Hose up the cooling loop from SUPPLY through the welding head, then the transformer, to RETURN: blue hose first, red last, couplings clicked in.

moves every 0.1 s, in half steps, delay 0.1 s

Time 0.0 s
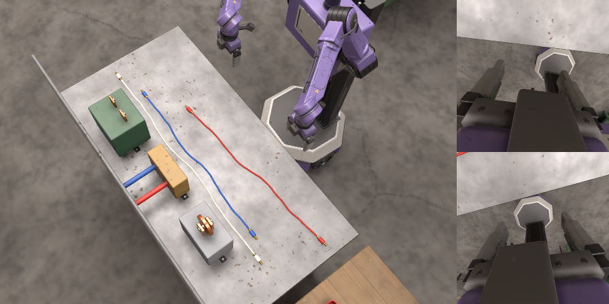C566 R504885526500600500446500584094e517826609 L569889437500600500446500584094e599815513

hold
B504500501
B514500503
B529500506
B543500508
B553501511
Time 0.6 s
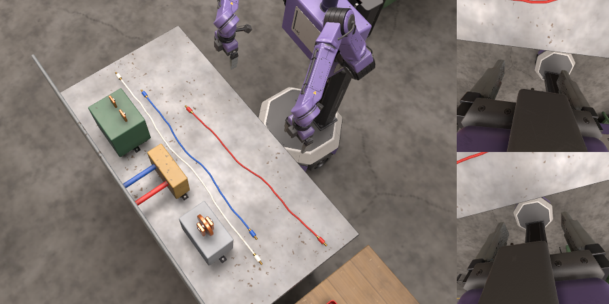C566 R499885522499600499445500584094e512826605 L565889434499600500445500583094e595815510

B560501512
B563501512
B561501510
B555501511
B547500508
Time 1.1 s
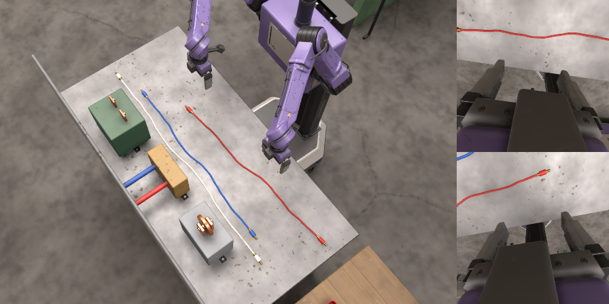C566 R474886498500600500442500581094e486826584 L544890413500600500441500581094e573815492

B535500506
B521500504
hold
hold
hold
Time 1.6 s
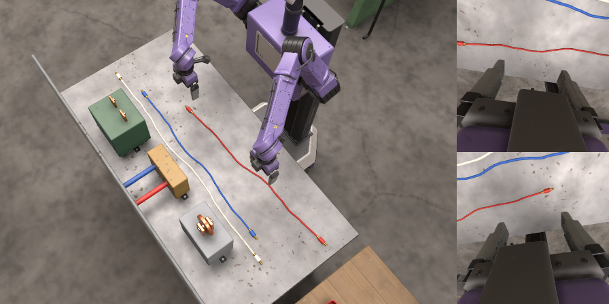C566 R464886489500600500440500580094e473826573 L535890404500600500440500580094e561815483

hold
hold
hold
R500500500 L500502500500498500500
L506504499501494497500
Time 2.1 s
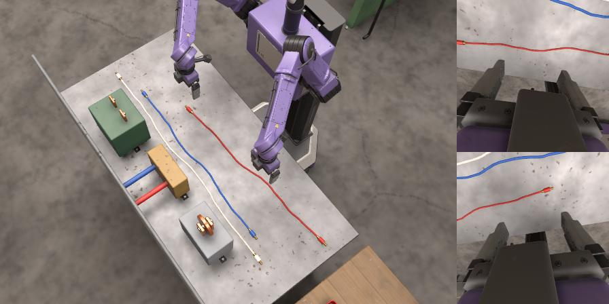C566 R465886489500600500440500580094e473826573 L536890405500600500440500580094e561815483

L508512494499486494500e500502487
L509524486498478488500e501502477
L508536480496468484500e501502468
L509544475494460480500e499506460
L511548469492454480500e499510451
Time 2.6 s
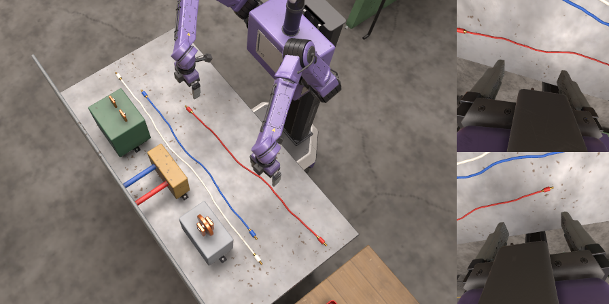C566 R465885489500600500440500580094e473826573 L538894402508600499428506569094e561815479

L514554466487448480500e499514446
L511558460481444481500e501516441
L508562455475442482500e502518438
L502562452470440486500e503522436
L497562447466440491500e504526435
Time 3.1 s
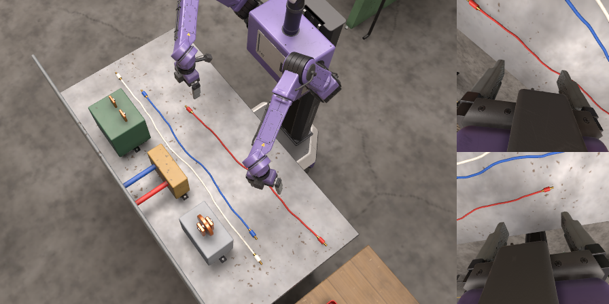C566 R465885489500600500440500580094e473826573 L540907394525597494409526532094e561818467

L495562446464440496500e506528434
L489562445462442501500e507530435
L486558447461444507500e510532441
L482554448462448513500e510532445
L480550452464450517500e513530451
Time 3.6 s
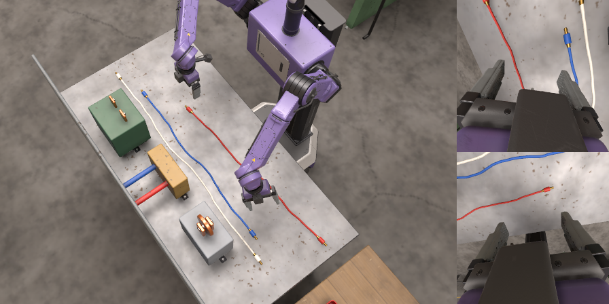C566 R465885489500600500440500580094e473826573 L538921381532593480406528480094e562825452

L480544456467456519500e511528456
L482538462472460519500e512526462
L485532467475468517500e511522469
L487526475481474515500e509520475
L488518481486482512500e507514483
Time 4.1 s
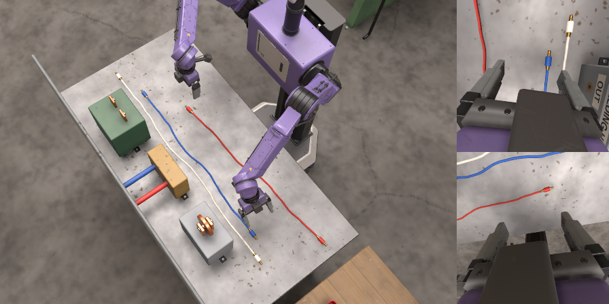C566 R465885489500600500440500580094e473826573 L534931372527591469416507446094e564832442

L494510488491488509500e503508489
Le503502496
hold
hold
hold
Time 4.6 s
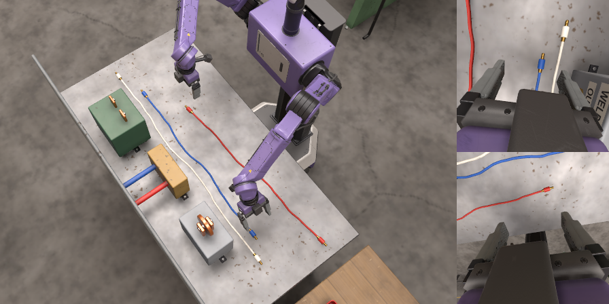C566 R465885489500600500440500580094e473827573 L533933370525591466420500440094e565834439

R489510506499508503460 L500502500500500500460
R474520511497518504460 L497504499500500500460
R458534519495530507460 L495506498500500500460
R448542525495536507486 L492506497500500500476
R444546527494540510500 L494508497
R442546528497540511500 L495508496
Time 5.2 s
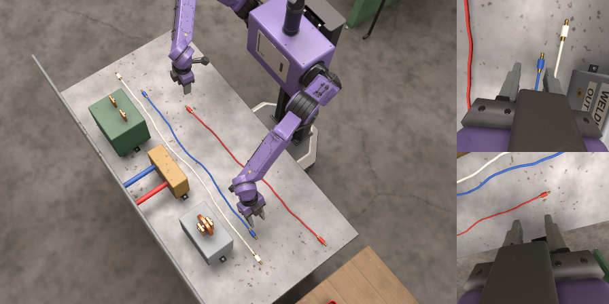C566 R459891492496600498453500589041e471828576 L532934370525591466420500440040e564835439

R444546527497540511500 L495508496
R444548527498540513500 L495508496
R444548527498540513500 L494508497
R445548529498540513500 L494508497
R445548529499540512500 L494508497
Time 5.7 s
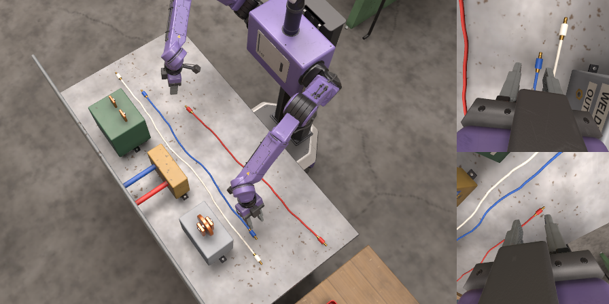C566 R446901499487599498484500599041e468831581 L531936369525591466420500440040e563837438

R445548529499540512500 L495508496
R445548529501540511500 L495510496
R446550530501542511500e494508489 L495510496
R446550530502542512500 L494510497
R448550529502540512500 L494508497
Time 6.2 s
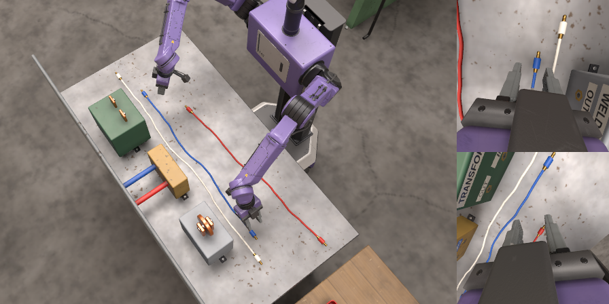C566 R433913505479598504516500599041e465834581 L529938368525591466420500440040e561839437

R449550529504540512500 L494508497
R449550529504540512500 L494508497
R449552529506540511500 L494508497
R449552529506540511500 L495510496
R454554528507540510500 L496510497
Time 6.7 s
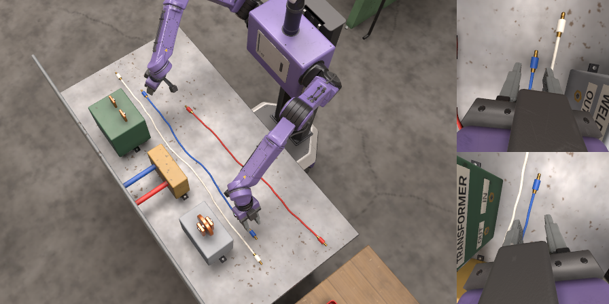C566 R422924512473595515547500588041e463837576 L528940367525591466420500440040e560841436

R456556528507540510500 L496510497
R457558527507540510500 L496510497
R461558525507538510500 L496510497
R472552519506532508500 L497508499
R484542513505524506500 L497506499
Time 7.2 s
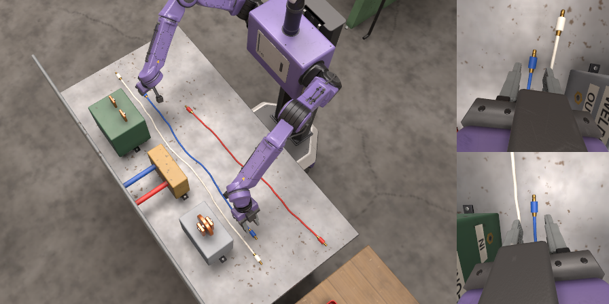C566 R411937519473592529572499569041e460846568 L527942366525591466420500440040e559843436

R495524507502514504500
hold
R500500500
R500500500500500500500
hold
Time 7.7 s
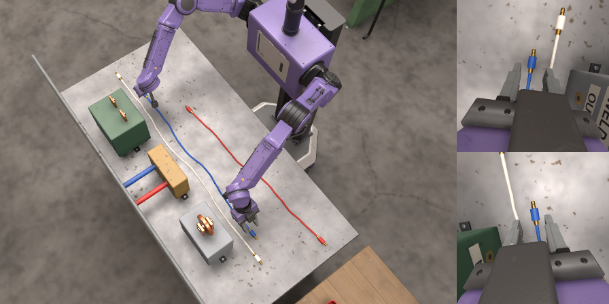C566 R409943520475591534580500560041e459850565 L527943366525591466420500440040e558844436

hold
R497514506 L506516495
R495532512 L509534491500498500500
R494552514 L511554490e494536480
R494560510 L506560490
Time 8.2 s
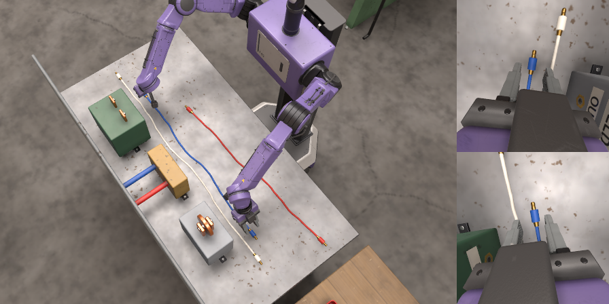C566 R409945521475590534580500560041e458851565 L527945366525591466420500440040e558845435

R497550506 L503552494
R499534503 L503534496
L501516502
R501506502 L501504502
R500500500
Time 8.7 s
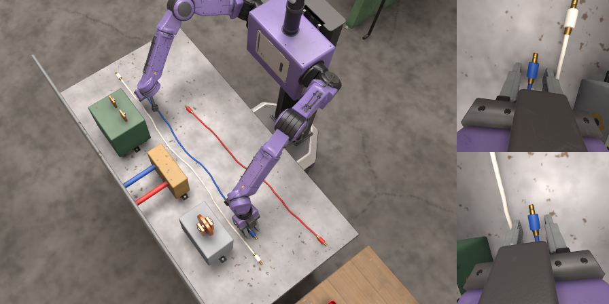C566 R408955523475591534580500560041e456857563 L528955364526591467420500439040e556852432

R500500500500500500460 L500500500500500500460
L500500500
hold
hold
hold
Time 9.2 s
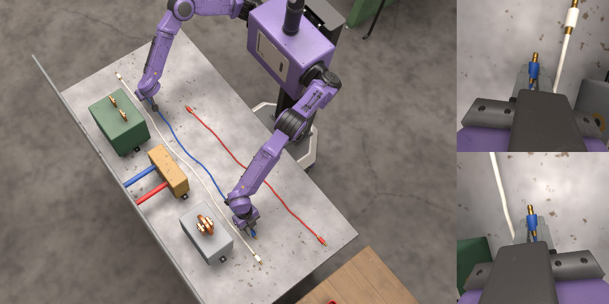C566 R408955523475591534580500560016e456857563 L528955364525591466420500439016e556852432

hold
R507480492500498500500 L498486501500506500500
R516460483500492500500 L496472502500514500500
R527448466500480500500 L496464505500526500500
R540452455500466500500 L496464509500534500500
R546462445500460500500 L491468514500540500500
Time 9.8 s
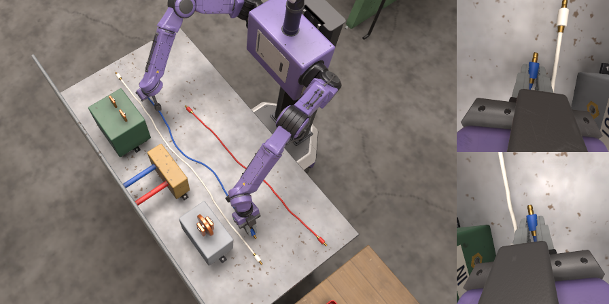C566 R411949519472590532575500566016e458853564 L528951365522591464414500448016e558848433

R548472441500456500500 L488470515500542500500
R548480437499456498500 L483474520502542499500e531466507
R548484437499456498500 L482476523502542499500e531468504
R550486436499456498500 L482478525500540500500e531472504
R552488435500456500500 L482480525500540500500e528472506
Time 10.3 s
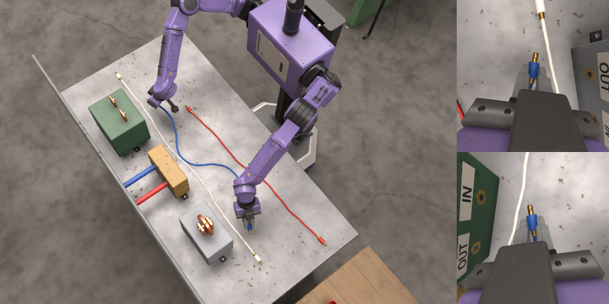C566 R422943505463591521548499588016e461847561 L524945369509591459402500479016e564839435

R552490435498456501500 L480486526500542500500e527478504
R552492435498456501500 L478488527500542500500
R551492433499456498500 L477490530500542500500
R551494433499456498500 L477490530500542500500
R551496433499456498500e517498473 L477492530503542501500
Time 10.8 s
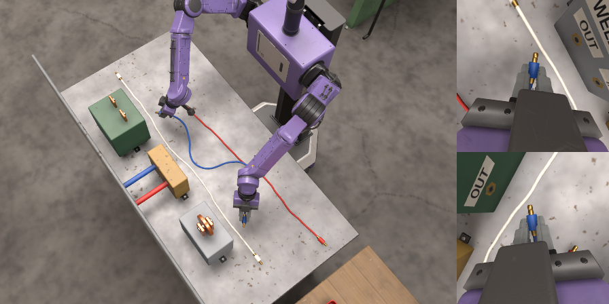C566 R433941489458591507515500599016e465845556 L520941375495590458401500512016e570834436

R551498433500456500500 L475496529503542501500
R550498431500456500500 L475498529501540502500
R550498431498456501500 L475498529500540500500
R548500432497456499500 L473498530500542500500e528506485
R547500430497456499500 L470500529500542500500e532512479
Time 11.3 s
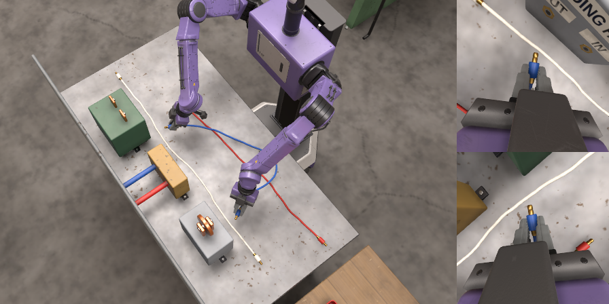C566 R445941473458591492480500598016e469846550 L514940382481591462410500544016e576833435

R547502430500456500500 L470504525500542500500e532518474
R548504428500456500500 L468506521500542500500e529524474
R544506425500456500500 L466508518500542500500e527532470
R537506424500460500500 L464506512501540502500
R519506427498472501500 L462506500501532502500
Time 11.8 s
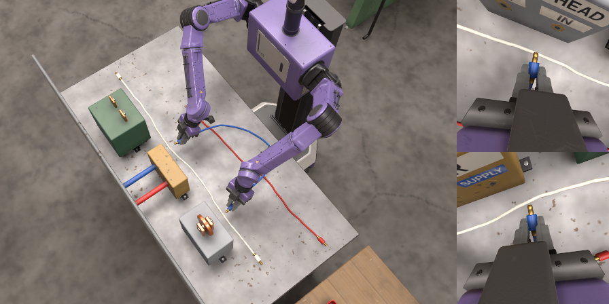C566 R454941459463591479451500587016e471850543 L508941387471591469427500569016e582837429

R499506433497486499500 L462504488501522502500
R483506450 L466504482
R479502468 L471502483500504500500
R484500486500500500500 L483500489
hold
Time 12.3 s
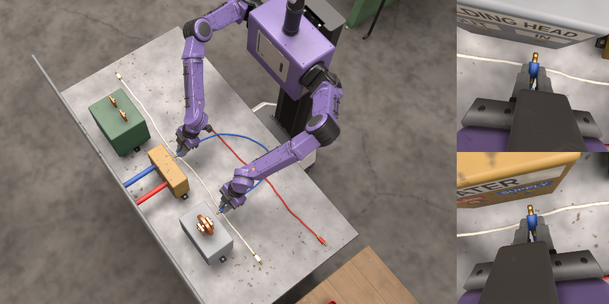C566 R454943445466591474440501580016e474858536 L499943384466591475440499580016e582845424

hold
hold
hold
R490498494 L490500494
R482498487502500499500 L480500488499500498500
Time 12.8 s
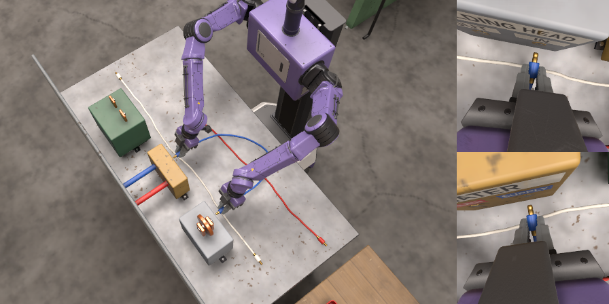C566 R453943444466591474440500580016e474859535 L499943384466591475440500580016e582845424

R481498485 L477500487
R486500487 L484500490
R489500492 L489500492
R492498493 L493498495
L495498496
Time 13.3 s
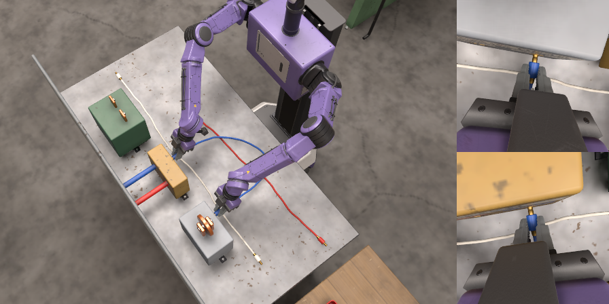C566 R450943442467591475440500580016e475862533 L495943382467591475440500580016e578848424

L495498496
R496498497
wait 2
R486500491 L488500490
R477500482499500503500 L478500484496500502500
R467502476497500504500 L469502475496500505500
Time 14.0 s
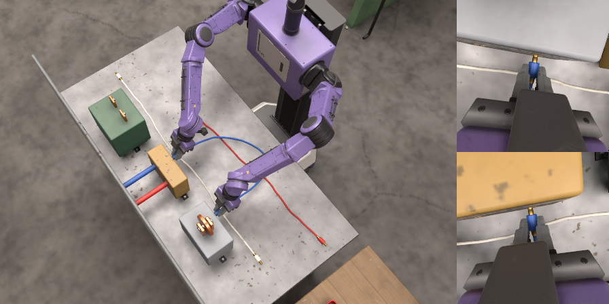C566 R449943441467591476440500580016e475863533 L495943382467591475440500580016e578848424

R463504472497500506500 L462504470
R466504473 L466502473497500506500
L469504475
R480504483 L480506483
R488502490496498502500 L490506489497500504500
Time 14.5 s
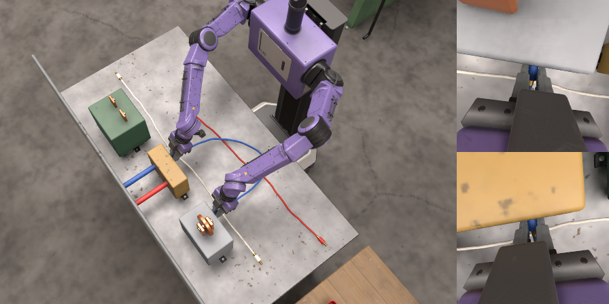C566 R447943440466591476441499580016e477868530 L492942380467591474440501580016e575851423

L491506491
R488500490
hold
hold
R494500497498500501500 L493502495500500500510e504502498
R498500501500500500524 L503502501e509494500
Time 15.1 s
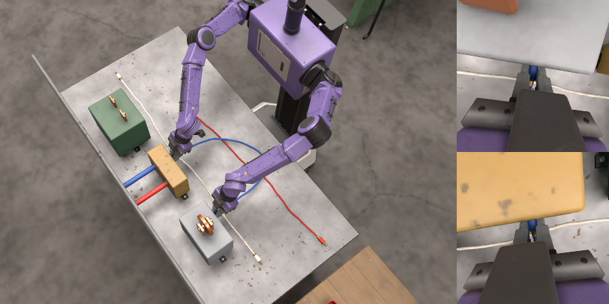C566 R447943440466591476440499580016e476866531 L492942380466590474440501580016e575850424

R500496500 L524510517497500504500e524480503
R504496503 L545518535495500507500e531466508
R503492501 L540512533e524472508
Le509486504
L502502504
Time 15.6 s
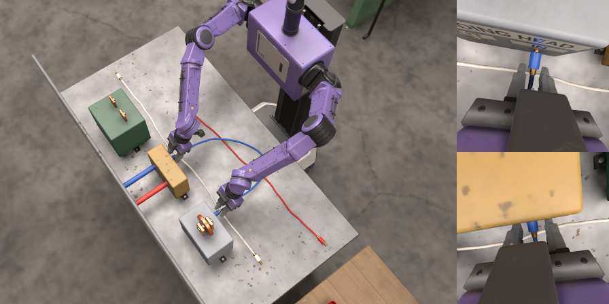C566 R447942440466591476440499580040e476865532 L497944384464589472440501580026e580845425

hold
L499502498502500499474
hold
hold
hold
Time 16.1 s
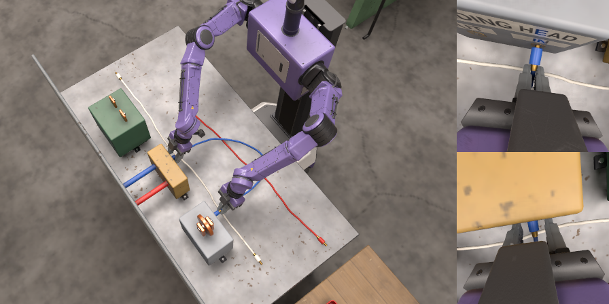C566 R447942439466591476440499580040e476865532 L498945384464589473440500580010e580846424

L500498500
L493498495501500497500
L486496489503500496500
L478496484
L473496478499500503500
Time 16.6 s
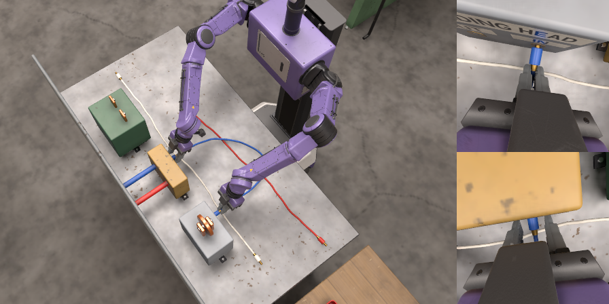C566 R447942440466591475440499580040e476865532 L498945384466590474440501580009e580847424

L472498476
R492506497 L472500481
L482500487
L491498496497498504500
L498498501498500501500
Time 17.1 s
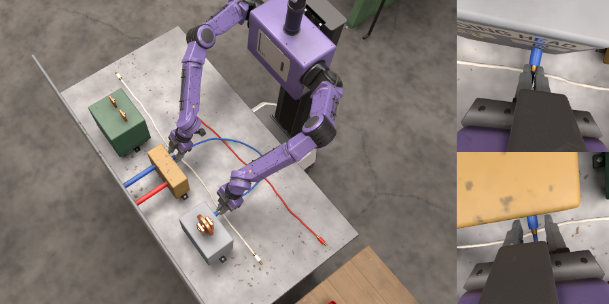C566 R447941440466591475440499580040e476865532 L497945383466591474440500580009e579848424

L502496504500500500531
R502500499 L502492504
L501490502
hold
R502500499 L501496497
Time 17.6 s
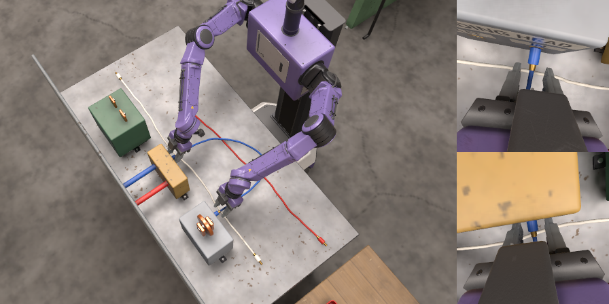C566 R446942440466591476440499580040e475865532 L497943384466591474440500580040e579846424

hold
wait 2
L499500503
hold
R498500501
hold
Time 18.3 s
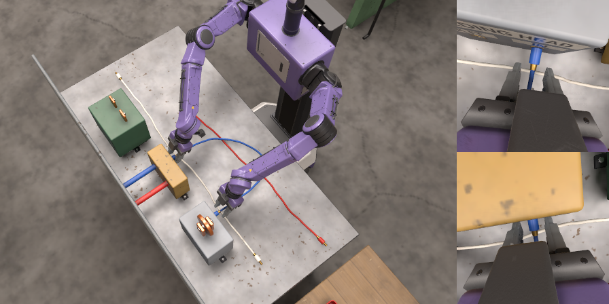C566 R447942439466591476440499580040e476865532 L497943383466591474440500580040e580846424

hold
hold
R498478514 L505478502
R493458531 L510456502500498500500
R483446563500506500500 L518440500500488500500
R474454593500514500500 L524438494500478500500e522464516
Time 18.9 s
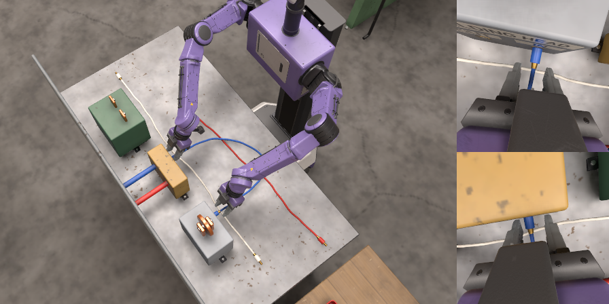C566 R446939441466591476440499580040e474861534 L498940383466590474440500580040e582844425

R462466610500528500500 L528444485500470500500e516466519
R458478614500536500500 L531452477500466500500
R454488614502542499500e481450564 L534462466502464499500
R450492612502544499500 L538468460500464500500
R445494612502546499500 L540478455500464500500
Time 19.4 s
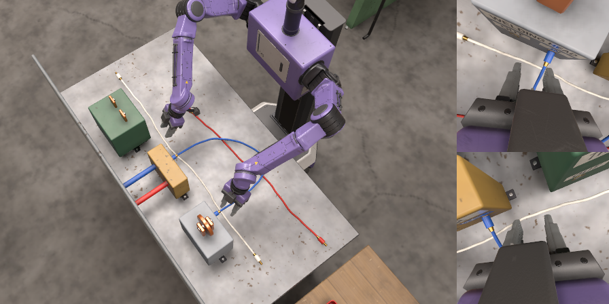C566 R438931467461591484461500592040e467847551 L505927379473591467422500562040e585837429

R443498611500546500500 L541486454499464498500
R440500610501544502500 L538494451499464498500
R437502609503544501500 L538500451500466500500e490504498
R434502607502544499500 L537508449500466500500e488510495
R433504605502544499500 L537510449500464500500e486514494
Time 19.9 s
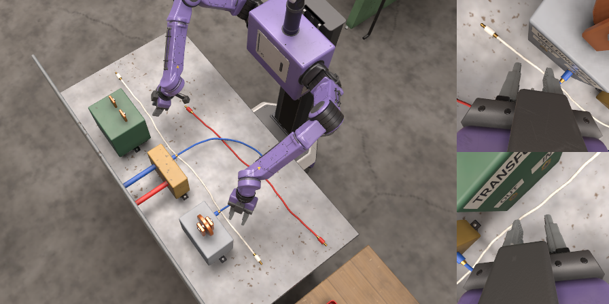C566 R425931492458591498494500600040e464841564 L514925368484591461408500538040e584835431

R430504600500544500500 L537512449499464498500
R429506598501544502500 L533516451500464500500
R425506595501544502500 L531518452500464500500
R423506594501544502500 L534522453500464500500
R421508591500544500500 L532524454500466500500
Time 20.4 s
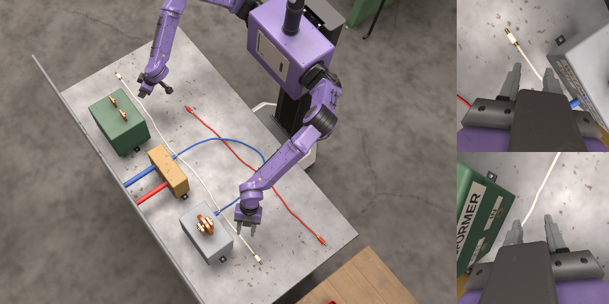C566 R409932515460591512529500596040e461841575 L521929356496591458401500510040e579839429

R419510587500542500500 L532528454498466501500
R417514584500542500500 L529530456498464501500
R415518580501542502500 L528534458499464498500
R414524577501544502500 L527538461500464500500
R416530568501542502500 L524540465500466500500
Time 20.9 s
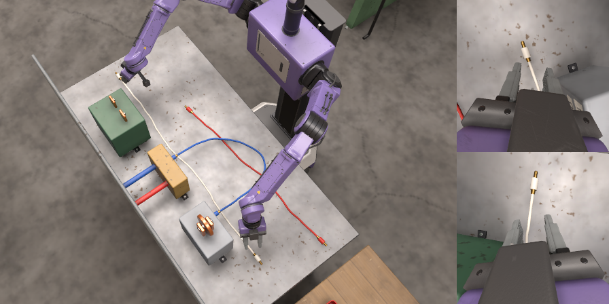C566 R390935535466591525559500581040e457847580 L528936346508591459402500482040e573846426

R435538552500536500500 L518536475498472501500
R455538535501526502500 L511530486500478500500
R479526516501514502500 L505518493
R492510506 L504508498500494500500
R500500500
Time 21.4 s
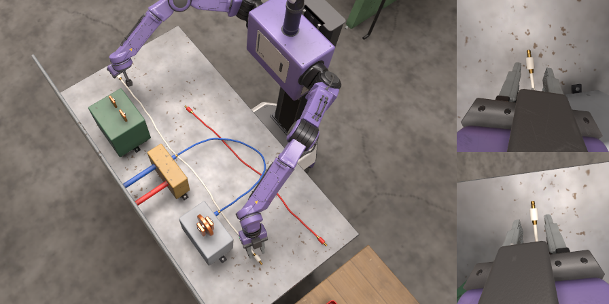C566 R378942544472590532576500565040e453858576 L531942341515591461406500465040e568856424

R502500499500500500500 L501500502
R500500500
hold
R498502501 L500504500
R497516506 L504516495
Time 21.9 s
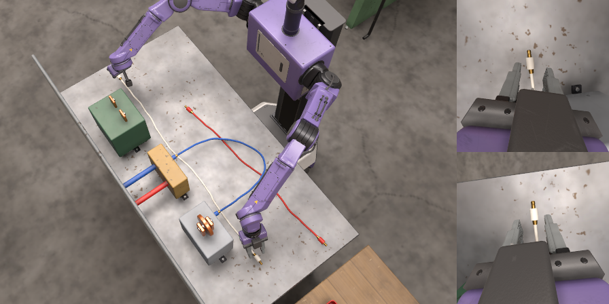C566 R378942544472590532576500565040e453859576 L531943341515591461407500464040e567856424

R492532511 L507532492e502526490
R490552512 L506552490e501540488
R490560507 L503560492
R496554505 L502552495
R498536501 L501534497
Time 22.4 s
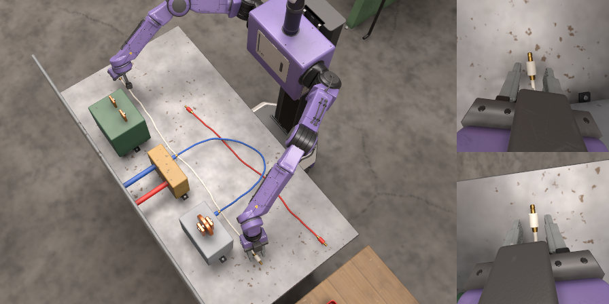C566 R377952546472590533576500565040e452864575 L532952340515591461407500464040e567862423

L501516502
R501504502
L501500502
R500500500500500500460 L500500500500500500460
R500500500
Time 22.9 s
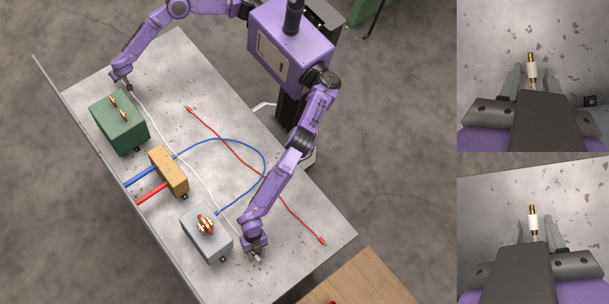C566 R377955546472590532576500565039e451867574 L532955340515591461407500464040e566865422

R500500500 L500500500
hold
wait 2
R504482498500494500500 L500486500500506500500
R508464494500486500500 L499472503500512500500
R516452487500474500500 L497462508500522500500
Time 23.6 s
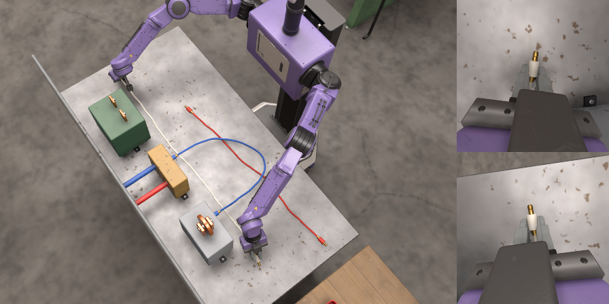C566 R377954546472590532575500566016e451866574 L532955340515591461406500465016e566865422

R525456483500464500500e510444528 L496460513500530500500
R533462476500458500500 L494464519500536500500
R535470473499456498500 L493468522500538500500
R537476467499456498500 L491474527500538500500
R540480468499456498500 L490476532500538500500
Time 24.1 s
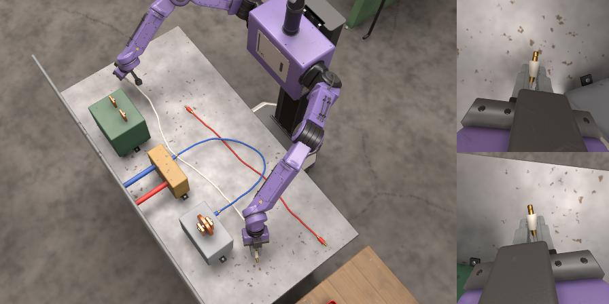C566 R382945542464590523555500584016e453854581 L531947343505591458401500488016e572854423

R542482467500456500500 L489478535500538500500
R543486466500456500500 L489482535500538500500e542472503
R542488464500456500500 L490486537502538499500e546478501
R544492464500456500500 L488488538502538499500e543482500
R543492462500456500500 L486490539500538500500e541484501
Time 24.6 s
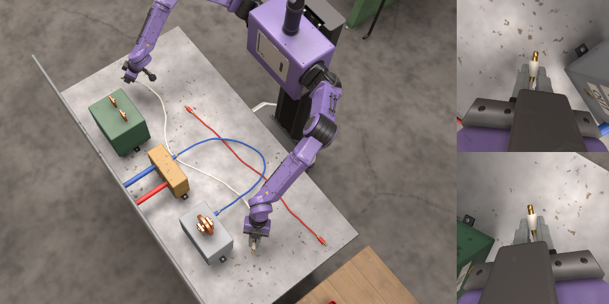C566 R391941534458590510522500597016e456848587 L529942350493590458402500518016e581846424

R542494464499456498500 L486492539500538500500
R541496463499454498500 L485494540500538500500
R543498462499456498500 L485496540500538500500
R544500459500456500500 L484498538500538500500
R542500460500456500500 L482500539503538501500
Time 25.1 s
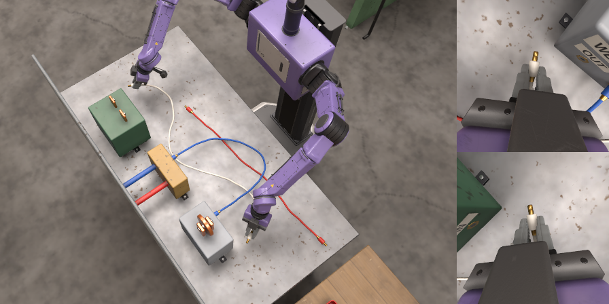C566 R401940525458591494487500599016e457846591 L526940359481590462411500546016e590843424

R541500458500454500500 L479502538503538501500
R539502457500456500500 L478504536500538500500
R537504454499456498500 L474506532500538500500
R529506451499458498500 L469508523500536500500
R513508451499468498500 L464510510500528500500
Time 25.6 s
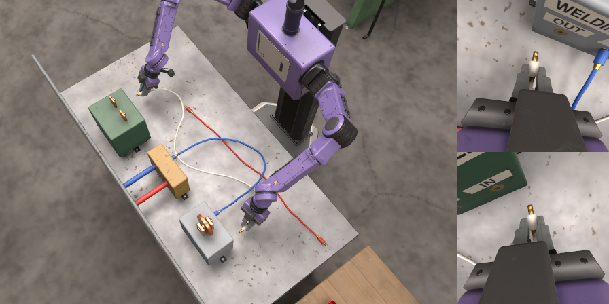C566 R410940515462590481454500589016e457846592 L521941368470590470429500571016e597846423

R495508451498478501500 L461508495500518500500
R481506460 L465504484500510500500
R476504472 L470502482
R484500486 L482498487e488514495
Le498510496
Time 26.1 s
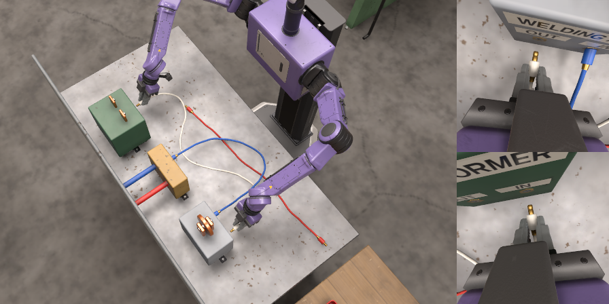C566 R409942505466590474440500580016e455850587 L513943367466591475440500580016e593851420

R500498500500500500500 L500498500
R501498502
hold
hold
hold
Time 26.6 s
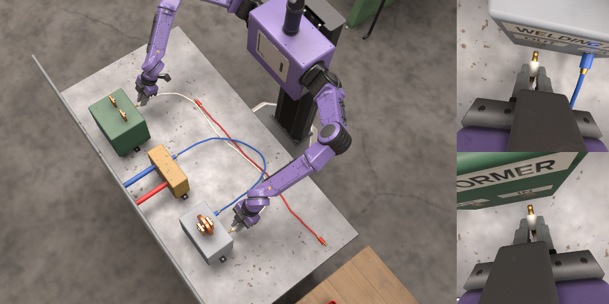C566 R408942505466590474440500580016e455850586 L512942366466591475440500580016e593852420

hold
R490498494 L493500495
R482498487502500499500 L486500489
R480500483 L482500487
R485500488 L484500490501498502500
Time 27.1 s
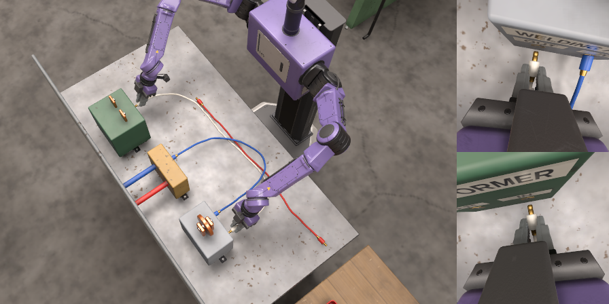C566 R407942504466591474440500580016e455851585 L511942365466591475440500580016e592853419

R489498492 L489500492
R493498495 L493498495
R494498497
hold
R495500498 L495498496
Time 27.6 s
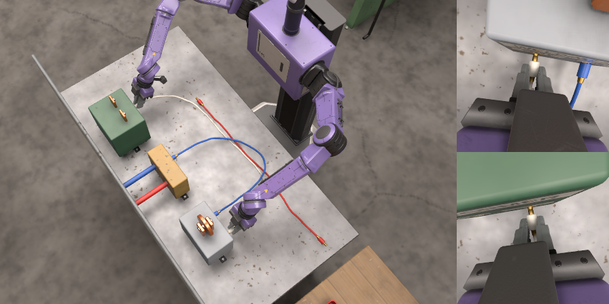C566 R405942502467591475440500580016e454853582 L509943364466591475440499580016e589855419

hold
hold
R486500491499500503500 L488500490500500500500
R478502484497500504500 L480500483501500497500
R467502476497500506500 L469502475500498500500
R461504473495500507500 L463504472497498504500
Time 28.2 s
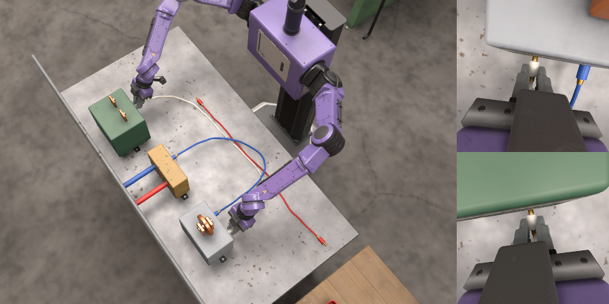C566 R403942501467591475439500580016e454853581 L507942363467592476440499580016e587856419

R465502476 L466502475
hold
R476502483 L480504483
R484500490497500504500 L488506490497500504500
R486500491 L491506491
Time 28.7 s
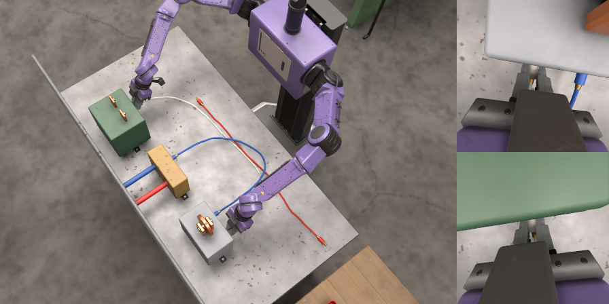C566 R402942500466590474439500580016e454855579 L506942362467591476440499580016e584857419

L491506491498500501500
hold
hold
hold
R491500496499500503510 L495502496500500500510
R502500504500500500500 L503502501
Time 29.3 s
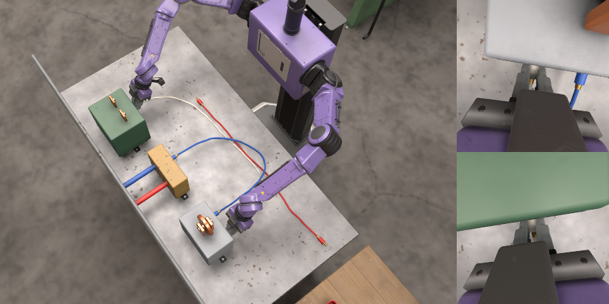C566 R402942500466590474439500580017e454855580 L506942362467591476440500580019e585857419

R524508521503502496500 L523512518496500502500
R545510535503502496500 L542514532494500505500
R541506531 L537510533
R522502516502500499500 L520504517497500504500
Le508504498
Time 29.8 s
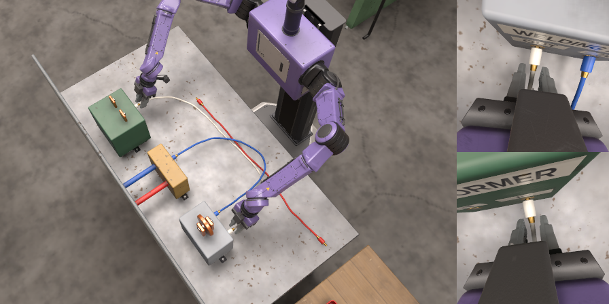C566 R408943504467591475440500580026e454852584 L511944366465590474440500580026e591853419

R495504496
hold
R500498500500500500474 L500498500500500500474
hold
hold
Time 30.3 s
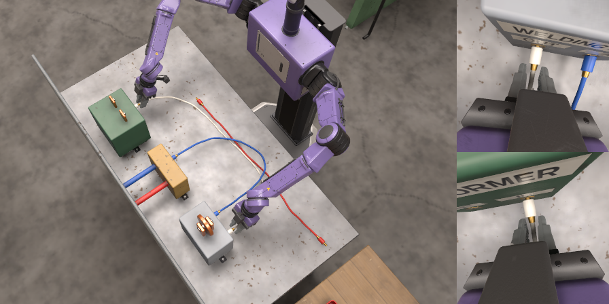C566 R407944504467591476440500580010e454852584 L511944366465590473440500580010e592853419

L500500500
L499500498
R492502493497500504500 L492500493
R482502487496500505500 L484500486
R474502480495500507500 L474500480
R466502473 L466502475497498504500
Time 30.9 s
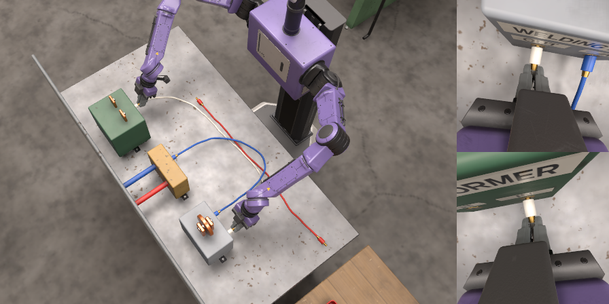C566 R407944504466591475440500580009e454852584 L511944366465590474440500580009e591854419

R463504472495500507500 L464504474
R466506475 L467506476
R478504484497498504500 L481504485499500503500
R490502494500498500500 L492502493
R497502499 L497502499500500500500
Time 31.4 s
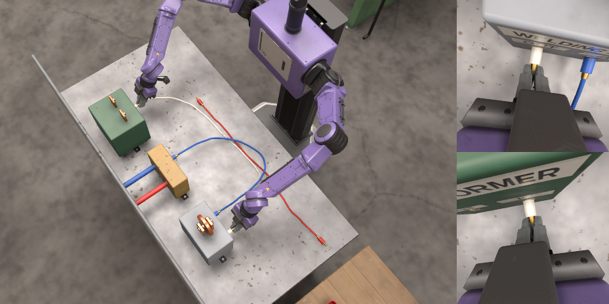C566 R407944503465590474440500580009e454853582 L511944365466590474440500580009e589855419

R502500504500500500531 L502500504500500500531
R501496502 L501496502
R501494502 L500494500
L500492500500500500500
hold
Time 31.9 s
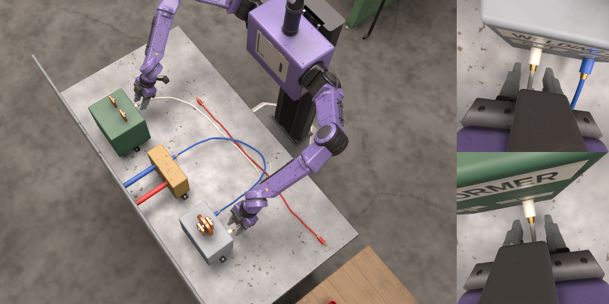C566 R406944504466591475440500580040e454852584 L510944365466591475440500580040e591853419

hold
L499500498
hold
hold
hold
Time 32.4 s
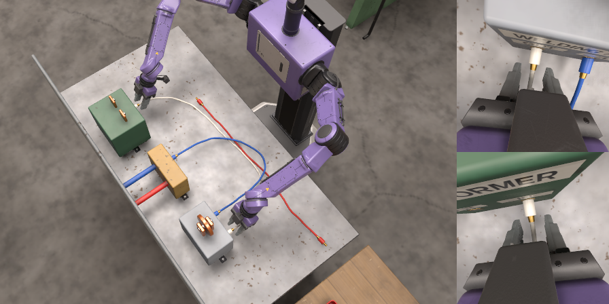C566 R407943504466591475440500580040e454852585 L510943365466591475440500580040e591853419

R514482509e506482508 L517482511
R529466517500502500500 L533464521500498500500
R546456523500512500500 L553450529500488500500e558456520
R555460528500524500500 L564450532500476500500e555448528
R557470527500534500500 L568456528500466500500
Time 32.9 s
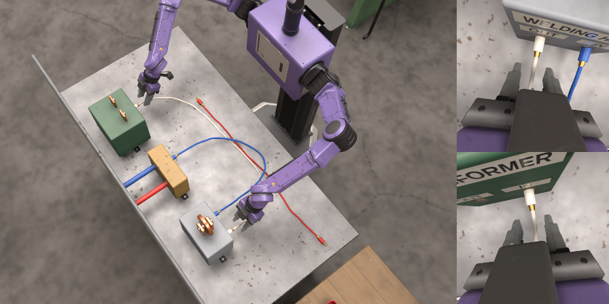C566 R412937506465590476443500582040e456847587 L517937369467590473437500577040e597848421

R553478524502538499500 L569464520500460500500
R553486520502540499500 L571472515502456499500
R553488520502540499500 L573478514501456497500
R558490520500540500500 L576482512501456497500e509448543
R559490519500540500500 L580486510499456498500e508454541
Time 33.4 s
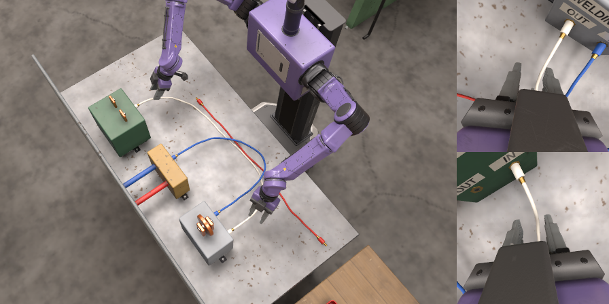C566 R425933511459591488470499596040e462838587 L533930373477591464416500554040e604835430

R558492517500540500500 L580490506500456500500e504460538
R559494514500538500500 L581494503500456500500
R561498513500538500500 L580498499502456499500
R560498512500538500500 L580500497502458499500e471462535
R560500512500540500500 L580504494501458497500e461466534
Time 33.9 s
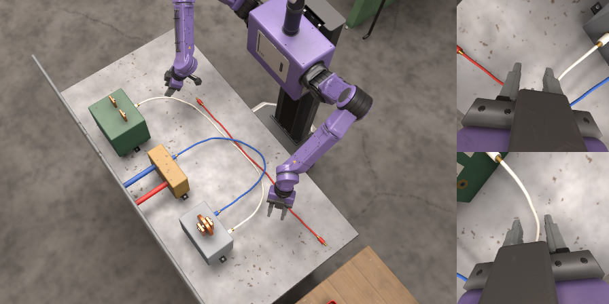C566 R439932515457590501501500600040e466833583 L551928374490591459403499522040e605825439

R561500509499540498500 L579504491499458498500e450470530
R562502506501538497500 L578508489500456500500e461482520
R563502503502538499500 L578508484500456500500
R562506502500538500500 L578512482500458500500
R563506499500540500500 L577512478500458500500
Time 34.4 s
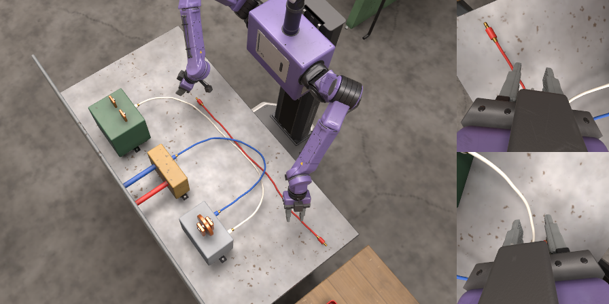C566 R453932516460590514532500595040e468830576 L569930371504591458401500489040e597820445

R563510496500540500500 L573516476500458500500
R562512493500538500500 L569516473501458497500
R559516487500538500500 L568520469501458497500e491522473
R554520483499538498500 L564524467500458500500e494528467
R546530480499540498500 L561534466500456500500e490534463
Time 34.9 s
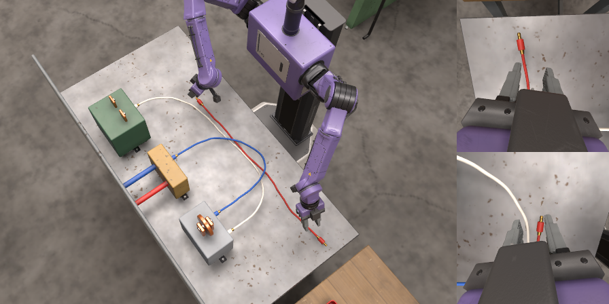C566 R467934514465590525559500581040e470832565 L585933365518591462410500457040e594822441

R537538481500538500500 L550540467500458500500e483540459
R522540486500532500500 L533542476499464498500e479538464
R511534492500524500500 L518536486499474498500e479530473
R504522500 L507522496e484518486
L503508501498494501500
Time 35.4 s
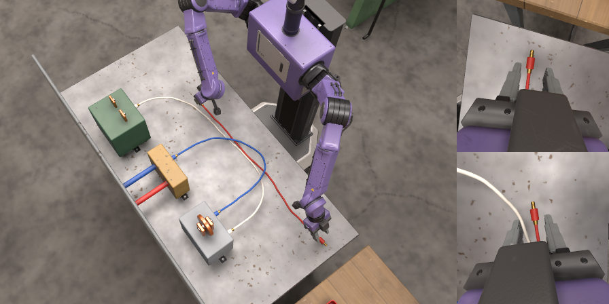C566 R473942511473590533578500563040e470838555 L594942359529591469426501433040e591830433

hold
hold
hold
R496516505 L503516496
R492532511499502498500 L508534494
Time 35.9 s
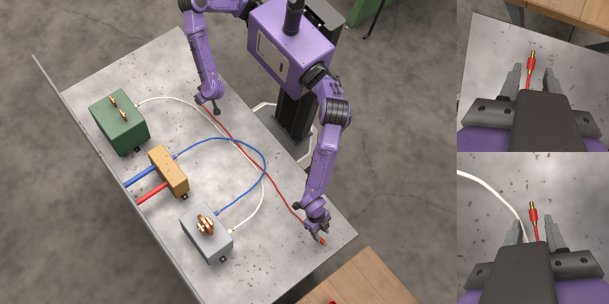C566 R473943511473590533578500562040e469839555 L594943359528591469426500432040e590831432

R492552515 L511554494502500499500
R495560512 L507560496
R497552506e496524479 L504552498
R499534503e501516484 L502534499
L500516500
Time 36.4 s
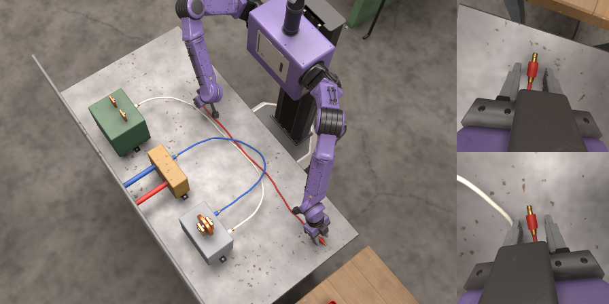C566 R472954514474591534579499562040e467845553 L596954358529591469427501432040e587838428

R501508502
hold
R497502499500500500460 L497498499500500500460
hold
hold
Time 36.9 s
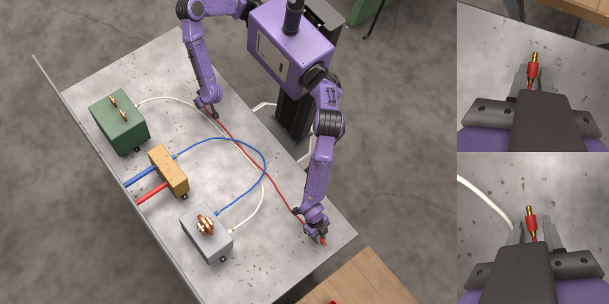C566 R472955514474591533579500562034e467846551 L596955358529591469426501432022e586840427

hold
hold
L500500500
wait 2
R497482499500496500500 L489480508
R494468497500490500500 L473462518500502500500
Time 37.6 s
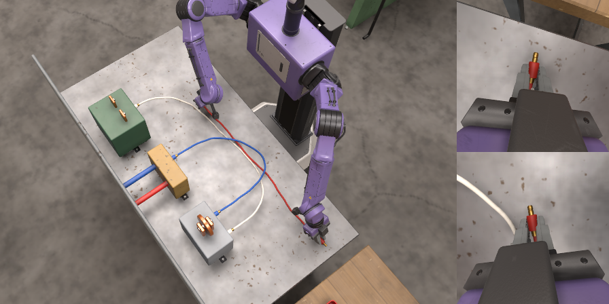C566 R472955514474591533579500562016e467846551 L596955358529591469426500432016e586840427

R486458494500480500500 L446450535500514500500e485452537
R481462494500470500500 L427454549500526500500e477448543
R475466491500466500500 L411464558500536500500e470450547
R470470486500464500500 L406472558500540500500e466458547
R467476484500464500500 L403480557500542500500e468466546
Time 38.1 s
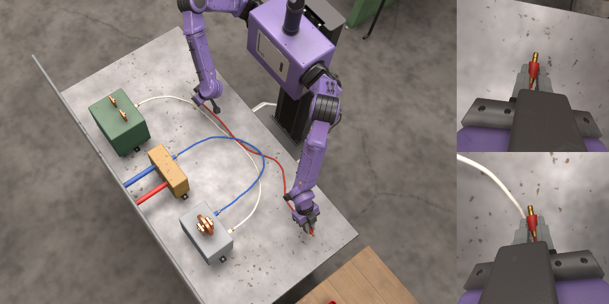C566 R468947512468591528565500576016e469840555 L582946367523590464416500445016e582830435

R464478483500464500500 L403484557500542500500e469470545
R462482484500464500500 L403486560503542501500e468476543
R462484484500464500500 L403488560503542501500e468478542
R461488482500464500500 L403488560501542502500e471482540
R461490482500464500500 L402492558500542500500e472484537
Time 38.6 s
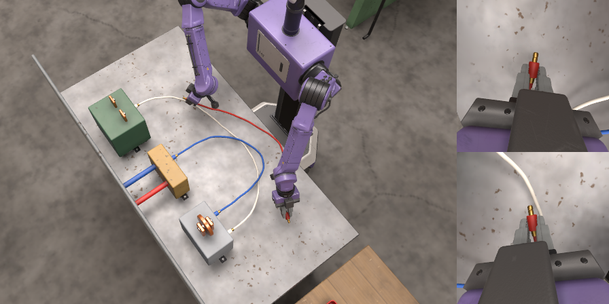C566 R461943509462591519544500590016e469837559 L562942379512591459404500473016e573823446

R460490480500464500500 L402494558500542500500e473488534
R460492480500464500500 L400494559500542500500e475492531
R460494480498464501500 L401494561501542502500e479492529
R460496480498464501500 L401494561501540502500e482496525
R462496479500466500500 L402496558501540502500e482498518
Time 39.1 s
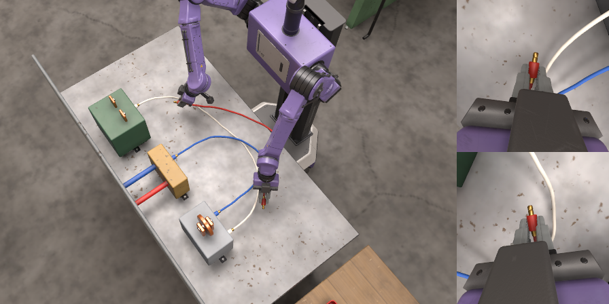C566 R450941504458591506514500599016e468836563 L537941394496590457400500509016e567821454

R462498479500464500500 L402498558500542500500
R462500479500464500500 L400498559500542500500
R463500481500464500500 L400500559500542500500
R462500479500464500500 L400500559501542502500
R462500479498464501500 L400500559501542502500e492514484
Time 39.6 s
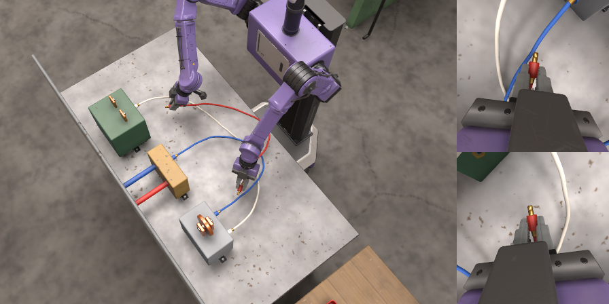C566 R442940499458591494485499599016e465837567 L515940408483590461409501541016e562821459

R462502479498464501500 L399500557501542502500e492518477
R464502478500464500500 L400502554500542500500
R464504478500464500500 L399504553500542500500
R464504478500464500500 L396502552500540500500
R466504477500466500500 L395504550501536502500
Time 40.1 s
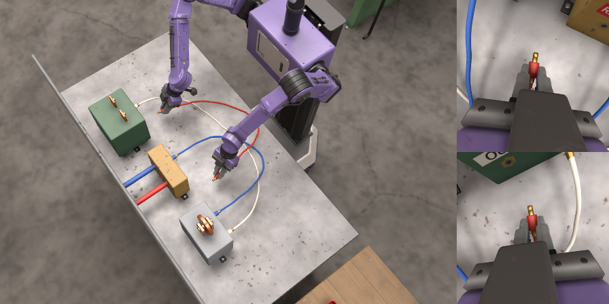C566 R433941494461591482457500590016e462841571 L492941421471590468427501568016e559825455

R467504476500466500500 L396504543501530502500
R464504474498476501500 L407506526501520502500
R461506473500484500500 L423504508e474548475
R464502474 L444504493e482540478
R472500476500498500500 L463500485e489528483
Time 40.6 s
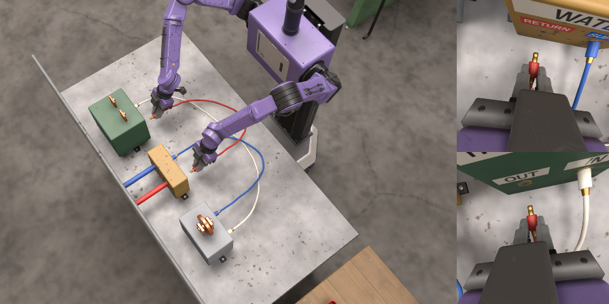C566 R424942489466591475440500580016e458846572 L470942428466591474440500580016e552835449

R484498486 L482498487
L495498494
hold
hold
L500500500
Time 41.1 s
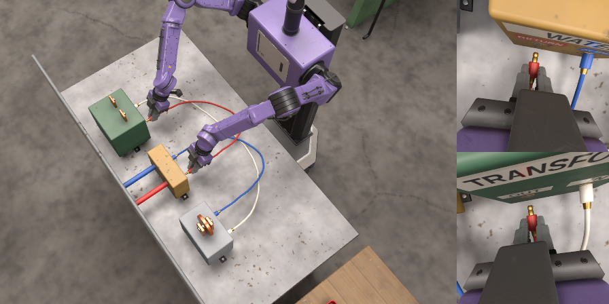C566 R421942486466591475440500580016e458849570 L467942426466590474440500580016e550839447

R499500498 L497500499
R493500490 L490502494502500499500
R485500485501500497500 L484502490503500496500
R483500484 L483502489
R485500488 L486500489
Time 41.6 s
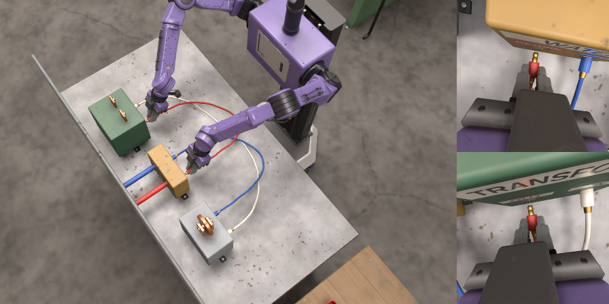C566 R420942485466591475440500580016e458850569 L466942425466591475440500580016e550841446

R489500492 L489500492
R493498495 L492498493
R495498496
hold
hold
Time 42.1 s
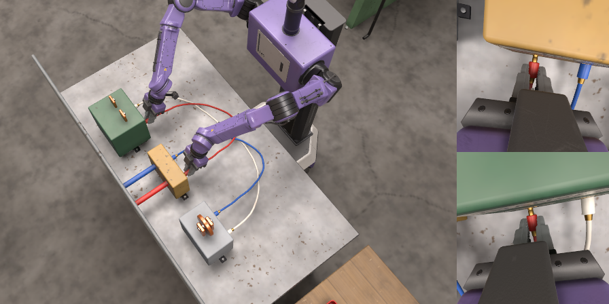C566 R418942483467591475440500580016e457852567 L463942424468591476440500580016e549843444

hold
R488498490500500500500 L488500490
R480500483 L480502483499500503500
R469502475 L469502475497500504500
R465504471497500504500 L463504472497500506500
R466504475 L466502475
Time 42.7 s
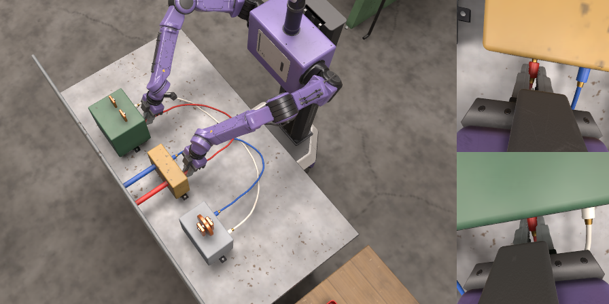C566 R416942482468592476441500580016e457854565 L462943423468591476440500580016e548846444

R473504478
R481504485496498502500 L478502484
R488504490 L486500489497500504500
R489504492 L488500490
hold
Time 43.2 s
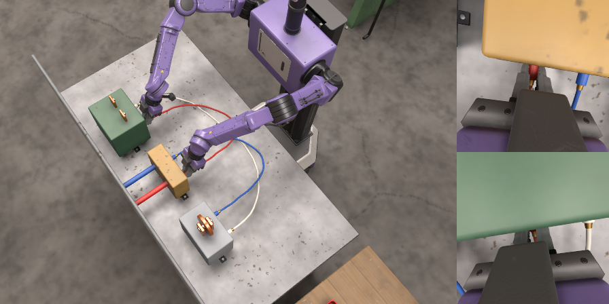C566 R415942481468592476440500580016e457855564 L461943422467591475440500580016e547847444

hold
hold
R495502496500500500500 L493500495498500501510
R500500500500500500524 L503500501500500500500
R500496500 L523504518502500499500
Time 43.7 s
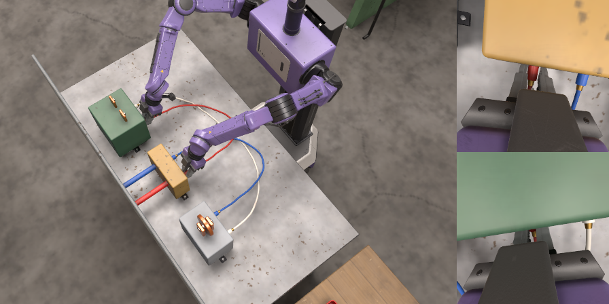C566 R415942481468592476440500580016e457854565 L460942422467591475440500580026e547846444

R500494500 L543508532e515468508
L538504530
L519502515
hold
L499504498501500497500
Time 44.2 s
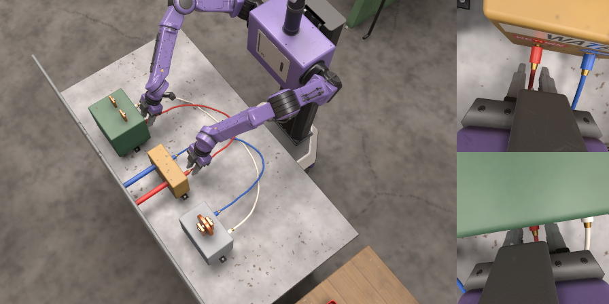C566 R415941481468592476440500580040e457853566 L467943426467591476440500580026e550841445

L499502498501500497474
hold
hold
L501498502
L496498497499500503500
L489500492497500506500
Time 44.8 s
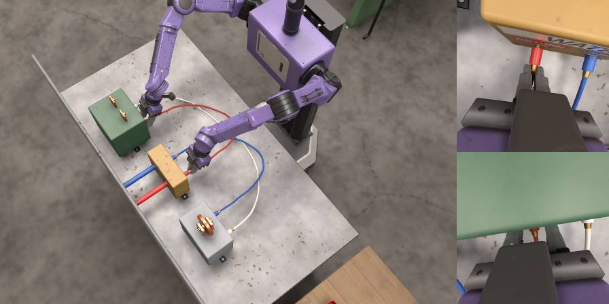C566 R415941481468592476440500580040e457853566 L466944426468592476440500580009e549842445

L482500487495500507500
L475500482495500507500
L471500479
L471502479
L480504483
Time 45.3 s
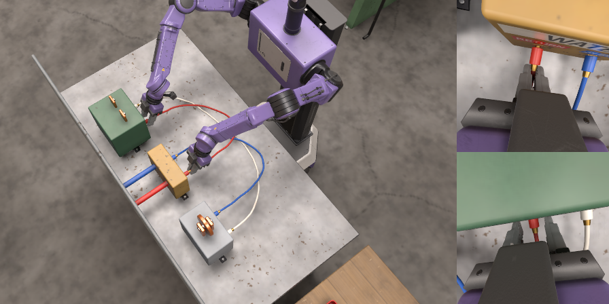C566 R416941482468591476440500580040e457853566 L466944425466591475440500580009e548842446

L491500491497500504500
L498498496498500501500
L504498503500500500500
L504496503500500500531
L502492504
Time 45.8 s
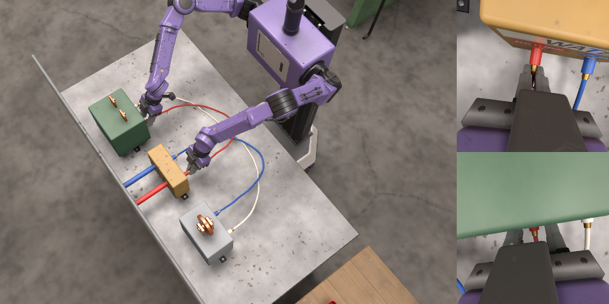C566 R415942481468592476440500580040e457853566 L465944425466591475440500580009e548841446

L501490502500500500500
hold
hold
hold
hold
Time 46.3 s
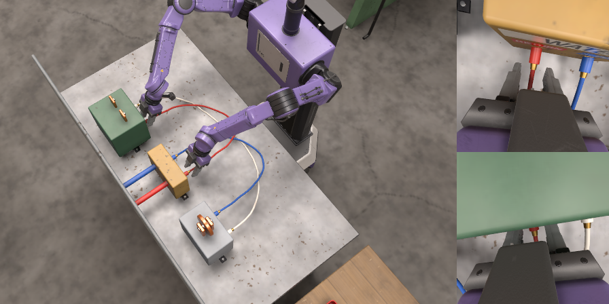C566 R415941481468592476440500580040e457853566 L466943425466591475440500580040e549840447

hold
hold
hold
R504480503500500500540 L504480503500500500540
R510456506500500500540 L508458507500500500540e524476499
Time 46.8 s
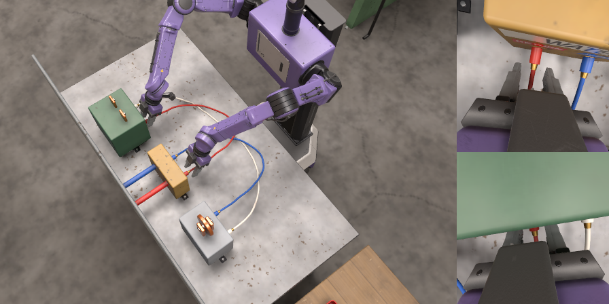C566 R415941481468592476440500580040e457853566 L466943425466591475440500580040e549840447

R519430515500500500536 L519432515500500500540e539458502
R531420525 L530420523500500500515e550450505
R541418531 L541416531e557440513
R549422538 L549422538e560440516
R554430544 L556432543
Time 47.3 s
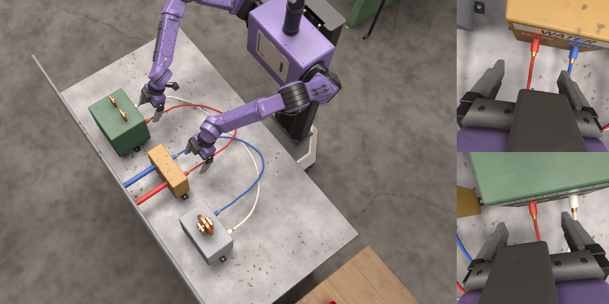C566 R421926486468591476440500580094e459844573 L471927430466591475440500580094e558831448

R558440546 L560440546
R553454540 L553454540
R542468532 L542468532
R524484519 L524484519
hold
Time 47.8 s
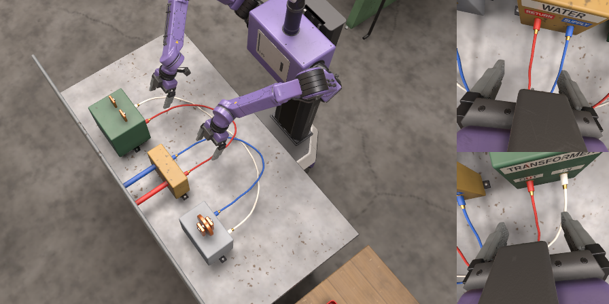C566 R432914494468591476440500580094e464835584 L482916438466590474440500580094e570820453

hold
L499502498
hold
hold
hold
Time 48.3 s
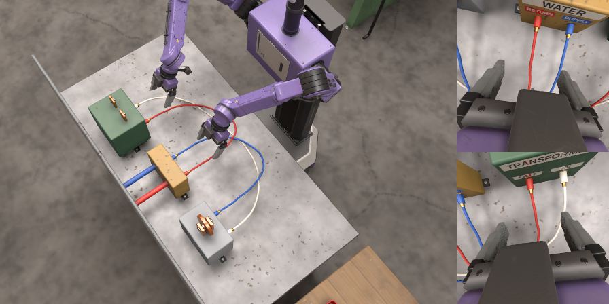C566 R433914495468592476440500580094e464834586 L484916439466591475440500580094e572819453

hold
hold
hold
hold
hold
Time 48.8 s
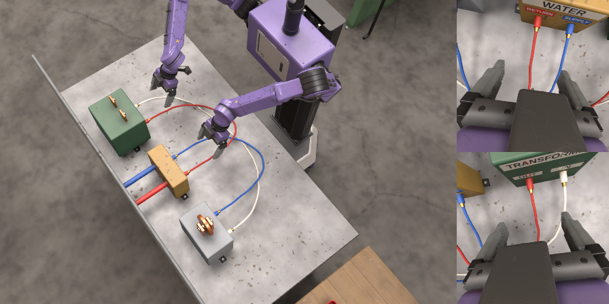C566 R433914495468592476440500580094e464834586 L483916439466591475440500580094e572819453

hold
hold
hold
hold
hold
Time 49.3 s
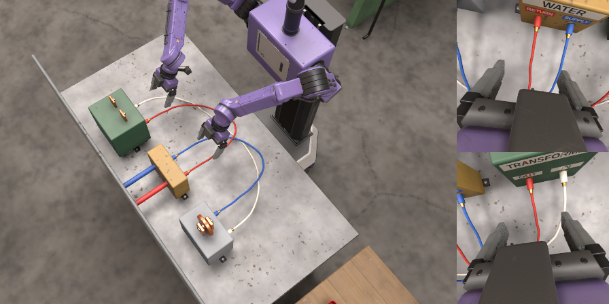C566 R433914495468592476440500580094e464834586 L484916439466591475440500580094e572819453

done
